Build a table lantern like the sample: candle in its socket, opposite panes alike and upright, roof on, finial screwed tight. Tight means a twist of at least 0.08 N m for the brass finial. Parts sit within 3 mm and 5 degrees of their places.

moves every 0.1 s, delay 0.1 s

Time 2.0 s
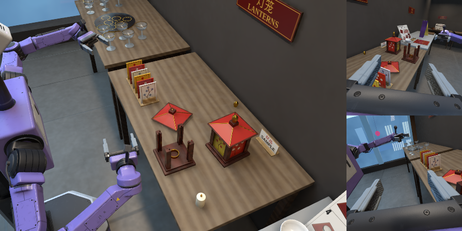C544 R449701424469507595595504531094e403713319 L407688569575507434434510426094e295691561

hold
L500499500
L502497500499499499500
L505493501498497498500
L508489503497495496500
L512483505496493494500
L515478507495490492500
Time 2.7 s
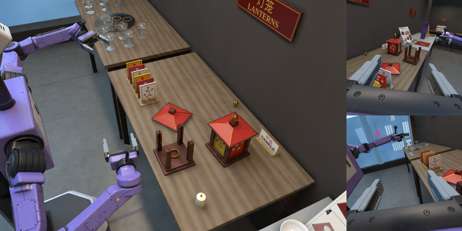C544 R449701424469507595595504531094e403713319 L409686569576505436436510424094e295691560

L518474509494488491500
L520471513493485490500
L522469516491483490500
L522469521490480490500
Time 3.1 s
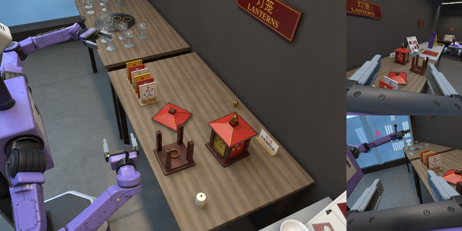C544 R449701424469507595595504531094e403713319 L414678572584494445446511416094e295691561

L522469525490477490500
L521472529489475492500
L519476532489473494500
Re500501500 L517482535488471497500e498497499
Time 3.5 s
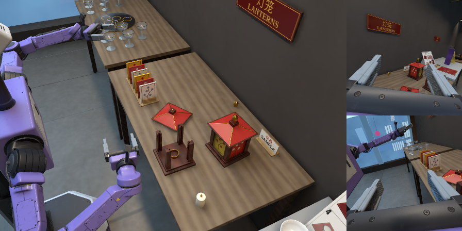C544 R449701424469507595595504531094e403713319 L421668579592479468468506405094e295690561

L514490537488470501500
L511499537487470505500
L507509535487470509500
L503518531487471513500
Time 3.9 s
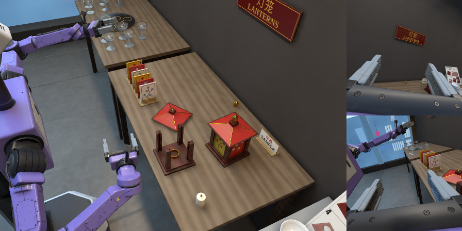C544 R449701424469507595595504531094e403713319 L426664591597476501499493400094e295690561

L499528527486472517500
L494537520486475521500
L490545512486477525500
L485551504486481528500
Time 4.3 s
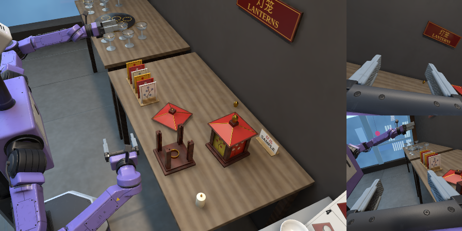C544 R449701424469507595595504531094e403713319 L427671600594494534532481407094e295689560

L481554495485484530500
L476556487485487532500
L473555479485490533500
L469553473485493533500
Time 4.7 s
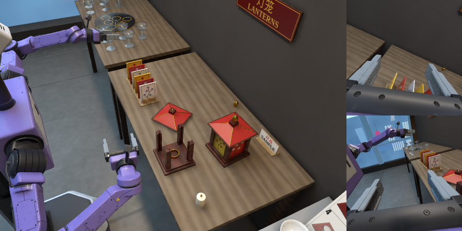C544 R449701424469507595595504531094e403713319 L421688600582529549555481419094e295689560

L467550467485496532500
L466545464485499531500
L465540462486501529500
L466534462486502527500
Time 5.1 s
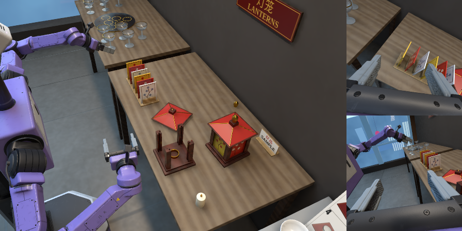C544 R449701424469507595595504531094e403713319 L411704590563563546566490425094e295689560

L467528463487502524500
L470523466488502521500
L473518470490502518500
L477514474491503515500
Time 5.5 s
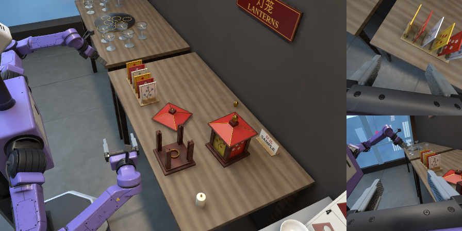C544 R449701424469507595595504531094e403713319 L400714578543583534566497425094e295689560

L482509480493502512500
L488506486495502508500
L493503492497501505500
hold
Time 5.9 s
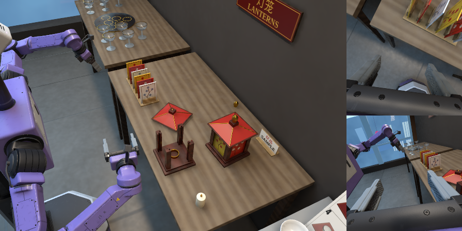C544 R449701424469507595595504531094e403713319 L394718571532591526564500423094e295688560

hold
hold
L500500500
B507500493
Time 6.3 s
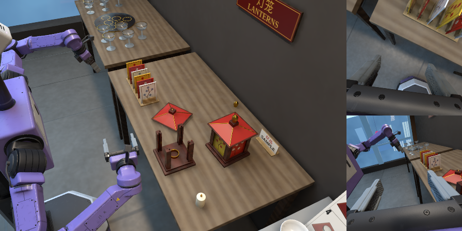C544 R449701424469507595595504531094e403713319 L393719570530592524563500423094e295688561

B521500479
R502501500 B537499463
L507502501 B550498450
B559497442
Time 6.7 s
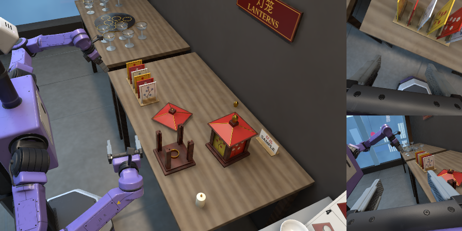C544 R456701421476507597597503524094e404713320 L410718570532592522558500419094e308688566

R502501499 B561497440
B558497443
B549498451
B537498464
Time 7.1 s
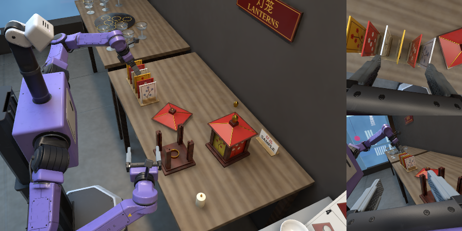C544 R477701410492507599600504508094e406713319 L456719565534592517544500410094e353688578

L497499500 B520499481
R497498500
R496497501 L494498501
hold
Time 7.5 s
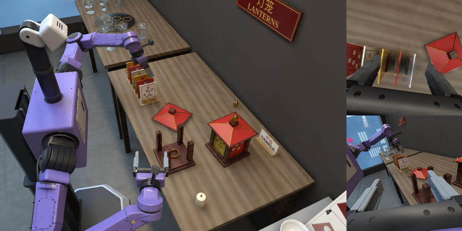C544 R482701406497507600600504503094e407713319 L469719562535592515539500408094e372688581

hold
R503502500
hold
hold
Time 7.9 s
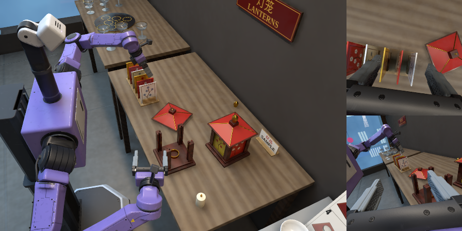C544 R482701407496507600600504503094e408713319 L468719562535592515539500408094e371688581

hold
hold
hold
R506504499497503502500 L498505499500500500489
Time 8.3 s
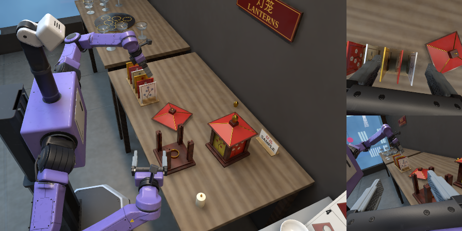C544 R482701407497507600600504503094e408713319 L468719562535592515539500408094e371688581

R511509498494506505500 L495510499500500500460
R518514497489510508500 L490520498500500500460
R522517496487513510495 L487527498500500500475
R525519495485515511500 L487527498
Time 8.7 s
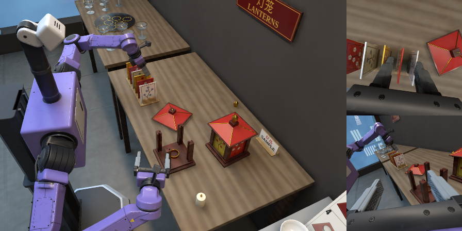C544 R485704406503514599599509496094e408711319 L466722562535592515540500408032e370690580

R526520494485515511497 L489521498
R526521494484515511500 L493513499
R526521494484515512497
R525521494484516512500
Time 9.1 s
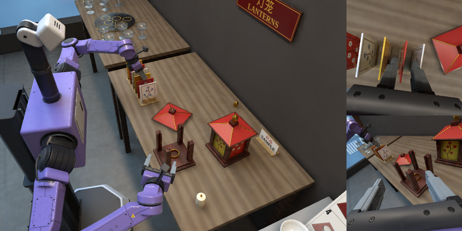C544 R494711404516532593595519477083e410707317 L463729561535592515539500408030e365695579

R525521493484516512496 L500500500
R524520493484516511500
R524520493484515511497
R524520493485515511500
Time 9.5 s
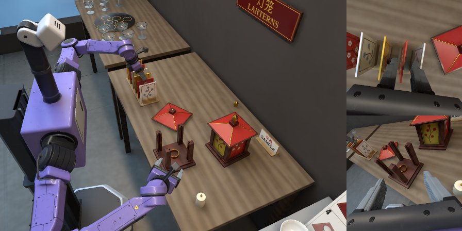C544 R502717402525551582587526457076e414700316 L463729561535592515539500408030e365695579

R525521492484515511496
R524520492484516511500
R524520492484516511497
R523520491484516512500
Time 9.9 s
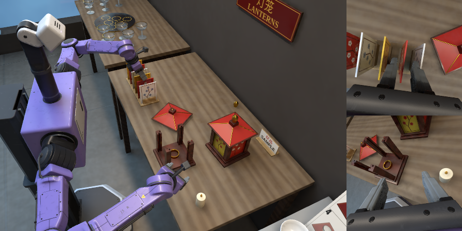C544 R510724400530568567575527439069e421692317 L463729561535592515539500408030e365695579

R523520491485515512496
R523519491484515512500
R522519492484515511497
R521519492484515511500
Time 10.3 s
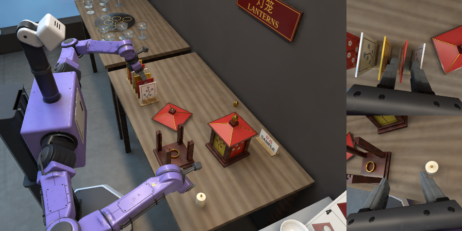C544 R517731397530582549559524423062e431683320 L463729561535592515539500408030e365695579

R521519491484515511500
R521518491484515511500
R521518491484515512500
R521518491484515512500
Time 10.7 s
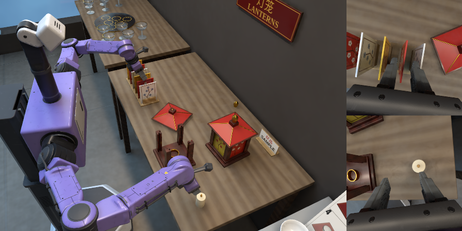C544 R524737395525592529543516411062e442674327 L463729561535592515539500408030e365695579

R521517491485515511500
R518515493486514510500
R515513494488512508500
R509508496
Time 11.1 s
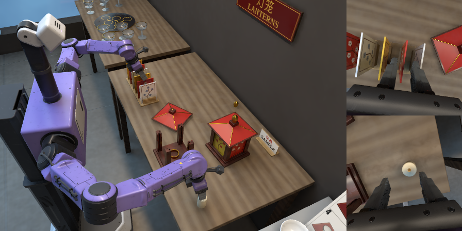C544 R530742392516598509526505404062e454667339 L463729561535592515539500408030e365695579

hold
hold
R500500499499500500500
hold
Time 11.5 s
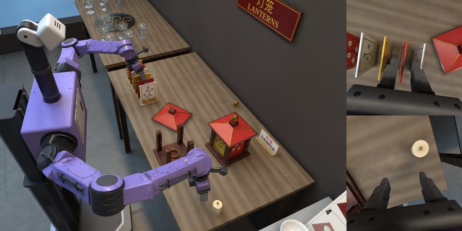C544 R532744391514599504522501402062e458666344 L463729561535592515539500408030e365695579

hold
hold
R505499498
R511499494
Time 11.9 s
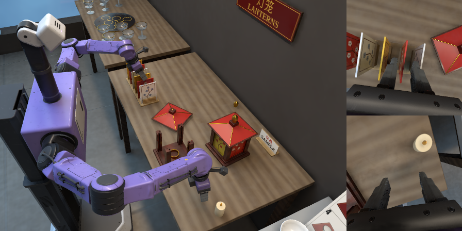C544 R532744391513599503522500402062e458666344 L463729561535592515539500408030e365695579

R522499489
R532500483 L500501500
R539500480
R541500478
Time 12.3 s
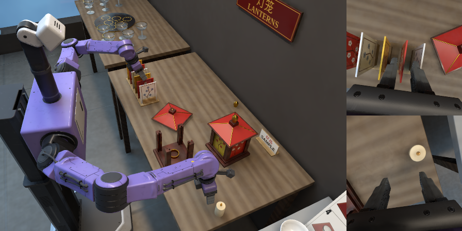C544 R539744387513599503522500402062e460667346 L463729561535592515539500408030e365695579

R534499482
R525499487
R513499493
R506499497
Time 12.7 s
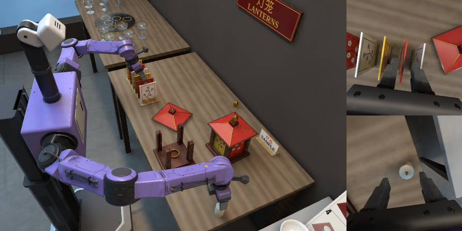C544 R550744382513599503522500402062e465670353 L463730561535592515539500408030e365695579

hold
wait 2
R500505500
R501511499
R501522499
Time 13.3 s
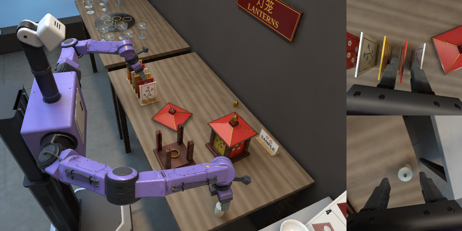C544 R551744382514599503522500402062e466671354 L463730561535592515539500408030e365695579

R502531499
R502535500
R502533500
R501526500
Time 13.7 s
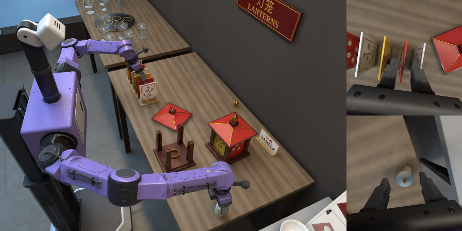C544 R552752381513599503522500402062e468675354 L463730561535592515539500408030e365695579

R501519500
R500511499
hold
R500502500
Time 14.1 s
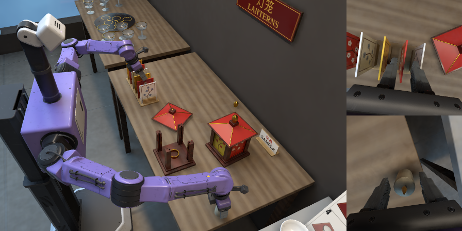C544 R552760381513599503522500402062e469678356 L463730561535592515539500408030e365695579

R500501500500501500460
R500500500500501500460
R500500500500500500460
R500500500500500500463
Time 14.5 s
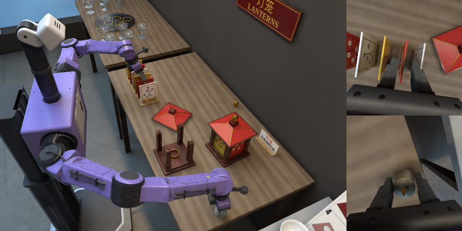C544 R552760381514599503521500402037e469678356 L463730561535592515539500408030e365695579

hold
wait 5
R500494500
R499487501
R495476507500499500500
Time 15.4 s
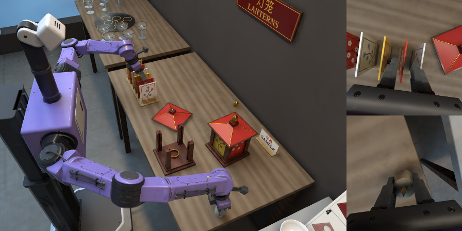C544 R552760381513599503521500402037e469678356 L463730561535592515539500408030e365695579

R490467514
R483460526500498500500
R477458535500497500500
R473457542
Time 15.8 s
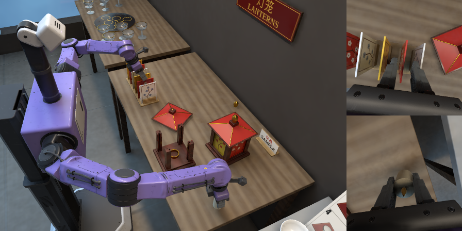C544 R549749386514599503522500403037e467673354 L463730561535592515539500408030e365695579

R471457544500496501500
R470458545500496501500
R470460547500496501500
R468463549500496500500
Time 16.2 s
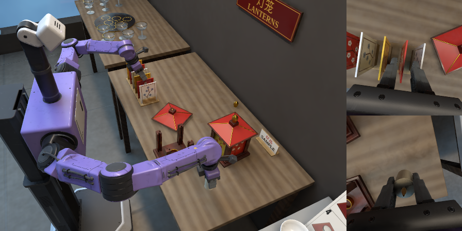C544 R539736400514599504526500404037e464664353 L463730561535592515539500408030e365695579

R468466550500496500500
R466470551500496500500
R465475553500496501500
R464480554500496501500
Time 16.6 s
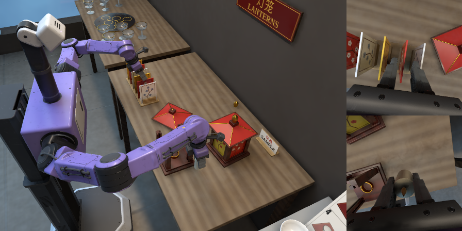C544 R529725416514599504531499405037e462657356 L463730561535592515539500408030e365695579

R464484555501496501500
R464489556501496501500
R464492556501496500500
R465495553500496500500
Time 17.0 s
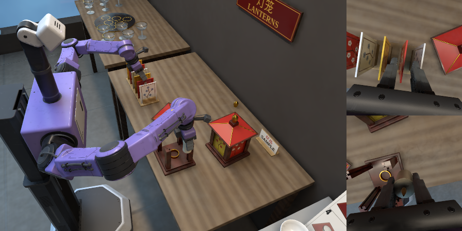C544 R517720434513599505535500406037e462652362 L463730561535592515539500408030e365695579

R468497548500496500500
R475498537
R483499526
R491500514501499500500
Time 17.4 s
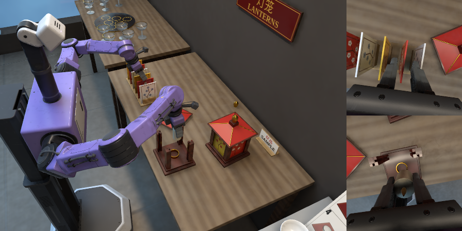C544 R507719449513599505538499408037e464650371 L462730562535592515539500408030e365695579

R496500506
R499500501500499500500
hold
hold
hold
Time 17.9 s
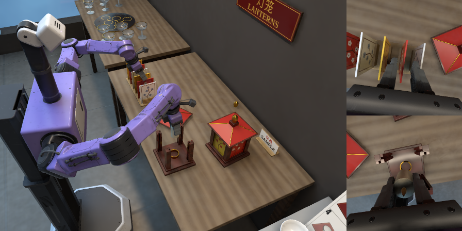C544 R506719451513599505539500408037e464650373 L463730561535592515539500408030e365695579

R500505500
R499513499
R499528499
R498541498
R499552498
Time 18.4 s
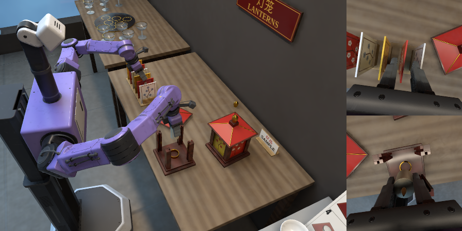C544 R505722451513599505539500408037e465651373 L462730561535592515539500408030e365695579

R499558499
R500556499
R499550500
R500539500
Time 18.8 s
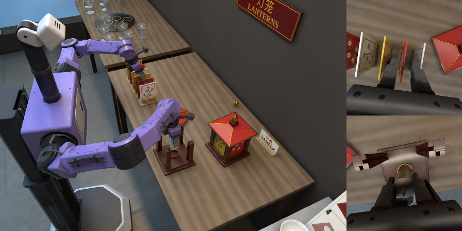C544 R505740451513599505539500408037e469658374 L463730561535592515539500408030e365695579

R499530500
R500522500
R500517500
R500511500
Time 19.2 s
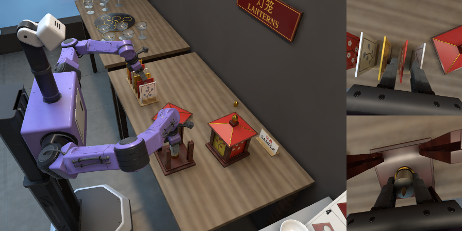C544 R505751451513599505539500408037e471663376 L463730561535592515539500408030e365695579

hold
hold
hold
R500501500500500500517 L503503501501499500500
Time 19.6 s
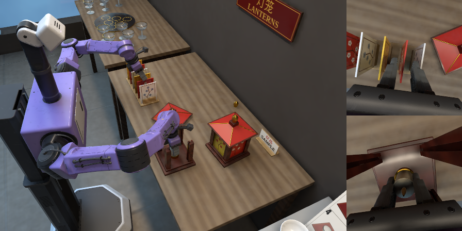C544 R505754451513599505539500408037e472664376 L462730561535592515539500408030e365695579

R500500500 L506507503502499501500
R500494500 L507514504
R500485500 L507521504502500501500
R500469500 L504527503502500501500
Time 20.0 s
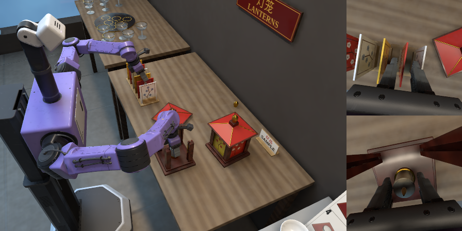C544 R505753451513599505539500408054e472664376 L464732562534592517540502408030e366694580

R500454499 L502529502
R502442498500499500500 L500525501
R506436495501499499500 L499519500
R518438487501498497500 L499511500
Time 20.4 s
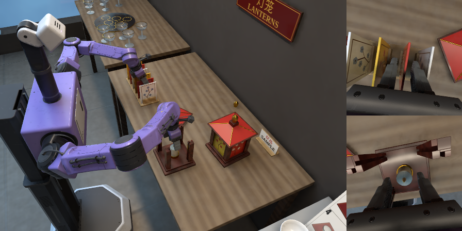C544 R506739451513599506540500408054e469659374 L465741563534592519540504408030e367694580

R530445478502497495500 L500505499500500499470
R542459468503496494500
R550473462504495493503
R555490459505494491500
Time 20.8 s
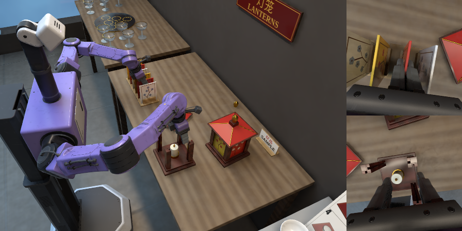C544 R515722444518598509543500410054e465653368 L465743563534592519540503409007e367694580

R557502458505494491500 L500500500
R558511458505494490500
R557515458505494490500
R554516460505494490500
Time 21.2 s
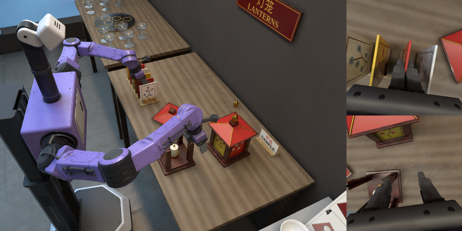C544 R534722431527595516549501413057e464657360 L465743563534592519540503409007e367694580

R549515463504495491500
R539511471503496493500
R528508479502497495500
R515504489
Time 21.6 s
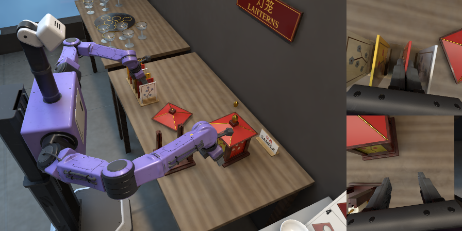C544 R549726419534592522554500416057e465665355 L465743563534592519540504409007e366694580

hold
hold
hold
L500494500
L500486500
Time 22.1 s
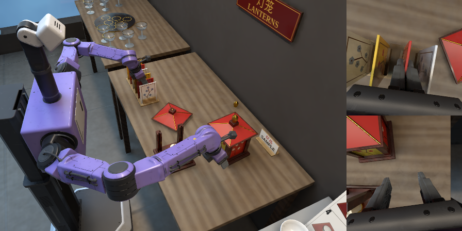C544 R552727417535591523555500417057e465666355 L465743563534592519540503409007e366694580

L501471499
R500500500 L501456498
L501443498
L502436497
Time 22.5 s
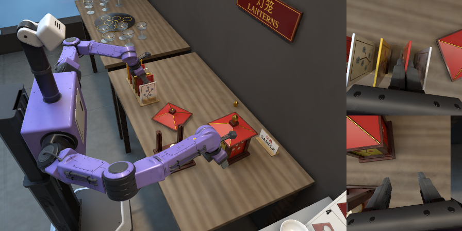C544 R552727417535591523555500416057e465666355 L465736563535592519540503409007e367694580

L505434490500503501500
L509437481500507501500
L516448467500513501500
L522462455499518500500
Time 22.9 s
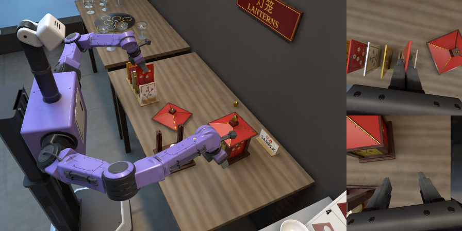C544 R552727417535591523555500416057e465666355 L466715560535592518538504407007e372687581

L527474446499522500500
L529482443499524500500
L529486442499525500500
L528488442499525500500
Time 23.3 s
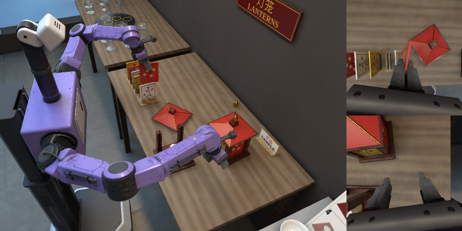C544 R552727417535591523555500416057e465666355 L474704545537593510517504402007e383674579

L528489442498524499500
L528491442498524499500
L528492442498524499500
L528494442499525500500e542485480
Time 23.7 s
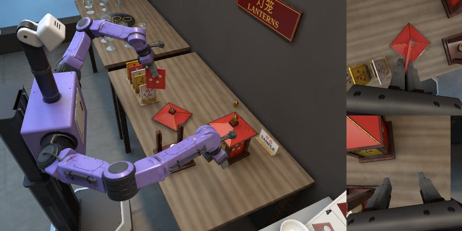C544 R552727417535591523555500416057e465666355 L483700527537593499490503401007e395663575

L528496442499525500500
L528498442499525500500
L528500442498524499500
L528502442498524499500
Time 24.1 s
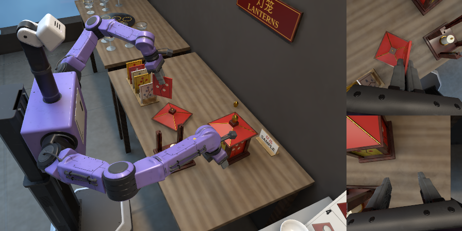C544 R552727417535591523555500416057e465666355 L493699508535593488463502407007e409658568

L528503442498524499500
L527505443499524499500
L527506443499525499500
L527508443499525499500
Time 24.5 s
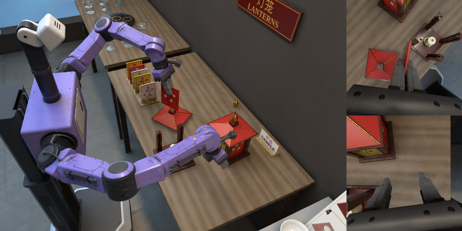C544 R552727417535591523555500416057e465666355 L502699489530593478440501420007e423657558

L527509443499524500500
L527510443499524500500
L526509445499523500500
L524508449498522499500
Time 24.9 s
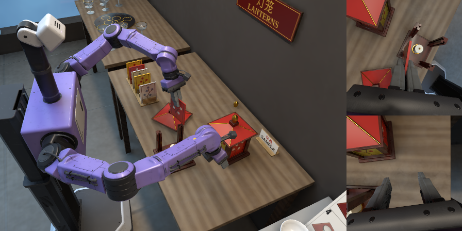C544 R552727417535591523555500416057e465666355 L510702471523593471421500439007e436658544

L520507460499517499500
L514505471499512499500
L508503485499507499500
hold
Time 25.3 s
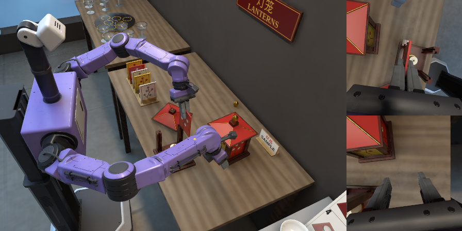C544 R552727417535591523555500416057e465666355 L517704456516593466409500458007e444661529

hold
hold
hold
hold
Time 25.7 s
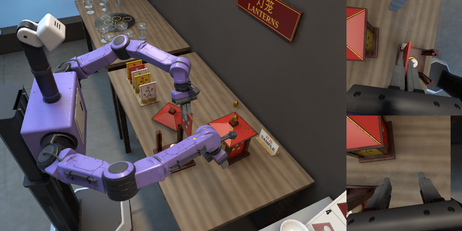C544 R552727417535591523555500416057e465666355 L518704455516592464408500460007e445662528

L501504500
L502507500
L502511500
L501514500
L500520500
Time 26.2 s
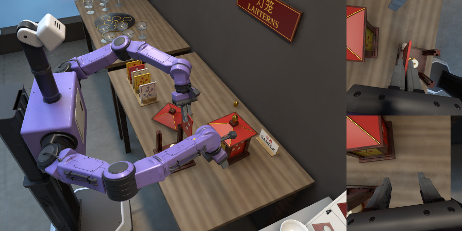C544 R552727417535591523555500416057e465666355 L519707455515592464408500460007e445663528

L500528500
L500539500
L500548500
L500553500
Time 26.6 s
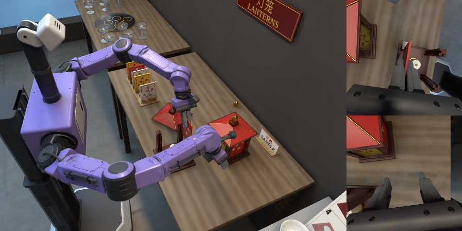C544 R552727417535591523555500416057e465666355 L519716455515592464408500460007e446667529

L499554501
L500547501
L500537500
L500526500
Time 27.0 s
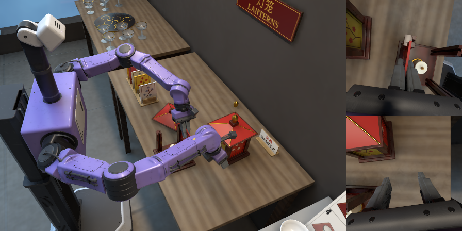C544 R552727417535591523555500416057e465666355 L519733455515592464408500460007e448675531

L500518500
L500511500
hold
hold
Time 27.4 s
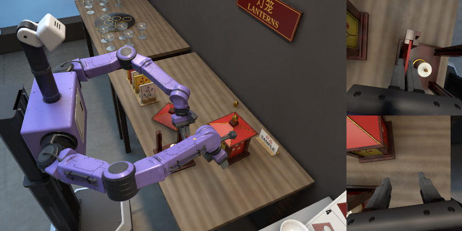C544 R552727417535591523555500416057e465666355 L519738455516592464408500460007e449678531

hold
hold
L500502501500500500515
hold
hold
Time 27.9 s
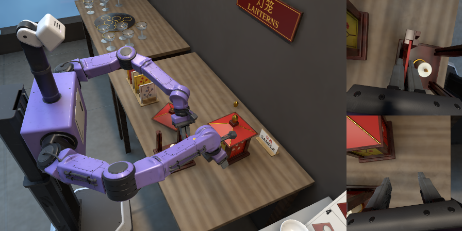C544 R552727417535591523555500416057e465666355 L518739455516592465408500460022e449678531

L500500500
L499496500
L499490499
L499477501
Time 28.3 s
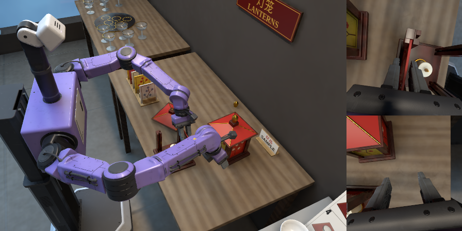C544 R552727417535591523555500416057e465666355 L518739455516592465408500460022e449678531

L498463504500499500500
L493456516500495500500
L484459533500489500500
L476466549500484500500
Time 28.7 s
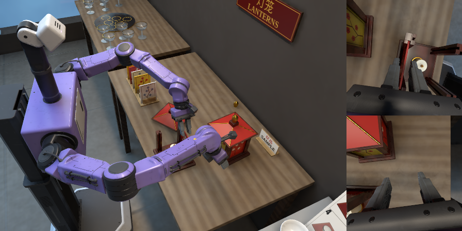C544 R552727417535591523555500416057e465666355 L517728457517592465409500458022e447673532

L471472559500481500500
L469477563500480500500
L469480564500479501500
L468483565500479501500
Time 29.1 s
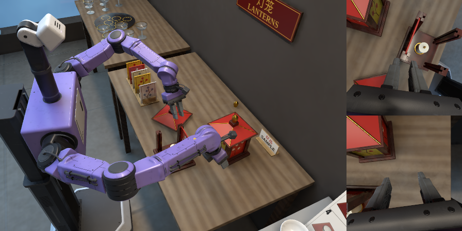C544 R552727418535591523555500417057e465666355 L509718475525592469420501440022e437667549

L468486566500479501500
L467490567500479501500
L467495568500478500500
L467499568500478501500
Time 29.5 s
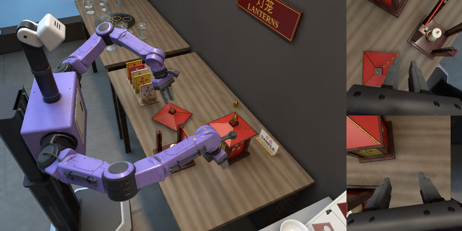C544 R552727417535591523555500416057e465666355 L498714496531592475436501423022e420665564

L467504568500478500500
L467507567501478501503
L467511567501478501500
L467512567501478501500
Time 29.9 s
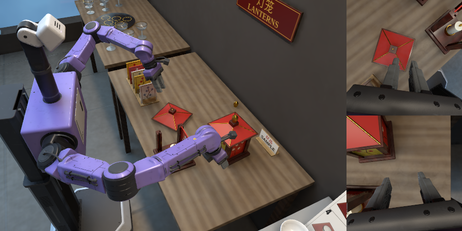C544 R552727417535591523555500416057e465666355 L488715518537591483457501410025e401669575

L467513567500478501500
L466513567500479500500
L466514567500479500500
L466514567500478501503
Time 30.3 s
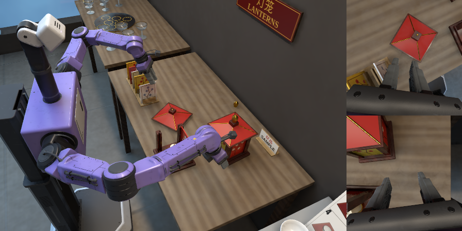C544 R552727417535591523555500417057e465666355 L477718540540591492480500402025e383679580

L466514568501478501500
L466514568501478501500
L466514568501478501500
L466513568500478501500
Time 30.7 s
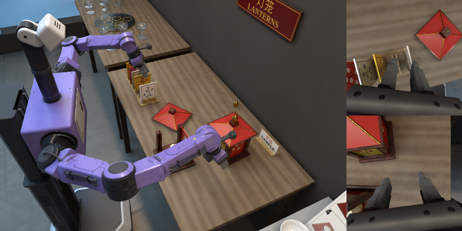C544 R552727417535591523555500416057e465666355 L466723561541591501503500400028e366692580

L466513568500478501500
L466513566500478500500e470517486
L467513563501479500500
L471511554501482500500
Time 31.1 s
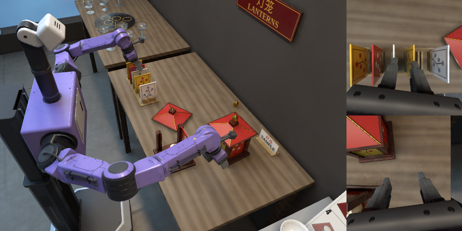C544 R552727417535591523555500416057e465666355 L455727582540591510527499404028e355702575

L478508541501487501500
L486505527501492501500
hold
hold
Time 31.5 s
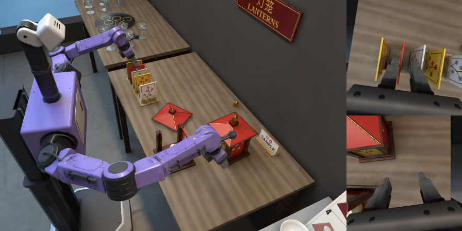C544 R552727417535591523555500416057e465666355 L448729595538591516540500408028e349704572

L499500502500499500500
hold
hold
L503503501501500501500
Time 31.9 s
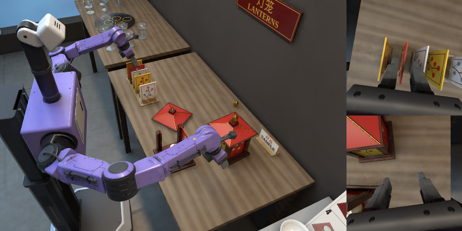C544 R552727417535591523555500416057e465666355 L448729596537591517541500409028e349704572

L505507502502501501500
L506515502503501501500
L506522502
L504528502
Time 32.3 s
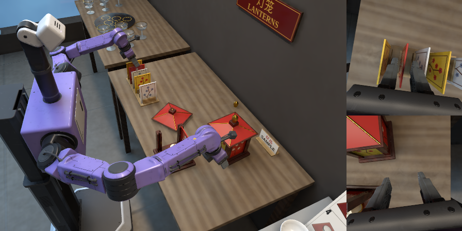C544 R552727417535591523555500416057e465666355 L449732597536591518541502409028e349704572

L502529502501500500500
L500525501
L499519501
L499511500
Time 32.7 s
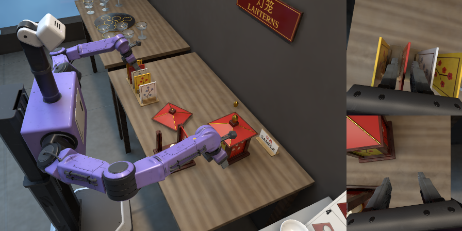C544 R552727417535591523555500416057e465666355 L450741597536591519541503409028e349705572

hold
hold
L500500500500500500472
hold
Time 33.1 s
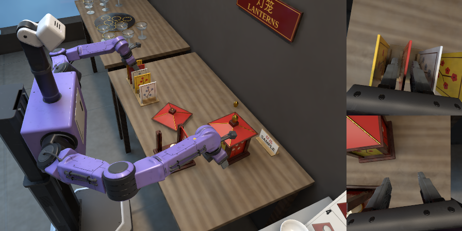C544 R552727417535591523555500416057e465666355 L450743597536591520541503409028e348706571

hold
hold
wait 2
L500493500
L500485499
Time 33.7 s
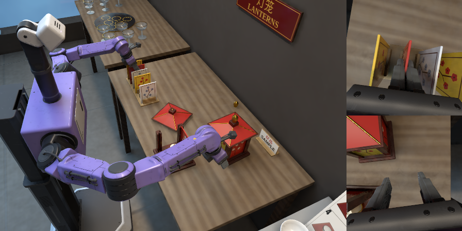C544 R552727417535591523555500416057e465666355 L450743597536591519541503409007e348706571

L501470499
L501456498
L501442498
L501435496
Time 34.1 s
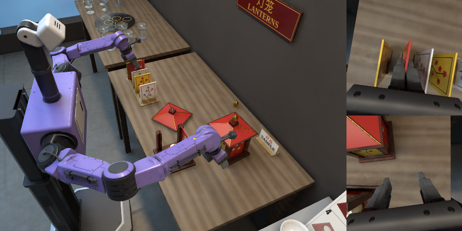C544 R552727417535591523555500416057e465666355 L450733597536591520541503409007e349704572

L504434488500503501500
L507438477500506501500
L512451460500512500500
L516466446499516500500
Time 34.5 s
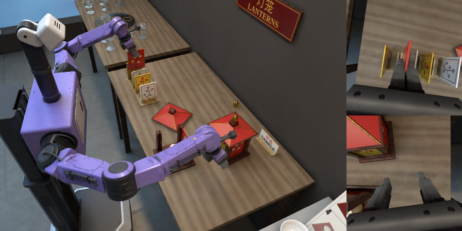C544 R552727417535591523555500416057e465666355 L451713593537591518537504407007e355699576

L518480436499519500500
L519487432499520500500
L519491430499521500500
L520492430499521500500
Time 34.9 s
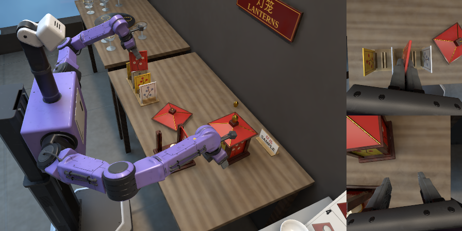C544 R552727417535591523555500416057e465666355 L457705573540591510518503402007e361694578

L520492429499521500500
L520492429499521500500
L519492429499521500500
L519492429499521500500
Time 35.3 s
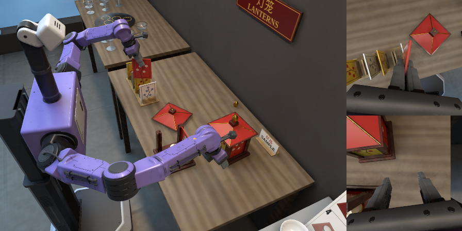C544 R552727417535591523555500416057e465666355 L464702550540592501495503400007e370687580

L519492429499521500500
L519493429499522500500
L519494429498522500500
L519495429498521500500e548473488
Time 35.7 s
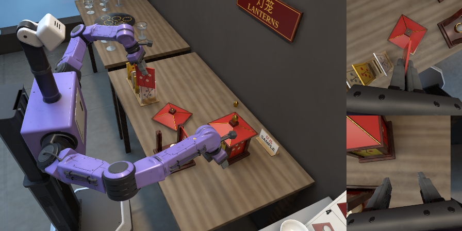C544 R552727417535591523555500416057e465666355 L470700528539592491472503404007e383676580

L519496429498521500500
L519497428498521500500
L519498428498521500500
L519500428498521499500
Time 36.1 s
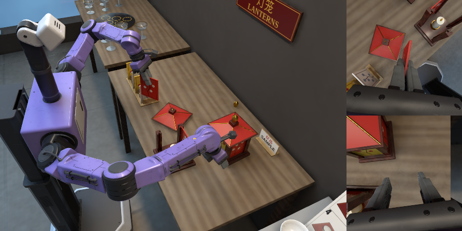C544 R552727417535591523555500416057e465666355 L476699505535592482450502413007e399667575

L518502429499521499500
L518503429499522499500
L518504430499522500500
L519506429498521500500
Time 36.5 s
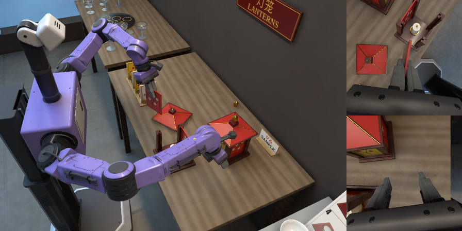C544 R552727417535591523555500416057e465666355 L482699482529592474431501428007e416661566

L519508430498521500500
L519509430498520499500
L517509434498520499500
L515510440499518499500
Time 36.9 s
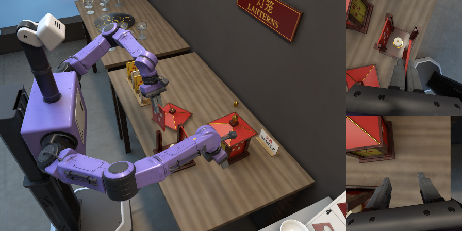C544 R552727417535591523555500416057e465666355 L489701460522592467416500446007e431659551

L512508453499514499500
L509506467499510500500
L506503482
hold
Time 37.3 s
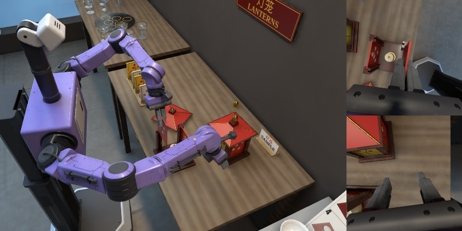C544 R552727417535591523555500416057e465666355 L492704445516592463409500459007e440660538

hold
L500500500
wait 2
L500504499
L500507498
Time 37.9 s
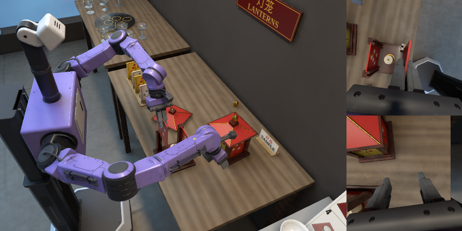C544 R552727417535591523555500416057e465666355 L493704444516591463408500460007e441661536

L499511498
L499514499
L499520500
L500527501
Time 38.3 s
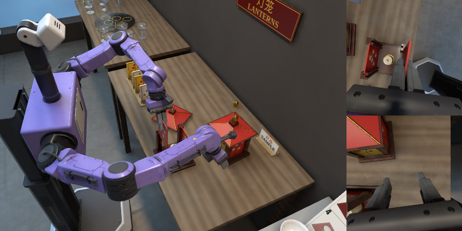C544 R552727417535591523555500416057e466666355 L493707443516591463408500460007e442662536

L500538501
L500548501
L499554500500500499500
L499555501
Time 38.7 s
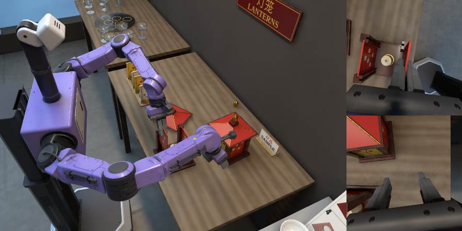C544 R552727417535591523555500416057e466666355 L493718443516591463408500460007e443667537

L499547501
L500537501
L500526501
L499518500
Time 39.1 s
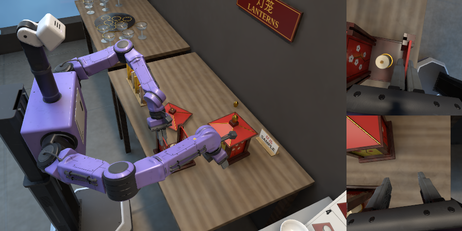C544 R552727417535591523555500416057e466666355 L493734444516591463408500460007e445674538

L499511500
hold
hold
hold
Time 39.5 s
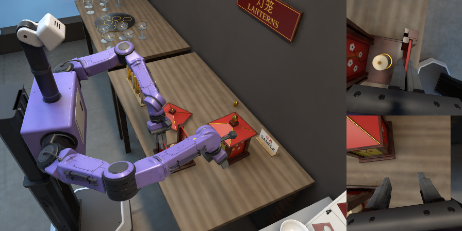C544 R552727417535591523555500416057e466666355 L493739444517591462408501460007e445676538

hold
L500502500500500501515
hold
hold
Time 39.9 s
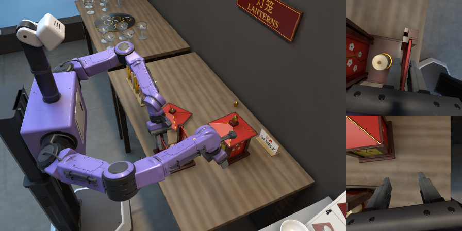C544 R552727417535591523555500416057e466666355 L493739444517591463408500460022e445676538

hold
hold
L500493500
L500485501
L500469503500499500500
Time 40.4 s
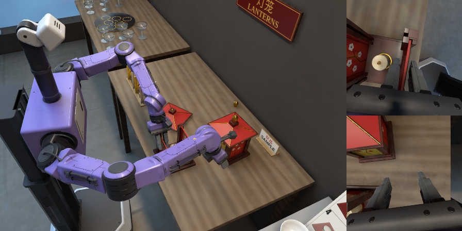C544 R552727417535591523555500416057e465666355 L493738443516591463408500460022e445676538

L498458509500497500500
L493455526500491500500
L489460544500484500500
L485467559500479500500
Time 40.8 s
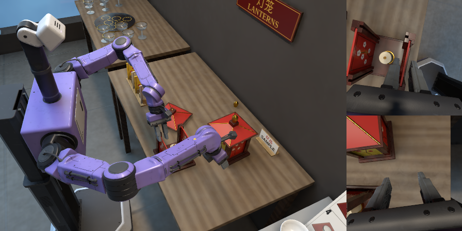C544 R552727417535591523555500416057e466666355 L492726448518591464410500456022e443671540

L484472566500477500500
L483476569500476501500
L483480570500475501500
L482486571500475501500
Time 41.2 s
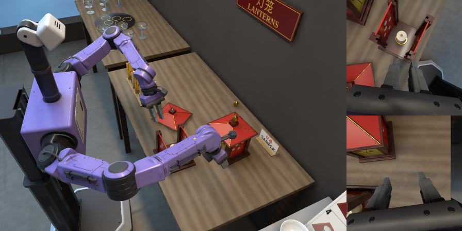C544 R552727418535591523555500417057e466666355 L487717469527591469424500434022e430666556

L482492572501474501500e447507541
L481499573501474501500
L482504573501474501503
L482509573501474501500
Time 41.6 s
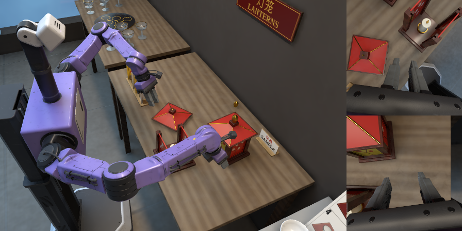C544 R552727417535591523555500416057e466666355 L481714492535591477446500416024e413667570

L481512573501475501500
L481514573501474501500
L481515573501474501500
L481516573500474502500
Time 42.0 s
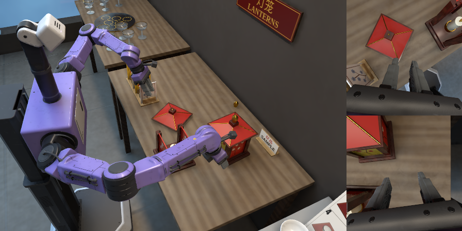C544 R552727417535591523555500416057e466666355 L475717515539591488472500404025e394674578

L480516573500474502504
L480516573501474501500
L480515573501474501500
L480515574501474501500
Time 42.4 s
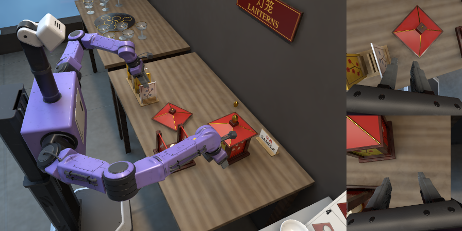C544 R552727417535591523555500416057e465666355 L468722538540592499500499400029e377684581

L480515573501474501500
L480515571501475501500
L481514565501477501500
L485511552501482501500
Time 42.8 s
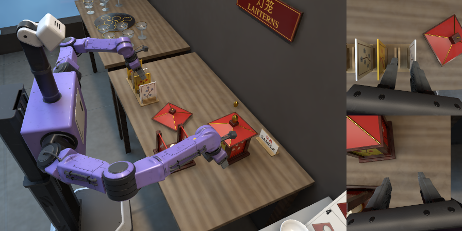C544 R552727417535591523555500416057e465666355 L462727561538592510527499404029e363693579

L489508537501487501500
L494505521
hold
hold
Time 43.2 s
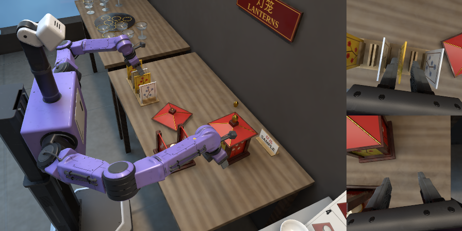C544 R552727417535591523555500416057e465666355 L458729573536592516541500409029e358697577

hold
hold
L502504501501500501500
L504508501502500501500
L505516502503500501500
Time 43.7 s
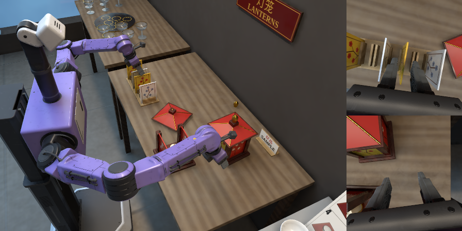C544 R552727417535591523555500416057e465666355 L458730574535592516541501409029e358697577

L505522502503501501500
L503527502
L501529501e497497500
L500525501e498499499
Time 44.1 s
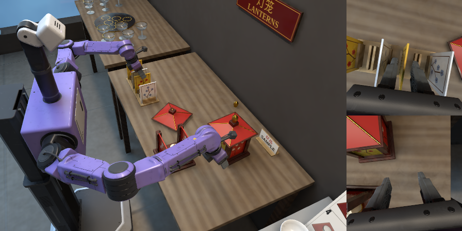C544 R552727417535591523555500416057e465666355 L460737574534592519540504409029e359696577

L499519500e498500499
L500511500e499499500
Re499498501 Le499500500
hold
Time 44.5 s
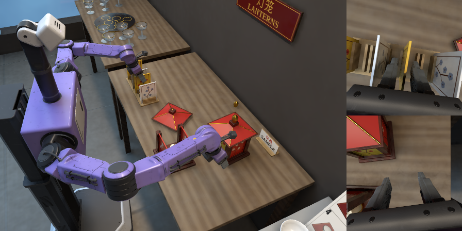C544 R552727417535591523555500416057e465666355 L460743574534592519540504409029e358696577

L500499500500500500471
hold
hold
hold
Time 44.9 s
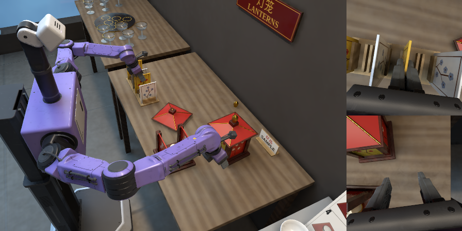C544 R552727417535591523555500416057e465666355 L460743574534592519540504409007e358696577

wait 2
L500494500
L500486500
L500471499
L501457497
L503444493
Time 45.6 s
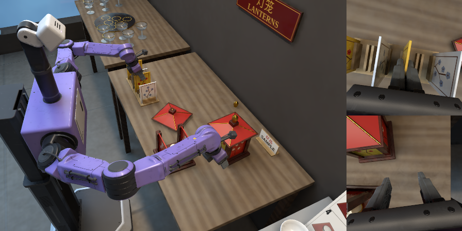C544 R552727417535591523555500416057e465666355 L460739574534592519540504409007e358696577

L505439486
L510443473
L514450461
L518456451
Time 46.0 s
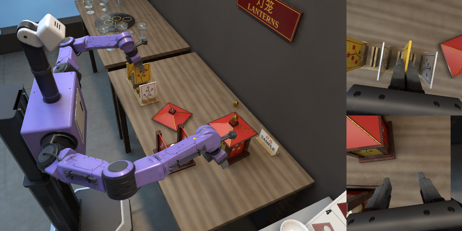C544 R552727417535591523555500416057e465666355 L461721571535592519540504409007e363692579

L520460446499500500500
L521463444
L521466443
L522470441
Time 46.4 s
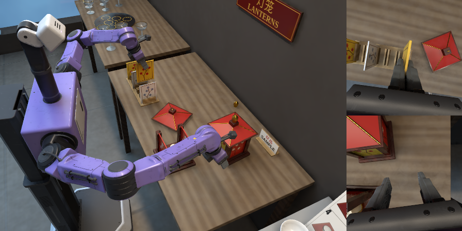C544 R552727417535591523555500416057e465666355 L468708554534592519541503409007e378682581

L522473439
L523478437
L524483436499501499500
L524490435
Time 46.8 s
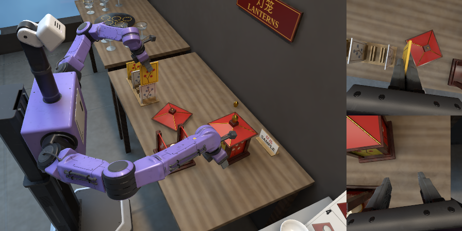C544 R552727417535591523555500416057e465666355 L475698535534592519541503409007e394670577

L524495435e553480471
L524500435
L524504434
L525507434499500499500
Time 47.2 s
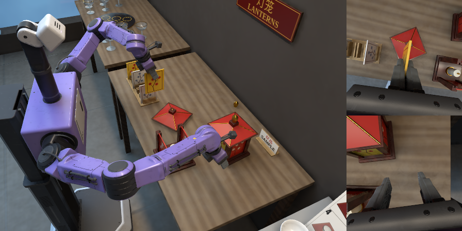C544 R552727417535591523555500416057e465666355 L483696514534592518540503408007e412662568

L525508434
L525508435
L525508435499501499500
L525508435
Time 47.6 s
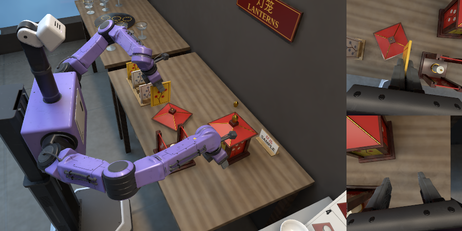C544 R552727417535591523555500416057e465666355 L491698493534592518540503409007e428658554

L525508434498501499500
L525508434
L525508435
L525507435
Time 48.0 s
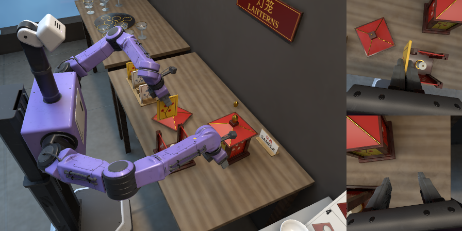C544 R552727417535591523555500416057e465666355 L499700472535592517540502408007e440657536

L525507436
L523507439
L521507444
L517505457
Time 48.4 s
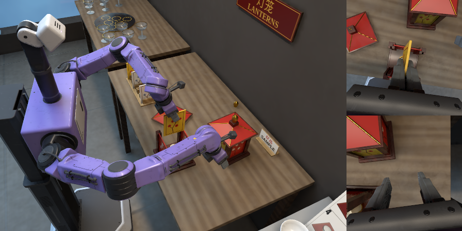C544 R552727417535591523555500416057e465666355 L507703451534592516540501408007e446659515

L513504470
L508502485
hold
hold
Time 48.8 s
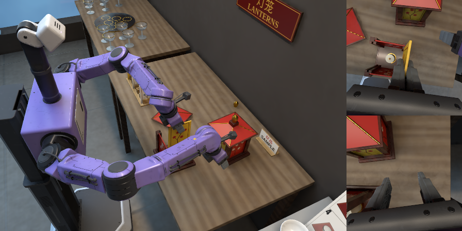C544 R552727417535591523555500416057e465666355 L511704439535592516540501408007e447661501

hold
hold
hold
L500503499
L501507499
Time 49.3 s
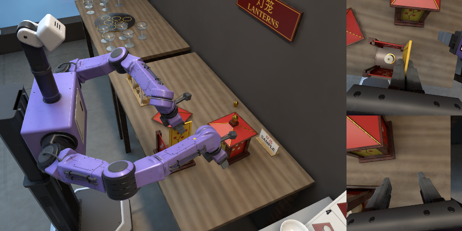C544 R552727417535591523555500416057e465666355 L512704438535592516540501408007e447662500

L501511499
L500514499
L500520500
L499527500
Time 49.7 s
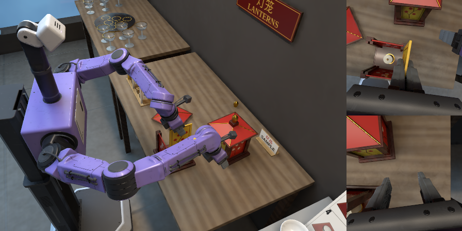C544 R552727417535591523555500416057e465666355 L512708438535592516540501408007e448663500

L500538500
L499548500
L500554500
L499555500499500500500
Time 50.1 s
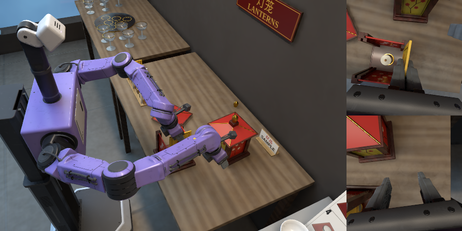C544 R552727417535591523555500416057e465666355 L512720438535592516540501408007e450668501

L499546500
L499537500
L499526500
L499519500
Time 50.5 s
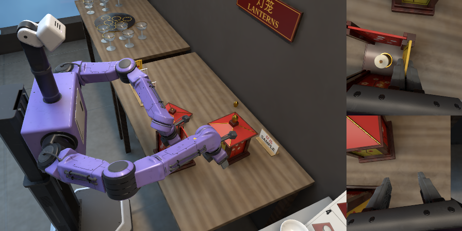C544 R552727417535591523555500416057e465666355 L512735438535592515540500408007e452677503

hold
L500505501
hold
hold
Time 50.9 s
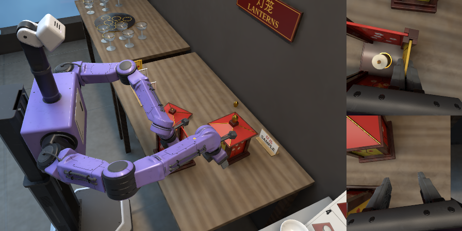C544 R552727417535591523555500416057e465666355 L512739438536592515540500408007e452679503

hold
L500502500500500500515
hold
hold
hold
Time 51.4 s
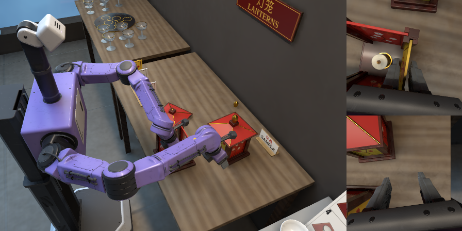C544 R552727417535591523555500416057e465666355 L512739438536592515540500408022e452679503

L500495500
L500489501
L500477501
L500462501
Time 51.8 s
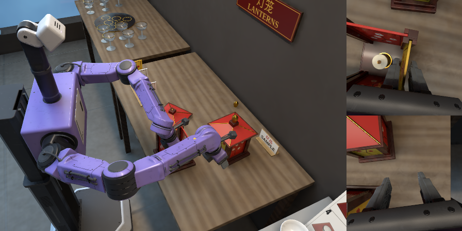C544 R552727417535591523555500416057e465666355 L512737438536592515540500408022e452679503

L497453506
L493451517
L486463533
L480479549
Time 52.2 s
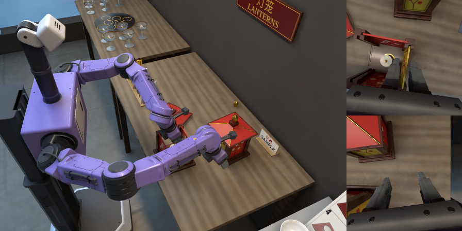C544 R552727417535591523555500416057e465666355 L511723441536592515540500408022e451672505

L476493561e491493566
L474501567e487499570
L473504568
L473505567501499500500
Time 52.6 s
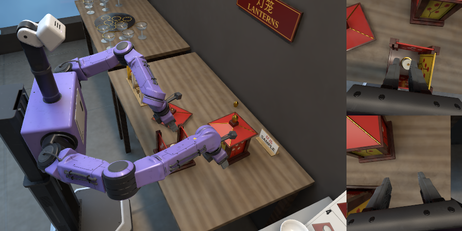C544 R552727417535591523555500417057e465666355 L503720460537592515539499408022e448668524

L472506567501499500503
L472505567
L472505568
L473505568
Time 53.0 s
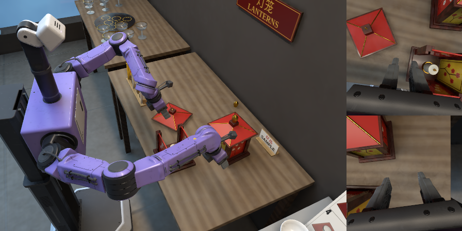C544 R552727417535591523555500416057e465666355 L495721481537591515540499408025e439668546

L473505568
L472505568
L472505567
L472505567501500500500
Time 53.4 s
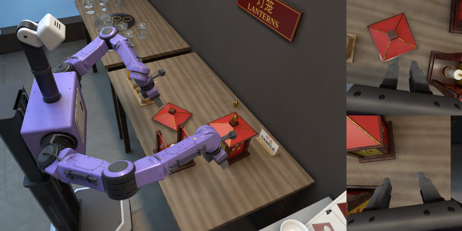C544 R552727417535591523555500416057e465666355 L486723503537592515540499408025e424670564

L472506567
L473505568
L473505568501499500503
L473505568
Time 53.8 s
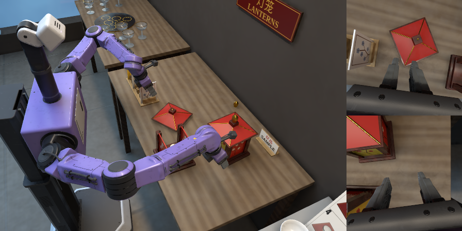C544 R552727417535591523555500416057e465666355 L477724524538591516540499408025e402676576

L472505567
L472505567
L473505567
L473505568
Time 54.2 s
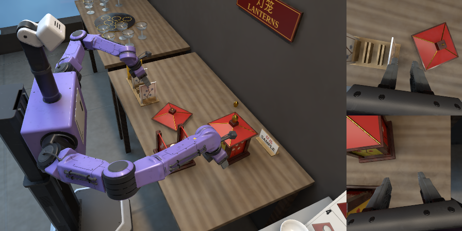C544 R552727417535591523555500416057e465666355 L468725546538591516540499408028e379684581

L473505568
L472505568501499500500e449520487
L472505568e455517485
L472505568e461513485
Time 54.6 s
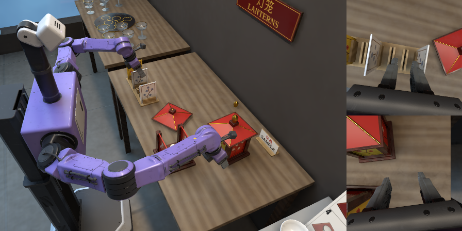C544 R552727417535591523555500416057e465666355 L459727567538591516540499409028e360693578

L473504568
L473505567
L474504566
L475504562
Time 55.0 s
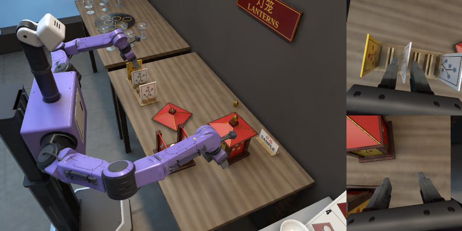C544 R552727417535591523555500416057e465666355 L450728589538591517541500409028e349697573

L478504552
L484503539
L490501524501499499500
L495500513
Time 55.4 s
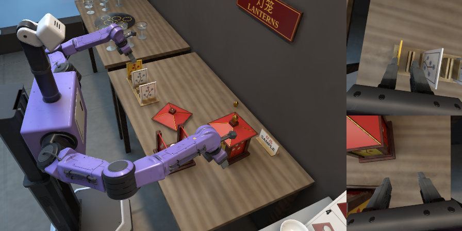C544 R552727417535591523555500416057e465666355 L444729606538591517541500409028e345699571

hold
hold
L500500500
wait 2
L503503500501500501500
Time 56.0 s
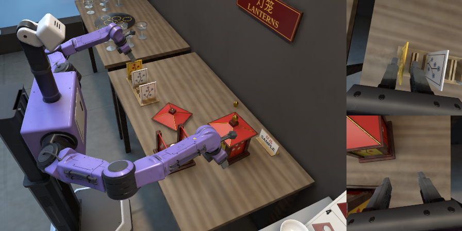C544 R552727417535591523555500416057e465665355 L443729608539591518542500409028e345700571

L505507501502501501500
L507515502502501502500
L506522503502501501500
L504527502
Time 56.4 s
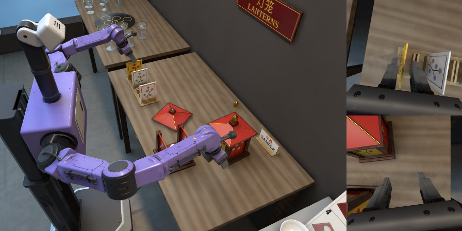C544 R552727417535591523555500416057e465665355 L444732608537591519541502409028e345699571

L501529501
L500524500501500500500
L500519500
L500511500
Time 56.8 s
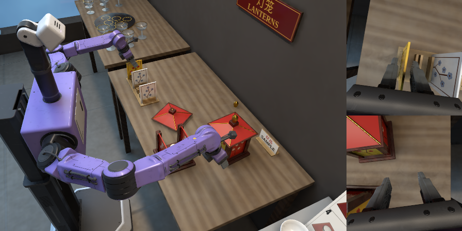C544 R552727417535591523555500416057e465665355 L445741609537591520541503409028e345700571

hold
hold
L500500500500500500472
hold
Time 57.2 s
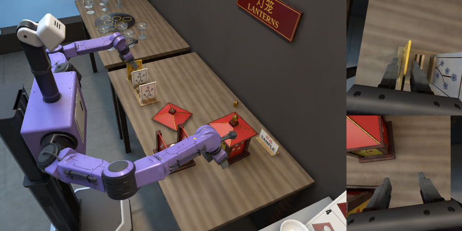C544 R552727417535591523555500416057e465665355 L445743609537591520541504409028e345700571

hold
hold
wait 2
L500493500
L500484499
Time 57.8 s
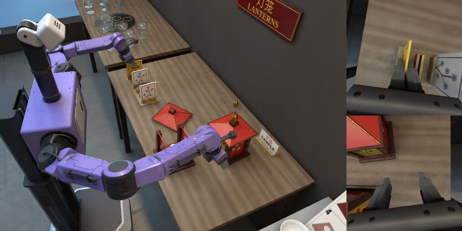C544 R552727417535591523555500416057e465665355 L445743609537591520541504409007e345700571

L500467499
L501453497
L503442491
L507438482
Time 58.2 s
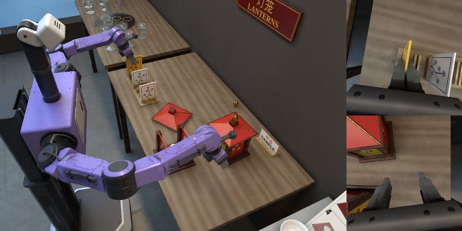C544 R552727417535591523555500416057e465665355 L445732608537591520541504409007e346699572

L512443468
L517450456
L521457446499500500500
L522461442
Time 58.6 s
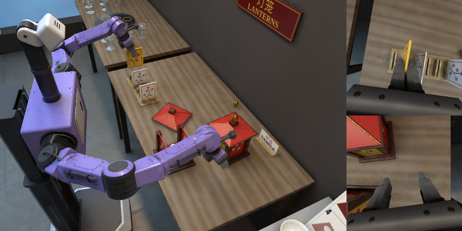C544 R552727417535591523555500416057e465665355 L449714598537591520541504409007e351696574

L523464440
L523466438
L523470437
L524474435499501500500
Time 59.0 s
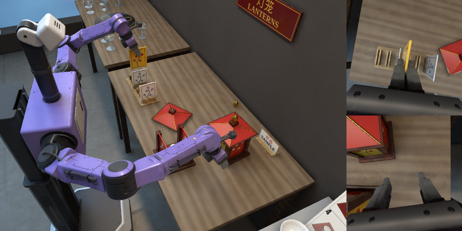C544 R552727417535591523555500416057e465665355 L457703579537591520541503409007e360691578

L525480434
L525485433
L525491432
L525496431e553479497
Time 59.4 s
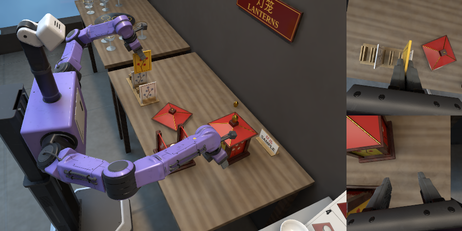C544 R552727417535591523555500416057e465665355 L465696558537591519540503408007e374683581

L525501431e556481493
L526505431
L526506431499501499500
L526507431
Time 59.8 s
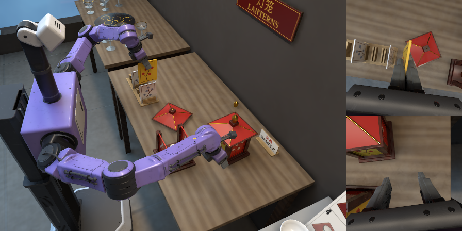C544 R552727417535591523555500416057e465666355 L473696535537591519540503409007e392676579

L526507431
L526507431
L526508431499500499500
L526508431
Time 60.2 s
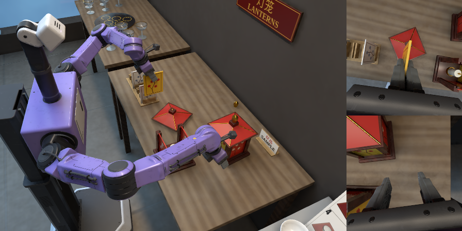C544 R552727417535591523555500416057e465666355 L482698513537591519540502408007e412670571

L526508432498500499500
L526507432
L526507432
L526507432
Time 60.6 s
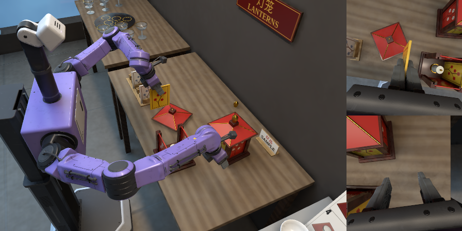C544 R552727417535591523555500416057e465666355 L490701491538591518540501408007e430667557

L525507434499501499500e536502444
L524507439
L519505452
L514504467
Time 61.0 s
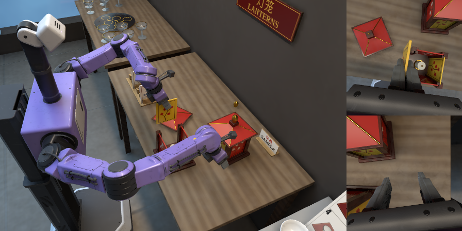C544 R552727417535591523555500416057e465666355 L498703470538591517540501408007e442666539

L508502483
hold
hold
L500499500
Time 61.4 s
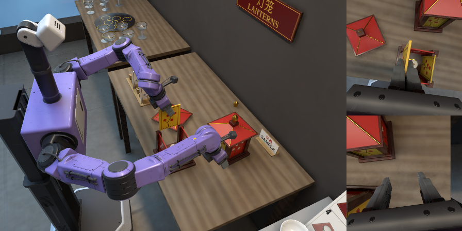C544 R552727417535591523555500416057e465666355 L501704464538591517539500408007e446667531

hold
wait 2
L501503501
L501507501
L501512501
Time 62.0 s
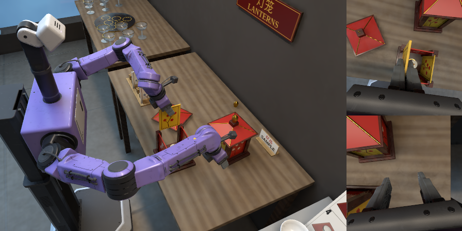C544 R552727417535591523555500416057e465666355 L501704464538591516539500408007e446667531

L500515500
L500520500
L499527500
L499538500
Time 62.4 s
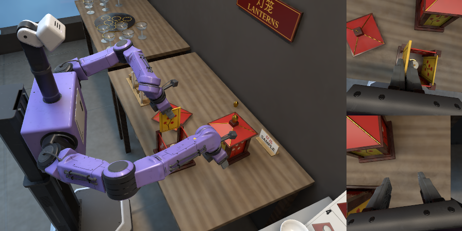C544 R552727417535591523555500416057e465666355 L501709464539591516539500408007e446669531

L500548500
L500554500
L500554500
L499548500
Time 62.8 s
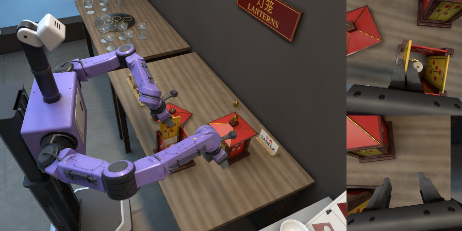C544 R552727417535591523555500416057e465666355 L501725464538591517539500408007e448677532

L499538500
L499527500
L499518500
L499511500
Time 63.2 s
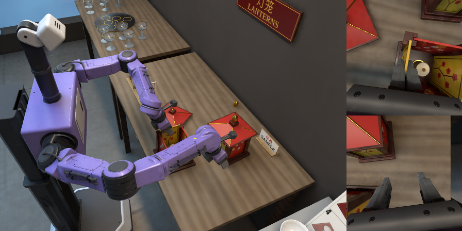C544 R552727417535591523555500416057e465666355 L501737464538591516539500408007e449684533

hold
hold
hold
L500502500500500500515
hold
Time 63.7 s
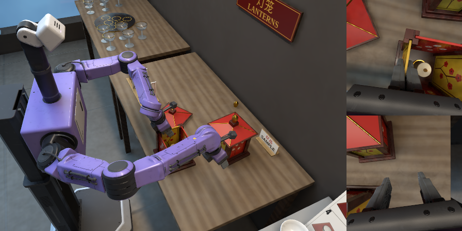C544 R552727417535591523555500416057e465666355 L501739464539591516539500408007e449686533

hold
hold
R499499501 L500498500
R497498505 L500493500
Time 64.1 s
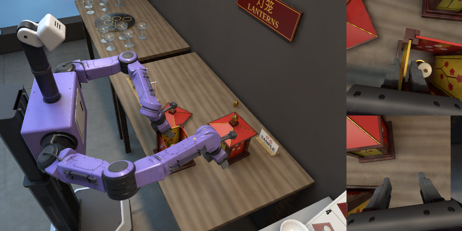C544 R552727417535591523555500416057e465666355 L501739464539591517539500408022e449686533

R494498512501499499500 L500484500
R488496526501497499500 L500469500
R482494539501496499500 L499455502
R475492551501494499500 L495447511
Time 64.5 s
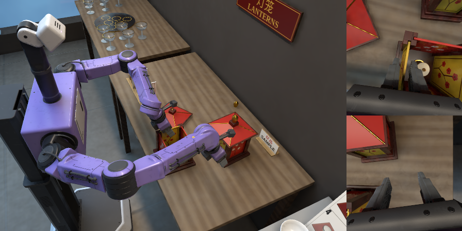C544 R550727420536590524556500417057e465665356 L501735464539591516539500408022e448684533

R472492558501494499500 L489446524500500500503
R470493562501493498500 L482456540e480480537
R469495564502493498500 L477467552500500501503
R469498564502493498500 L474476560
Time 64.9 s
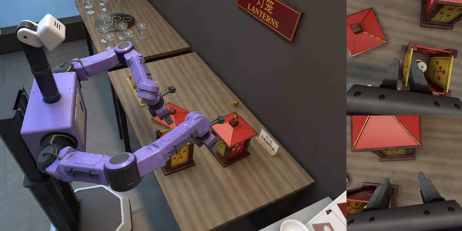C544 R542724438535590527561500421057e467662361 L498718470539591516539500408025e445675538

R469501564502493499500 L472480563500500501504
R469503564502493499500 L471481564
R469505563502493499500 L471481564501500500504
R469507563502493498500 L471481564
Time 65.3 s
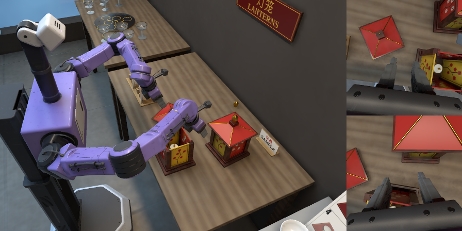C544 R532724458534588532567500426057e469660371 L490711489539591516539499408032e433673556

R469509562502493498500 L471481564501500500503
R470512562502493498500 L472481564
R470514562502493498500 L472481564500500501503
R470516562502493498500 L472480564
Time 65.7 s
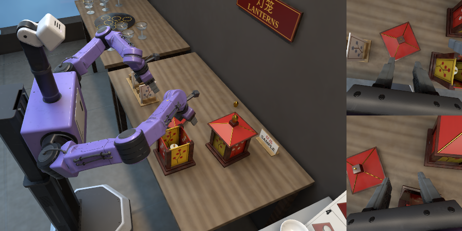C544 R522727479533587536572500431057e471661383 L480705510539591516539500408039e415672570

R470518561502493498500 L471481564
R470520560502493499500 L472482561
R471522559502493499500 L475483555501500500500
R473523555502494499500 L481487543
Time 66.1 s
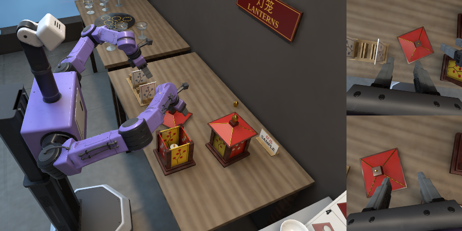C544 R512732499532586540578500437057e472664398 L471698530539591516538499408042e395675578

R476522550502494498500 L487491531
R481517538 L493495518
R487512526501497499500
R494506514 L499499502
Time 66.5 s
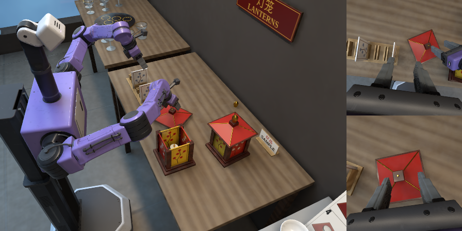C544 R503740515530585543582500442057e470670412 L466695542539590516538500408042e384678580

hold
hold
R500500500
hold
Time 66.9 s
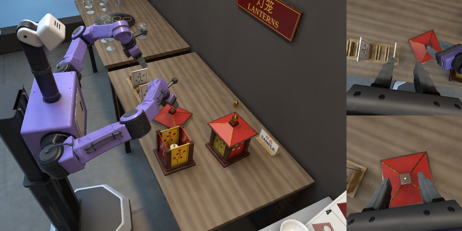C544 R502741519530585544582500443057e469672416 L466694542539591516538500408042e383678580

hold
R501504500
R501509501
R502519502
R502526504
R503530504
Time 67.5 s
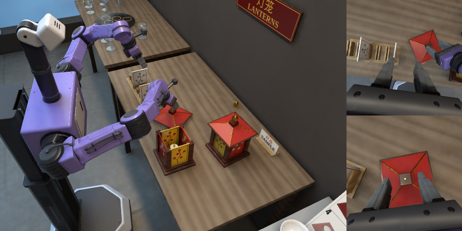C544 R502744519530585544582500443057e469673416 L466694542539591516538500408042e383678580

R503528504
R502522503
R502516502
R501510502
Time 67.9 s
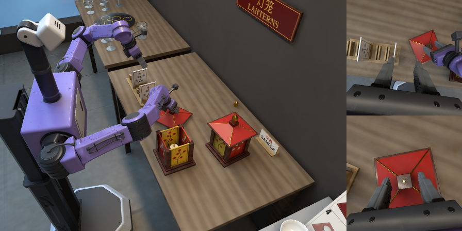C544 R503753521530585544582500443057e469679419 L466694542539591516538500408042e383678580

hold
hold
R500500499500500500460
R499499499500500500460
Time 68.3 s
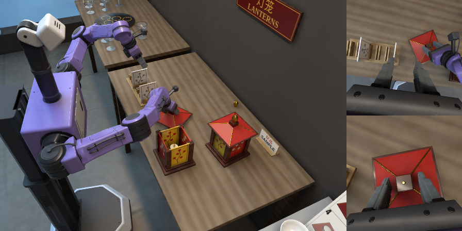C544 R503755521530585544582500443057e469681420 L466694542539591516538500408042e383678580

R500499499500500500461
hold
R500499500
hold
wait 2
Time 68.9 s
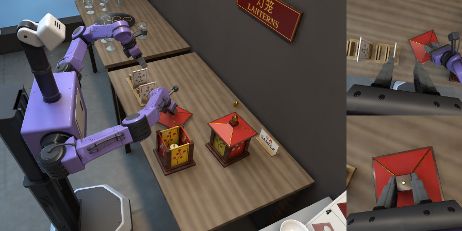C544 R503755521530585544582500443031e469681420 L466694542539591516538500408042e383678580

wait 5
R499493499
R499485499
R500469499e499481496
R500456499e498474495
R500442498
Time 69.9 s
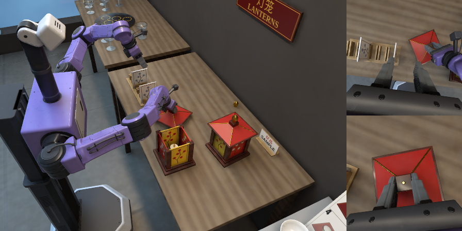C544 R503752521530585544582500443031e469678419 L466694542539591516538500408042e383679580

R498437495500501500500
R497437483500505500500
R495443469500510500500
R494453453500514500500
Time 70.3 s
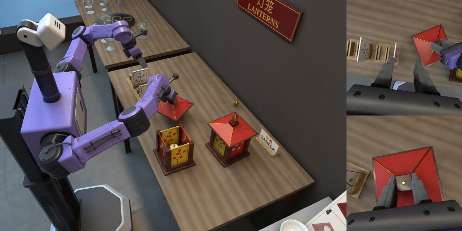C544 R503733519530585543582500442031e468668415 L466694543539591516538500408042e383678580

R493461443500517500500
R492467437500519500500
R491470435500520500500
R491474434499521500500e483465453
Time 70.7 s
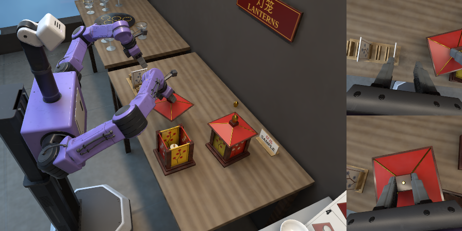C544 R501719503538585538571500429031e467654401 L466694542539591516538500408042e383678580

R491478433499521500500
R491484435499521501500
R491489439500519501500
R493494452500515501500
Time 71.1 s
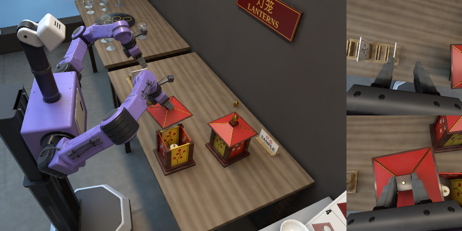C544 R498711482545584528553500415031e462644386 L466694542539591516538500408042e383679580

R495497466500511500500
R497499481
hold
hold
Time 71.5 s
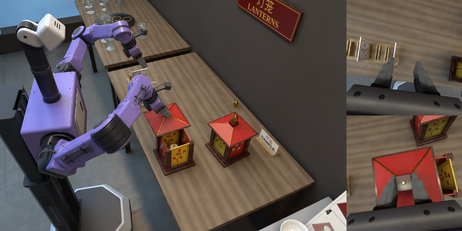C544 R496710469549585522540501409031e458641377 L466694542539591516538500408042e383679580

hold
hold
hold
R502500495
R506501489
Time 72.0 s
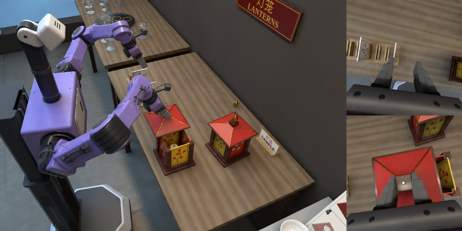C544 R496710468549585521540500408031e458641377 L466694542539591516538500408042e383679580

R512502477
R517504467
R521504459
R521506459
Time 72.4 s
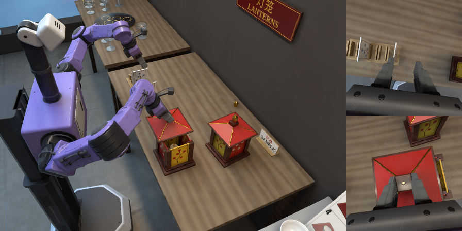C544 R500711461549585521540500408031e458642371 L466694543539591516538500408042e383679580

R516508468
R509511480
R504513491
R501513497
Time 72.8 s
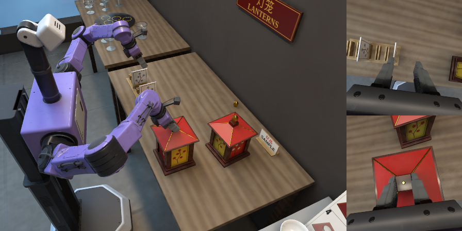C544 R505714451549585521540501408031e457646362 L466694542539591516538500408042e383679580

R500512499
R500511499
R500507499
hold
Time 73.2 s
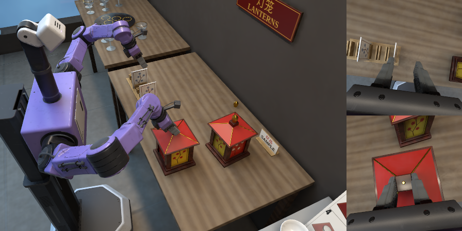C544 R506718451549585521540500408031e458647361 L466694542539591516538500408042e383679580

hold
hold
R499500500500500500500
R500501500500500500519
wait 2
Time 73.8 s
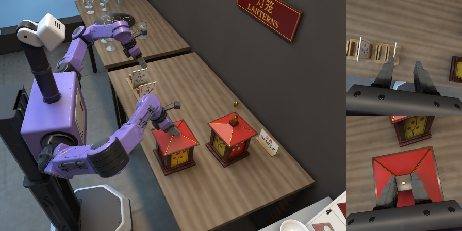C544 R506718451549585521540500408037e458647362 L466694542539591516538500408042e383679580

hold
R500496500
R500489500
R501479497
R504469492499501501500
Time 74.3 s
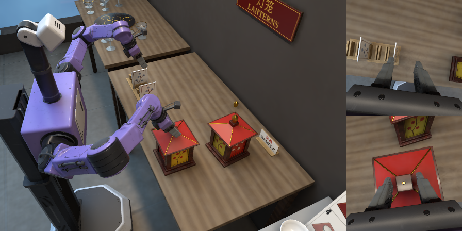C544 R506718451549585521540500408050e458647361 L466694542539591516538500408042e383679580

R511470478499501503500
R521478461498502505500
R528490447497503507500
R531497442497503507500
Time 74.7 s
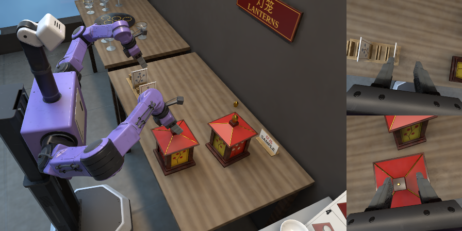C544 R509709446547586520539500408050e455646357 L465694543539591516538500408042e383679580

R527500449497503507500
R520501461498502505500
R513500476
R506500488
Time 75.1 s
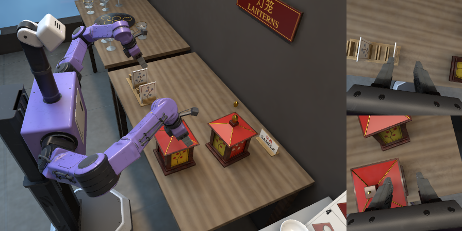C544 R518708429541590516536500407050e452650349 L466694542539591516538500408042e383679580

hold
hold
hold
R500500500
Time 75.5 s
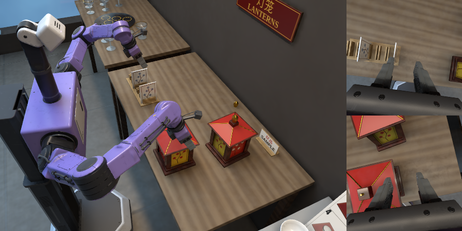C544 R519708426540590515535500406050e452651347 L466694542539591516538500408042e383679580

hold
hold
hold
R501500500
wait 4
B504500498
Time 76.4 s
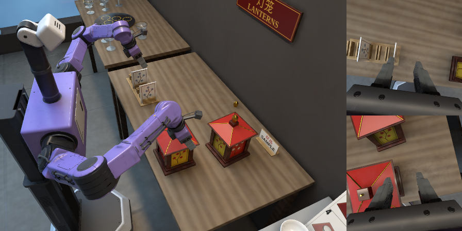C544 R520708426540590515535500406050e452651347 L466694542539591516538500408042e383679580

B514500491
R501501500500500501500 B529500481
B544499476
R506504499 B555499472
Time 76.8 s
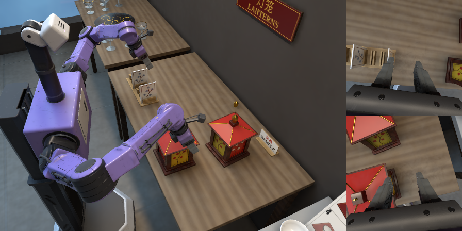C544 R525707419541590513531500405050e453651345 L476694539541590514534500406042e394679581

B561499467
B561499466
L499499498 B557500467
B547500472
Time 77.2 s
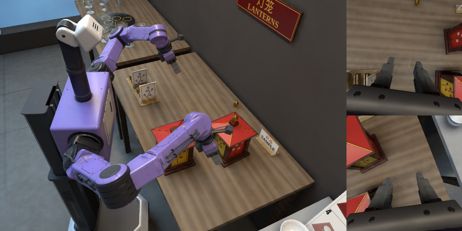C544 R547708407541591509521500402050e466651341 L512695531541591510524500403042e431679581

L498499499 B535501479
B519501488
R496498502 L495498502
hold
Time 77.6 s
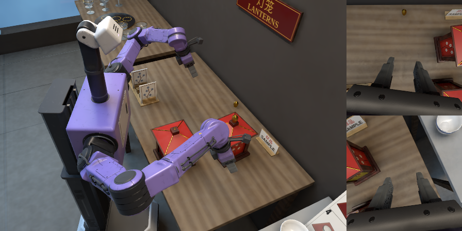C544 R558709400541591507516501401050e474651338 L529695525541591508519500402042e455678580

hold
hold
hold
hold
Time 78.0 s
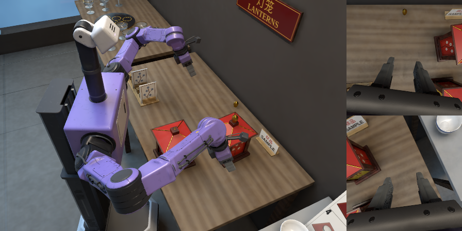C544 R556708401542591507516500401050e474651338 L527694526542590508519500402042e454679580

hold
hold
R499499500
hold
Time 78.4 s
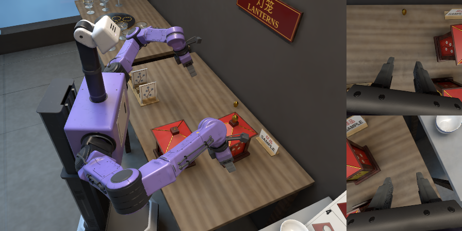C544 R556708400542591507515500401050e474651338 L527694526542591508519500402042e455679580

hold
hold
L500500500 B500500500
L504503501500499500500
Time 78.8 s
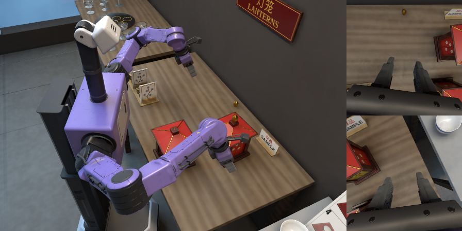C544 R556708400542591507515500401050e474651338 L527694525542591508519500402042e455679580

L510509503500498500500
L521518506500495501500
L531526509500493501500
L540534511500490501500
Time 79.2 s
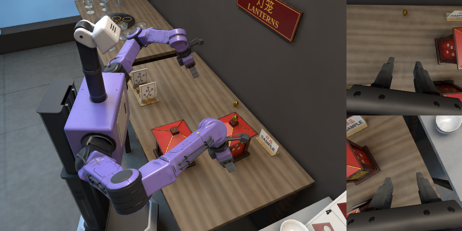C544 R556708400542591507515500401050e474651338 L531698527541591509522500402042e456679579

L546539513499489500500
L550542514499488500500
L551543515499488500500
L551544515500488500500
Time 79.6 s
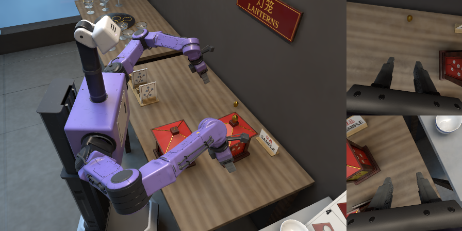C544 R556708400542591507515500401050e474651338 L546710531538591513534500406042e462680577

L551544514500488500500
L551544514500488500500
L551543514500488500500
L551543514500488500500e536514477
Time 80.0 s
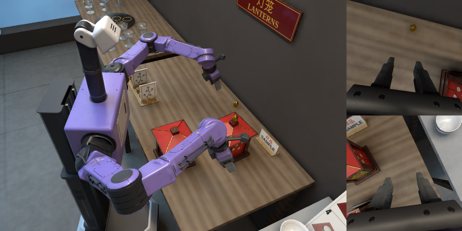C544 R556708400542591507515500401050e474651338 L562724536535592518546500411042e472681573

L551543514500488500500
L551543514499488500500
L550542514499488500500
L547540514500488500500
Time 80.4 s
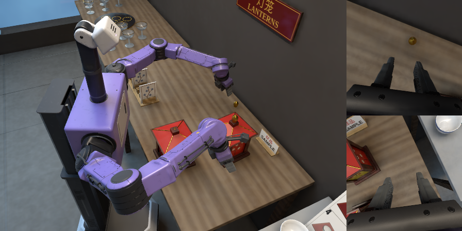C544 R556708400542591507515500401050e474651338 L579738540531593522557500418042e484686565

L543536512500490500500
L534528509500492499500
L524520506500495499500
L513511504500497499500
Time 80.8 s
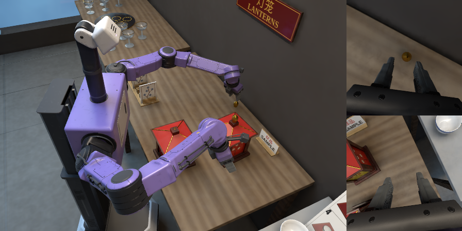C544 R556708400542591507515500401050e474651338 L592750544527593525566500425042e495691553

hold
hold
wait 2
L500504500
L501509500
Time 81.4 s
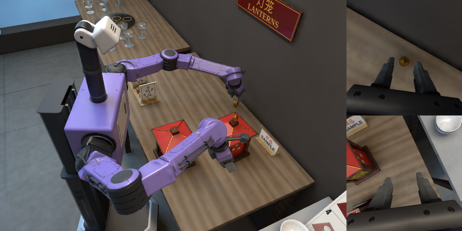C544 R556708400542591507515500401050e474651338 L594752545528593525568500426042e498692549

L502518500
L503525500
L504528501
L503527501
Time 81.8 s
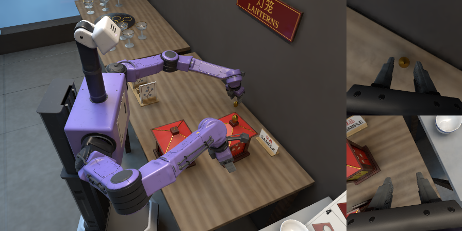C544 R556708400542591507515500401050e474651338 L595756545527593525568500426042e498694548

L503522501
L502517501
hold
hold
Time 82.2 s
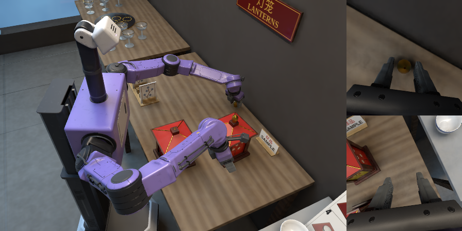C544 R556708400542591507515500401050e474651338 L596764545527593525568500426042e499698546

hold
L499500500500500500460
L499500501500500500460
L500500501500500500467
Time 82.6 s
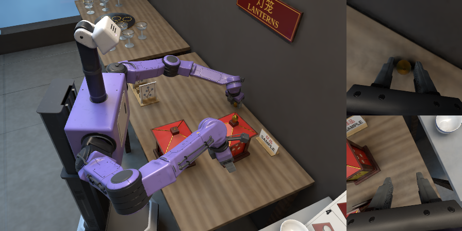C544 R556708400542591507515500401050e474651338 L596765545528593525568500426034e499699545

hold
L500500500
hold
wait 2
L500494500
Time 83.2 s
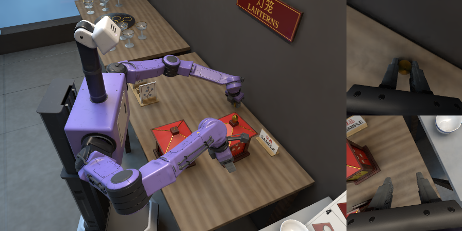C544 R556708400542591507515500401050e474651338 L596765546528593525568500426027e499699545

L499486498
L492476491500502500500
L482470481500505500500
L469468469500508500500
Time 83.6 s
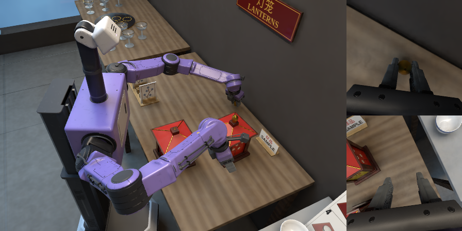C544 R557708400542591507515500401050e474651338 L595761544528593525567500426027e499697547

L460469460500510500500e479486531
L455470454500511500500
L454470452500511500500
L453471452500511501500
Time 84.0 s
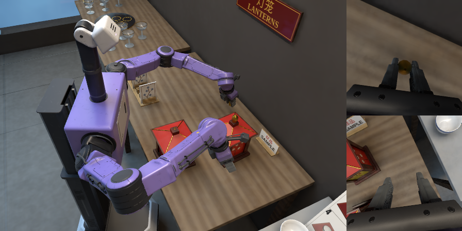C544 R556708400542591507515500401050e474650338 L583751532531592522558500419027e492692557

L452471452500511501500
L452471452500511501500
L452471451500512501500
L453471451500512501500
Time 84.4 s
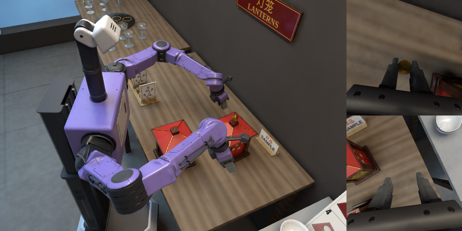C544 R556708400542591507515500401050e474650338 L568741516534592518548500412027e487687562

L453472451500512501500
L453471451500511501500
L452471451500511501500
L452471451500512501500
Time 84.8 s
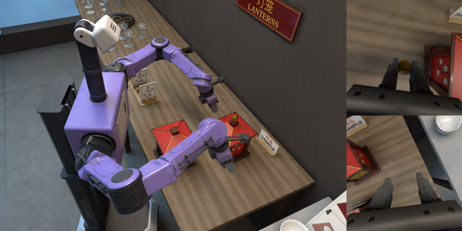C544 R556708400542591507515500401050e474650338 L553732500536592514536500407027e486683563

L452471451500512501500
L453471451500512501500
L453471451500512501500e514485481
L452471451500512501500e516485476
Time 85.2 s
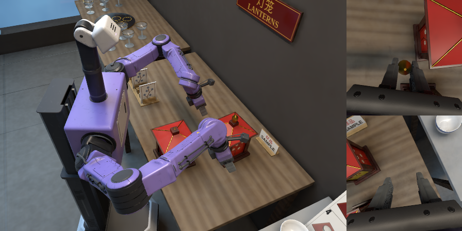C544 R556708400542591507515500401050e474650338 L538723484537592509524500403027e489677559

L452471451500511500500
L452471451500511500500
L452471451500512500500
L453471451500512501500
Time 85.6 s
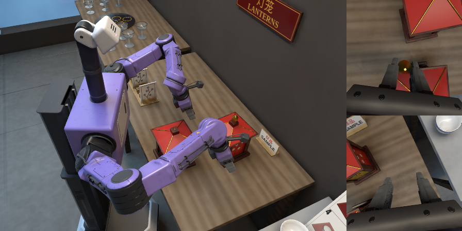C544 R556708400542591507515500401050e474651338 L523713469538592505511500401027e494672551

L454473452500512501500
L460483458500510501500
L468496467499508500500
L480509479
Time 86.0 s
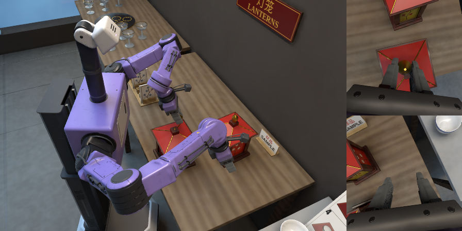C544 R556708400542591507515500401050e474651338 L509706454538593500499501400027e499664538

L490515490
L497513497
hold
hold
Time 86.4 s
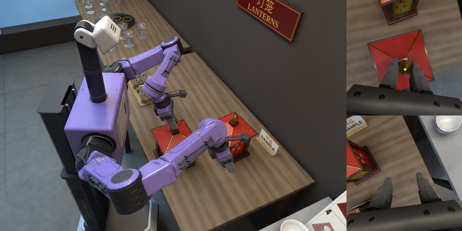C544 R556708400542591507515500401050e474651338 L506710450538592498496500400027e502666533

hold
hold
L500502500
L500505501
L499507501
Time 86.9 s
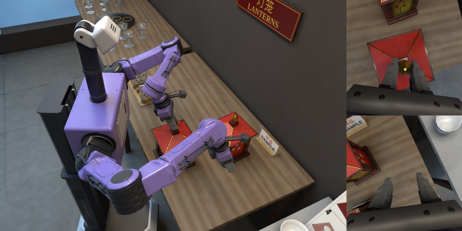C544 R556708400542591507515500401050e474651338 L505710450538593498496500400027e502666533

L499507501
L500505500
L500503500
hold
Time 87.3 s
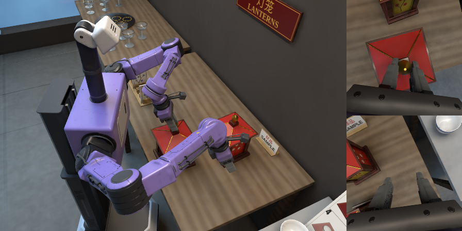C544 R556708400542591507515500401050e474651338 L505712450538592498496500400027e502667533

hold
L500501500500500500515
hold
hold
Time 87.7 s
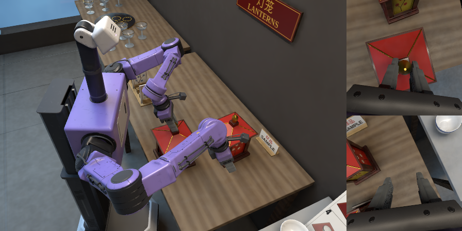C544 R556708400542591507515500401050e474651338 L505712450538593499496500400029e502667533

hold
L500499500500500501500
L499498500500500504500
L499496500500500509500
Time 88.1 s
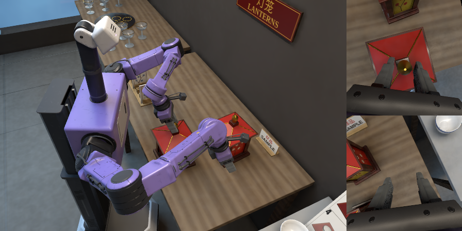C544 R556708400542591507515500401050e474651338 L505713450537593499496500400042e502667533

L499495500500500514500
L499495500501500518500
L499497500501500520500
L499499500501500520500
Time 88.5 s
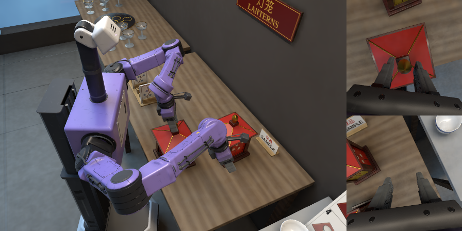C544 R556708400542591507515500401050e474651338 L505711450523597499496500400042e503669533

L499501500501500518500
L499502500501500515500
L499502500500500510500
hold
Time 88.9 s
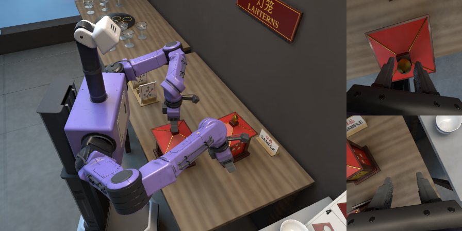C544 R556708400542591507515500401050e474651338 L505711450503600500496500400042e504671533

L500500500500500502500
hold
hold
hold
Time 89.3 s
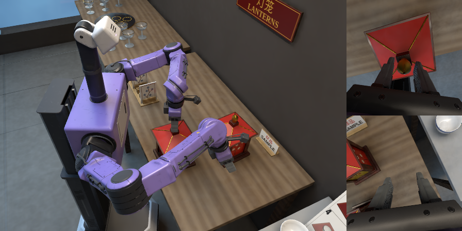C544 R556708400542591507515500401050e474651338 L505712450500600500496500400042e504672533

L500503500
L499505501
L499505501
hold
L500501500
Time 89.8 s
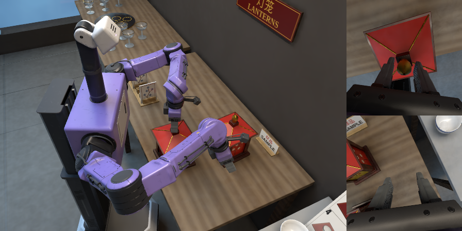C544 R556708400542591507515500401050e474651338 L505713450500600500496500400042e504673533

hold
hold
L500500500500481500500
L500500500500462500500
L500500500500447500500
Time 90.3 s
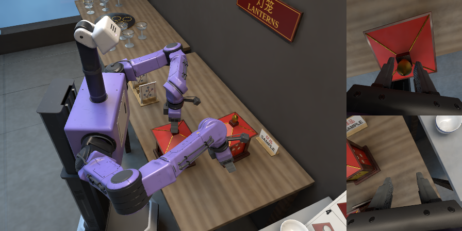C544 R556708400542591507515500401050e474651338 L505713450500600500499500400042e504673533

L500500500500441500500e504515497
L500500500500440500500
L500500500500443500500
L500500500500459500500
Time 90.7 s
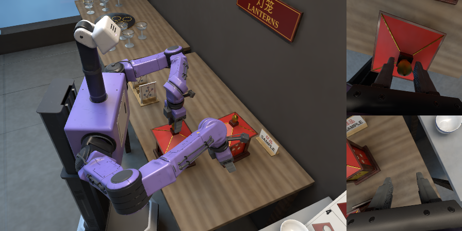C544 R556708400542591507515500401050e474651338 L505713450500600500557500418042e505677532

L500500500500477500500
hold
L499500500500498500460
L499500500500500500460
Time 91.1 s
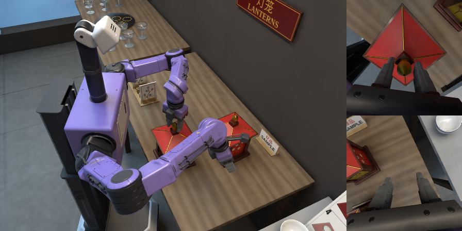C544 R556708400542591507515500401050e474651338 L505713450500600500583500444042e506680531

L500500500500500500461
hold
L500500500500504500500
L500500500500522500500
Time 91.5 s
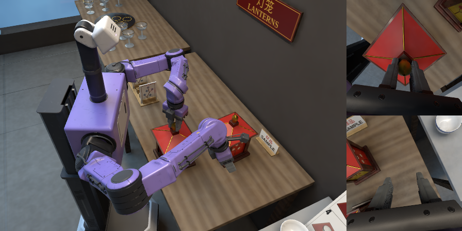C544 R556708400542591507515500401050e474651338 L505713450500600500583500444027e506680531

L500500500500544500500
L500500500500561500500
L500500500500568500500
L500500500500570500500
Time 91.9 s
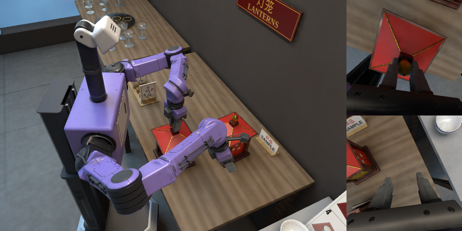C544 R556708400542591507515500401050e474651338 L505713450500600500549500413027e505677532

L500500500500571500500
L500500500500571500500
L500500500500571500500e497490501
L500499500500571500500
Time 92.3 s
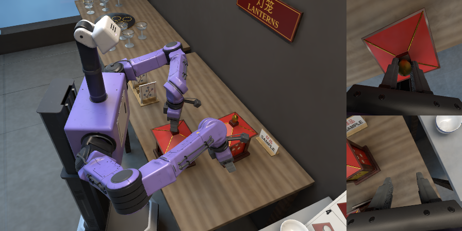C544 R556708400542591507515500401050e474651338 L505713450500600500472500404027e504672533

L500499500500571500500
L499499500500571500500
L499499500500571500500
L499499500500571500500
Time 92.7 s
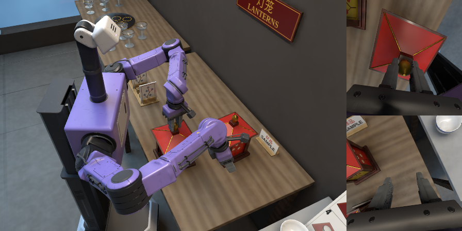C544 R556708400542591507515500401050e474651338 L505713450500600500412500453027e503669533

L499499500500571500500
L499499500500571500500
L499499500500571500500
L499499500500571500500e498495500
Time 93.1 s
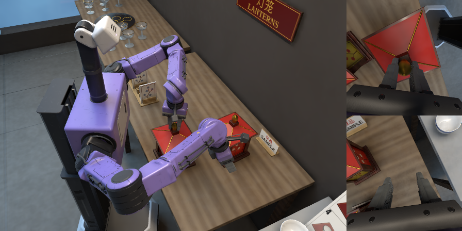C544 R556708400542591507515500401050e474651338 L505713450500600500405500530027e501665534

L499499500500571500500
L499499500500571500500
L499499500500571500500
L499499500500571500500
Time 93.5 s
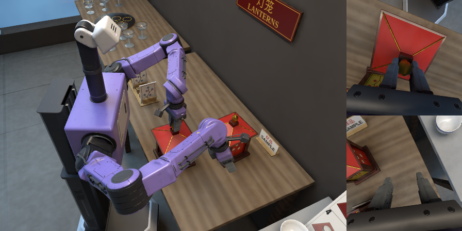C544 R557708400542591507515500401050e474651338 L505713450500600500455500589027e500663534

L499499500501571500500
L499499500501571500500
L500499500500567500500
L500499500500549501500
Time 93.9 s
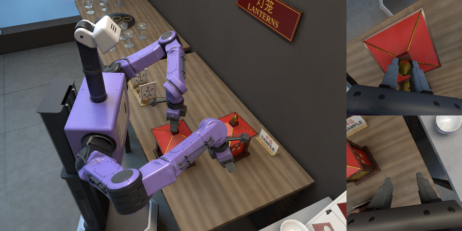C544 R556708400542591507515500401050e474651338 L505713450500600500532500595027e499660534

hold
hold
hold
hold
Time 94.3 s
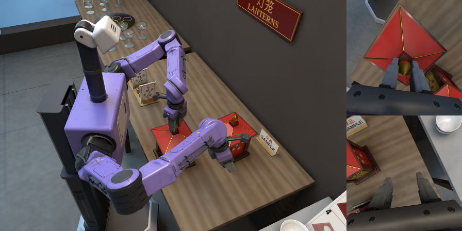C544 R556708400542591507515500401050e474651338 L505713450500600500561500579027e499659534

hold
hold
hold
L499499500
hold
hold
L499498500500500500511
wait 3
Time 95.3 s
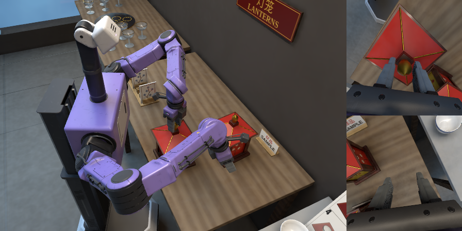C544 R556708400542591507515500401050e474651338 L505713450500600500561500579038e498658534

L500500500500489500500
L500500500500468500500
L500500500500448500500e503507500
L500500500500436500500
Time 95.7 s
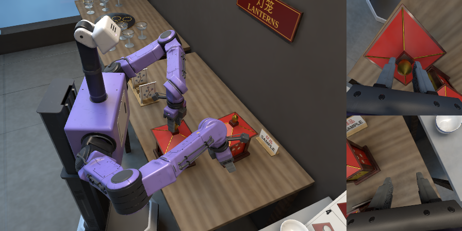C544 R556708400542591507515500401050e474651338 L505713450500600500552500585038e499659534

L500500500500431500500
L500500500500430500500
L499500500500430500500
L499500500500430500500
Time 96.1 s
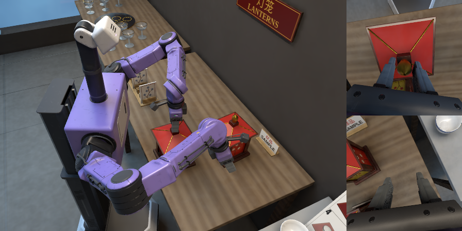C544 R556708400542591507515500401050e474651338 L505713450500600500481500598038e500661534

L500500500500430499500e504509500
L500500500500430500500
L500500500500431500500
L500500500500431500500
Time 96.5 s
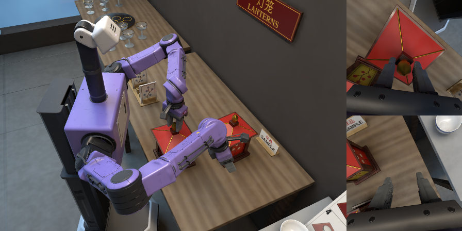C544 R556708400542591507515500401050e474651338 L505713450500600500417500556038e501663534

L500500500500430500500
L500500500500430500500
L500500500500430500500e504511499
L500500501500430500500
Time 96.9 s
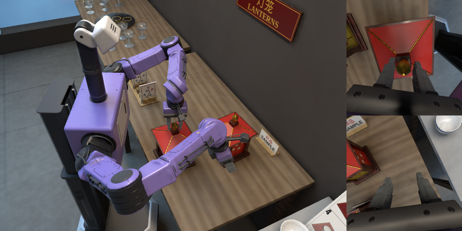C544 R556708400542591507515500401050e474651338 L505713450500600500402500482038e502666534

L500500500500430500500
L500500500500430500500
L500500500501430500500e505514496
L499500500501430500500
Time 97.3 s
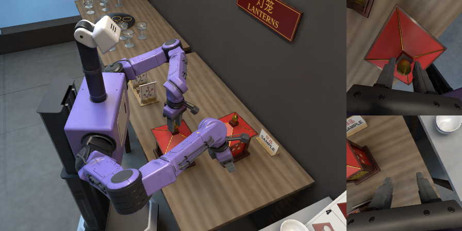C544 R556708400542591507515500401050e474651338 L505713450500600500443500418038e503670533

L500500500501431500500
L500500500500431499500
L500500500500431499500
L499500500500430500500
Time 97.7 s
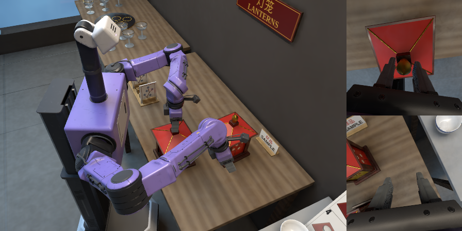C544 R556708400542591507515500401050e474651338 L505713450500600500518500402038e504674532

L499500500500442500500
L500500500500462500500
hold
hold
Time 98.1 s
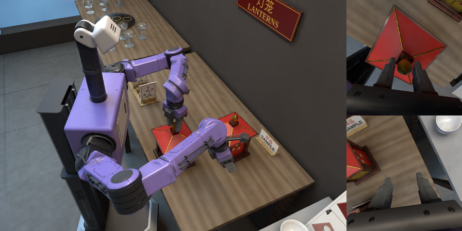C544 R556708400542591507515500401050e474651338 L505713450500600500575500434038e505678532

L500500500500499500462
hold
hold
hold
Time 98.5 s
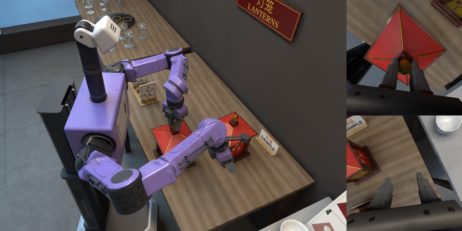C544 R556708400542591507515500401050e474651338 L505713450500600500578500438027e505678532

L500500500500512500500
L500500500500533500500
L500500500500554500500
L500500500500566500500
L500500500500570500500
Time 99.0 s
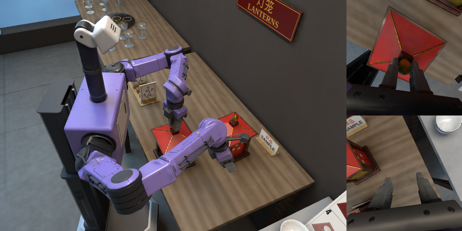C544 R556708400542591507515500401050e474651338 L505713450500600500558500419027e505676532

L500500500500570500500
L500500500500571500500e497490501
L500500500500571500500
L500500500500571500500
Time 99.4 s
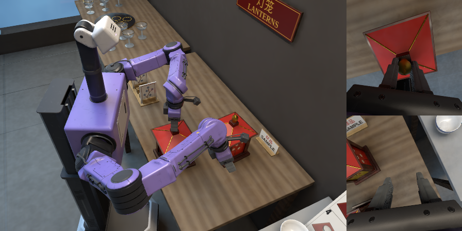C544 R556708400542591507515500401050e474651338 L505713450500600500484500401027e504671533

L500500500500571500500
L500500500500571500500
L499500499500571500500
L499500499500571500500
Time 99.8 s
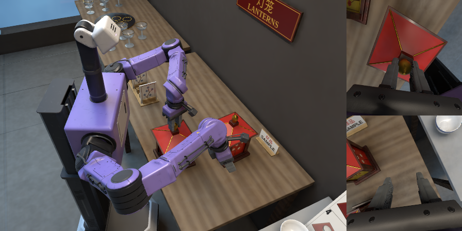C544 R556708400542591507515500401050e474651338 L505713450500600500418500442027e502668534

L499500499500571500500
L499500499500571500500
L499500499500571500500
L499500499500571500500e498494500
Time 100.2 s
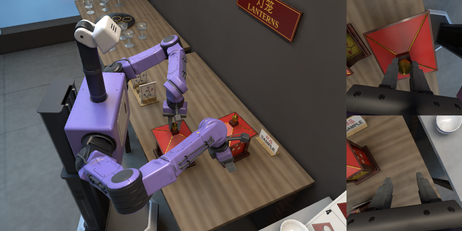C544 R556708400542591507515500401050e474651338 L505713450500600500402500518027e501664534

L499500499500571500500
L498500499500571500500
L498500500500571500500
L498500500500571500500
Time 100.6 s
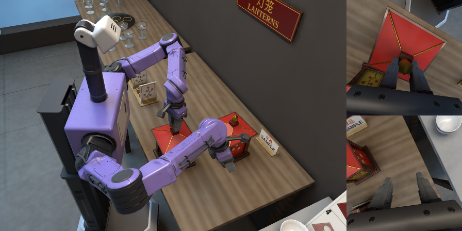C544 R557708400542591507515500401050e474650338 L505713450500600500444500583027e500662534

L498500500500571500500
L498500500500571500500
L498499500500571500500e498496499
L498499500500559500500
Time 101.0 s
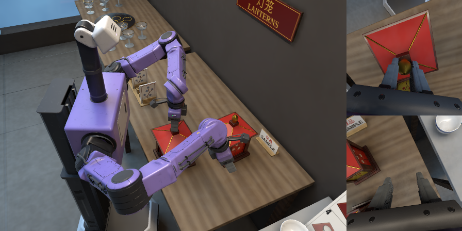C544 R557708400542591507515500401050e474650338 L505713450500600500520500598027e499659534

L498499500500538500500
L498499500500518500500
hold
hold
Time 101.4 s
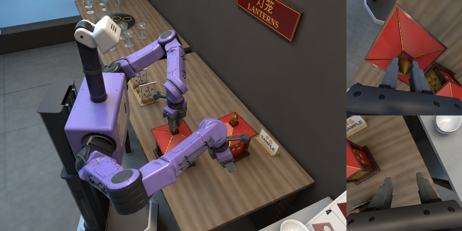C544 R556708400542591507515500401050e474651338 L505713450500600500566500575027e499659534

hold
L499500500500500500511
hold
L499500500
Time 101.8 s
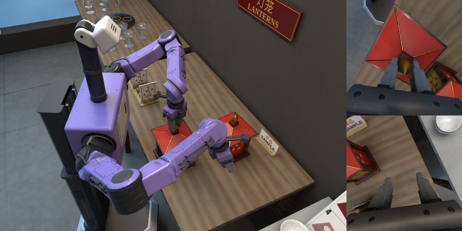C544 R556708400542591507515500401050e474651338 L505713450500600500568500574038e499659534

hold
L500500500500496500500
L500500500500477500500
L500499500500456500500
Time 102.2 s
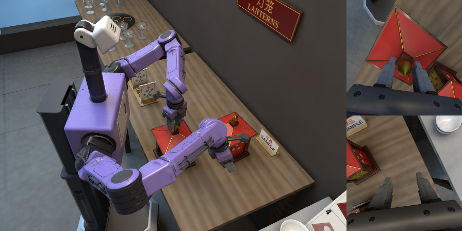C544 R556708400542591507515500401050e474651338 L505713450500600500567500574038e499659534

L500499500500439500500
L500500500500432500500
L500500500500429500500e504508500
L500500500500429500500
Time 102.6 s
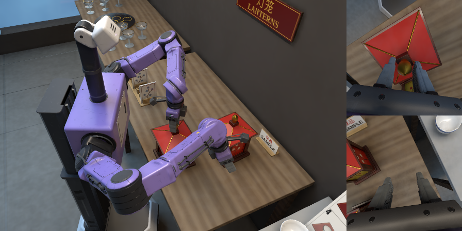C544 R556708400542591507515500401050e474651338 L505713450500600500518500598038e499659534

L500500500500429500500
L500500501500429500500
L500500500500429500500
L500500500500429500500
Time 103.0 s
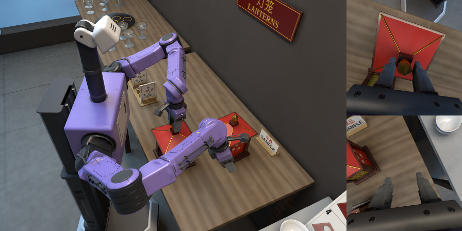C544 R556708400542591507515500401050e474650338 L505713450500600500442500581038e500662534

L500500500500429500500e504511500
L500500500500429499500
L499500500500429499500
L499500500500429500500
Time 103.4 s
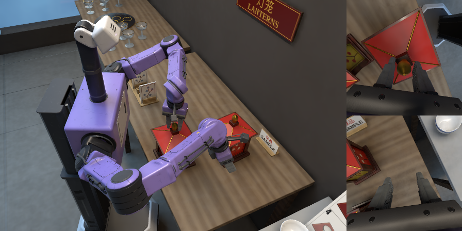C544 R556708400542591507515500401050e474651338 L505713450500600500401500515038e501665534

L499500500500429500500
L500500500500429500500
L500500500500429500500
L500500500500429500500e504512498
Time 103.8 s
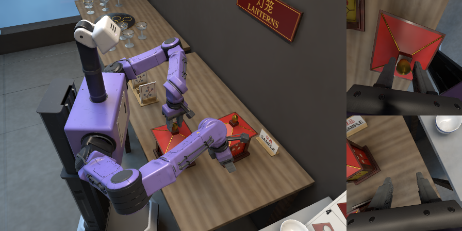C544 R556708400542591507515500401050e474651338 L504713450500600500420500440038e502668533

L500500500500429500500
L500500500500429500500
L500500500500429500500
L500500500500429500500e505517495
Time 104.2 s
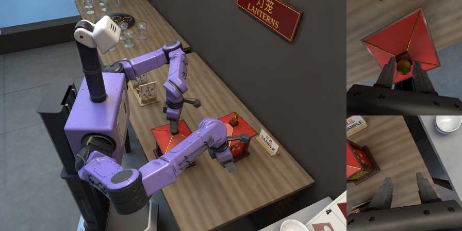C544 R556708400542591507515500401050e474651338 L505713450500600500487500401038e504672533

L500500501501429500500
L500500500501433500500
L500500500500451500500
L500500500500472500500
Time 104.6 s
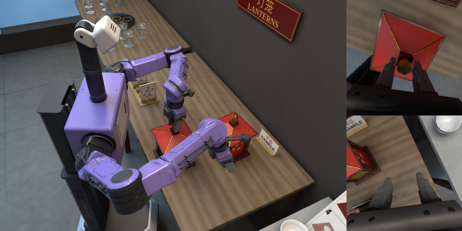C544 R556708400542591507515500401050e474651338 L505713450500600500561500421038e505677532

hold
L499500500500498500462
hold
L499500500
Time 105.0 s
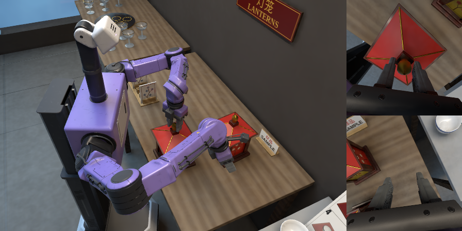C544 R556708400542591507515500401050e474651338 L505713450500600500579500438027e505678532

hold
L499500500500504500500
L499500500500522500500
L499500500500543500500
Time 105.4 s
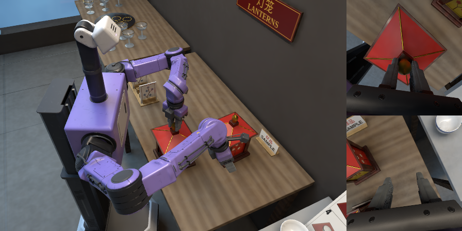C544 R556708400542591507515500401050e474651338 L505713450500600500578500437027e505678532

L499500500500561500500
L499500500500568500500
L500500500500570500500
L500500500500571500500
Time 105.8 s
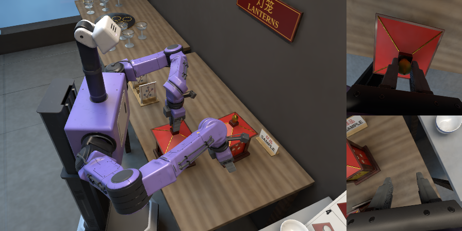C544 R556708400542591507515500401050e474651338 L505713450500600500533500406027e504674532

L500500500500571500500
L500500500500571500500
L500500500500571500500
L499500500500571500500e497491501
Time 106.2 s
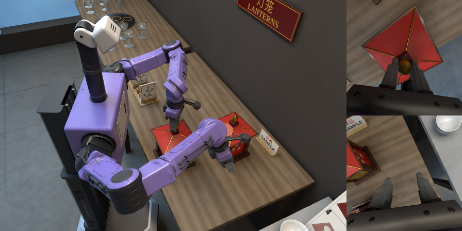C544 R556708400542591507515500401050e474651338 L505713450500600500456500410027e503670533

L499500499500571500500
L499500499500571500500
L499500499500571500500
L499500499500571500500
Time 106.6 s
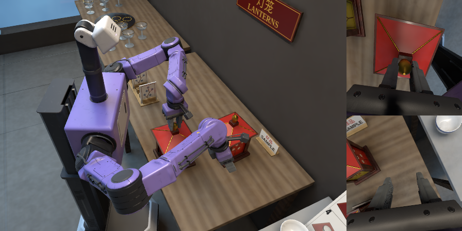C544 R556708400542591507515500401050e474650338 L505713450500600500405500469027e502666534

L499500499500571500500
L499500499500571500500
L499500499500571500500
L499500499500571500500e498495500
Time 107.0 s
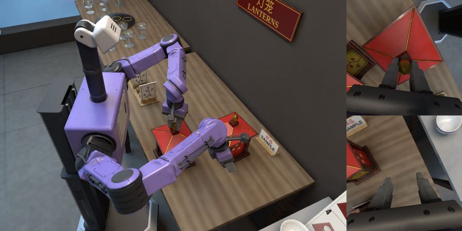C544 R556708400542591507515500401050e474650338 L505713450500600500411500546027e500663534

L499499499500571500500
L499499499500571500500
L499499500500571500500
L499499500500571500500
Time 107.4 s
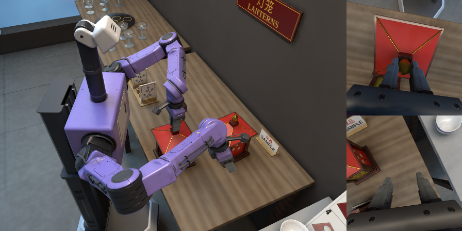C544 R556708400542591507515500401050e474650338 L505713450500600500471500596027e500661534

L499499500500571500500
L499499500500568500500
L499499500500549500500
L499499500500528500500
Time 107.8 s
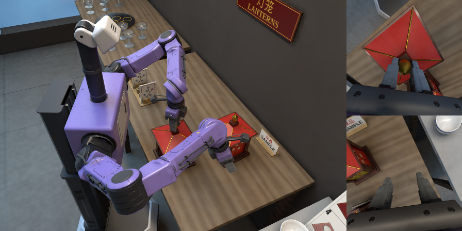C544 R556708400542591507515500401050e474650338 L505713450500600500547500588027e498659534

hold
hold
hold
hold
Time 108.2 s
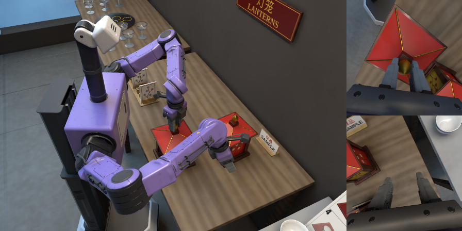C544 R556708400542591507515500401050e474650338 L505713450500600500567500574027e498658534

L499499500500499500511
hold
hold
hold
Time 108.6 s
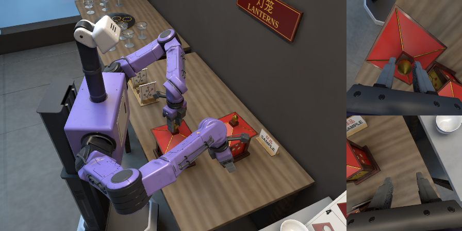C544 R556708400542591507515500401050e474650338 L504713450500600500567500574038e498658534

L500500500500488500500
L500500500500467500500e503506499
L500500500500447500500
L500500500500435500500
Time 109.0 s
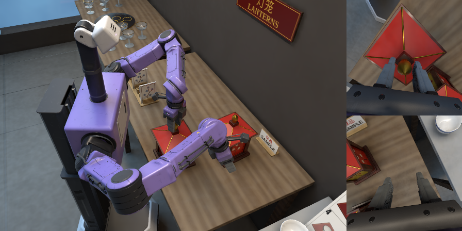C544 R556708400542591507515500401050e474650338 L505713450500600500552500586038e498658534

L500500500500431500500
L500500500500430500500
L500500500500429500500
L500500500500429500500
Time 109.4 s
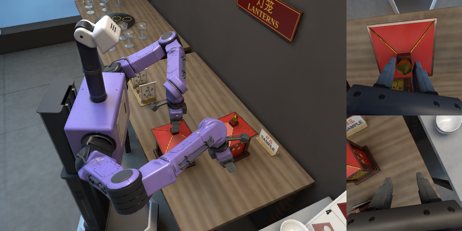C544 R556708400542591507515500401050e474650338 L505713450500600500478500598038e499660534

L500500500500429500500
L499500500500429500500e504510500
L499500500500429500500
L499500500500429500500
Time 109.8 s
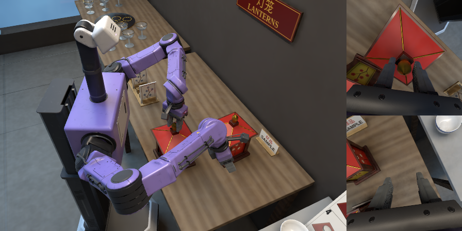C544 R556708400542591507515500401050e474650338 L505713450500600500415500552038e500662534

L500500500500429499500
L500500500500429499500
L500501500500429500500
L500500500500429500500e505514499
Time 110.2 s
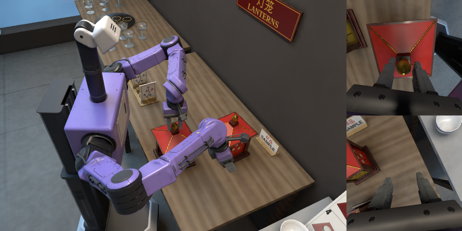C544 R556708400542591507515500401050e474651338 L504713450500600500403500476038e501665534

L500500500500429500500
L500500500500429500500
L500500500500429500500
L500500500500429500500
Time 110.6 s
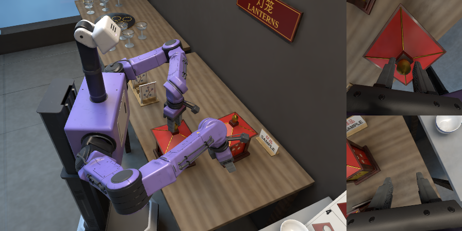C544 R556708400542591507515500401050e474651338 L505713450500600500450500414038e503669533

L500500500500429500500
L500500500501429500500
L500500500501429500500
L500500500501429500500
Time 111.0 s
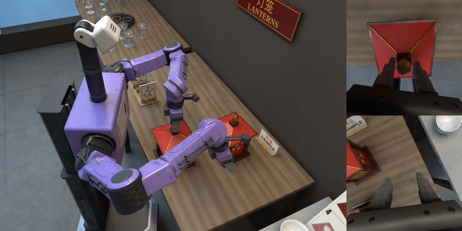C544 R556708400542591507515500401050e474651338 L505713450500600500527500404038e504673533

L499500500500441500500
L500500500500462499500
hold
hold
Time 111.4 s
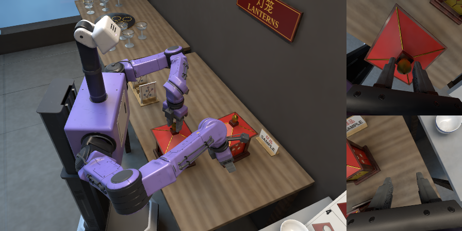C544 R556708400542591507515500401050e474651338 L505713450500600500577500436038e505677532

L499500500500499500462
hold
hold
hold
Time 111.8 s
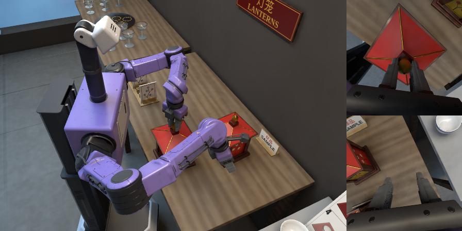C544 R556708400542591507515500401050e474651338 L505713450500600500579500438027e505677532

L500500501500512500500
L500500501500534500500
L500500501500554500500e498493501
L500500500500566500500
L500500500500569500500
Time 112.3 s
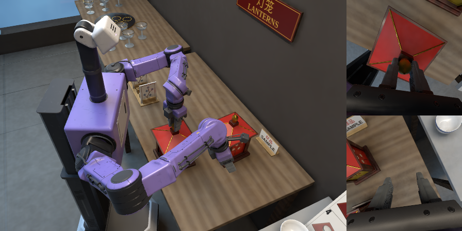C544 R556708400542591507515500401050e474651338 L505713450500600500558500419027e505675532

L500500500500570500500
L500500500500571500500
L500500500500571500500
L500500500500571500500
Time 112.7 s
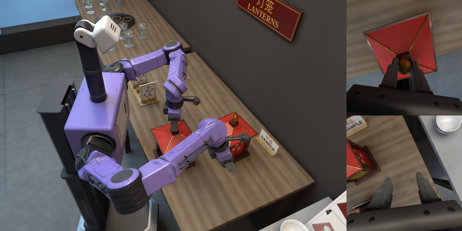C544 R556708400542591507515500401050e474651338 L504713450500600500484500401027e503671533

L500500500501571500500
L500500499501571500500
L500500499501571500500
L500500499500571500500
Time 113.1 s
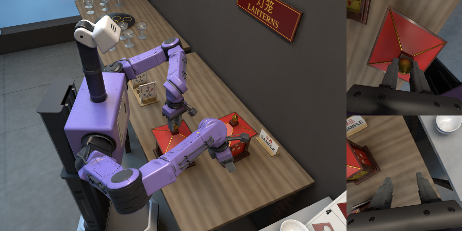C544 R556708400542591507515500401050e474651338 L505713450500600500418500442027e502667534

L499500499500571500500e497493500
L499500499500571500500
L499500499500571500500
L499500499500571500500
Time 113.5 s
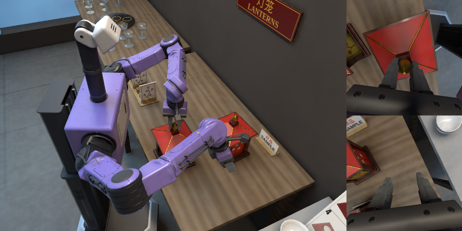C544 R556708400542591507515500401050e474651338 L505713450500600500402500518027e501664534

L499500499500571500500
L498500499500571500500
L498500500500571500500
L498500500500571500500
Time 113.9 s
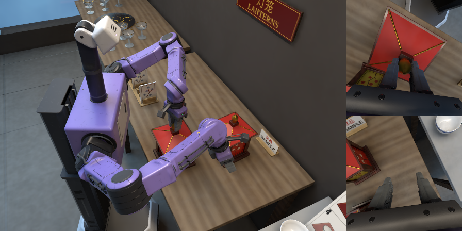C544 R556708400542591507515500401050e474651338 L505713450500600500444500583027e500661534

L498500500500571500500e499497500
L498499500500571500500
L498499500500572500500
L498499500500560500500
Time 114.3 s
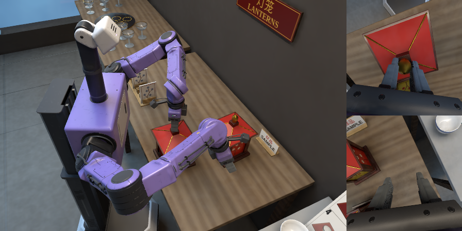C544 R557708400542591507515500401050e474651338 L505713450500600500520500598027e499659534

L498499500500539500500
hold
hold
hold
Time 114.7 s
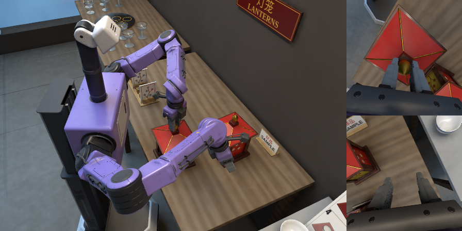C544 R556708400542591507515500401050e474651338 L505713450500600500565500576027e498658534

hold
L499500499500502500515
hold
L500500500
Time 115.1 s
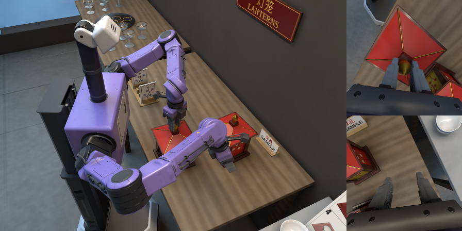C544 R556708400542591507515500401050e474651338 L505713450500600500566500575039e498658534

L500496500
L500491501
L499479501
L497467502
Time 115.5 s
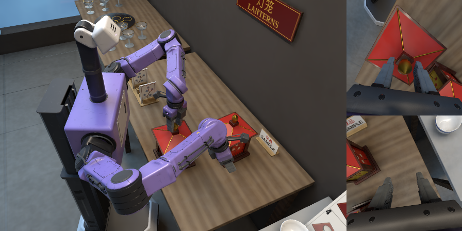C544 R556708400542591507515500401050e474651338 L505712450500600500567500574042e498658534

L490457509
L480453518
L469458528
L460465535
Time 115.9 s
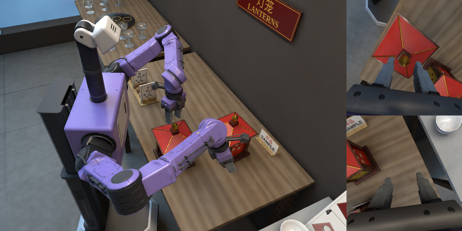C544 R556708400542591507515500401050e474651338 L502700452500600500567500574042e494652536

L456475538
L457482538
L464488532
L474492524
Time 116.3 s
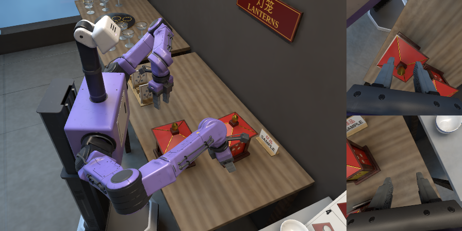C544 R556708400542591507515500401050e474651338 L489690464500600499567500574042e486650546

L484495514
L492498507
hold
hold
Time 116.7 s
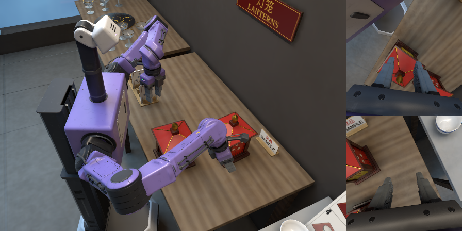C544 R556708400542591507515500401050e474651338 L482688470500600500567500574042e482650552

hold
hold
hold
hold
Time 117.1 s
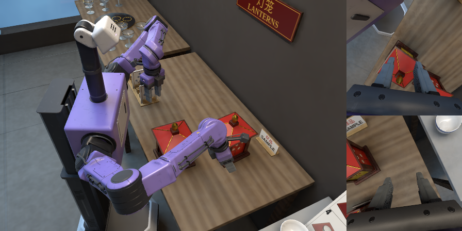C544 R556708400542591507515500401050e474651338 L482688470500600500567500574042e482650552

hold
hold
hold
hold
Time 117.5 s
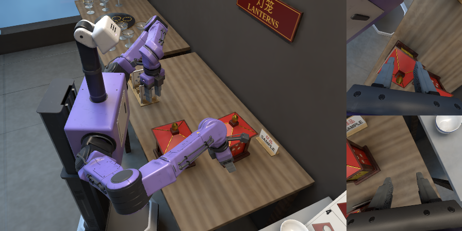C544 R556708400542591507515500401050e474651338 L482688470500600500567500574042e482650552

done
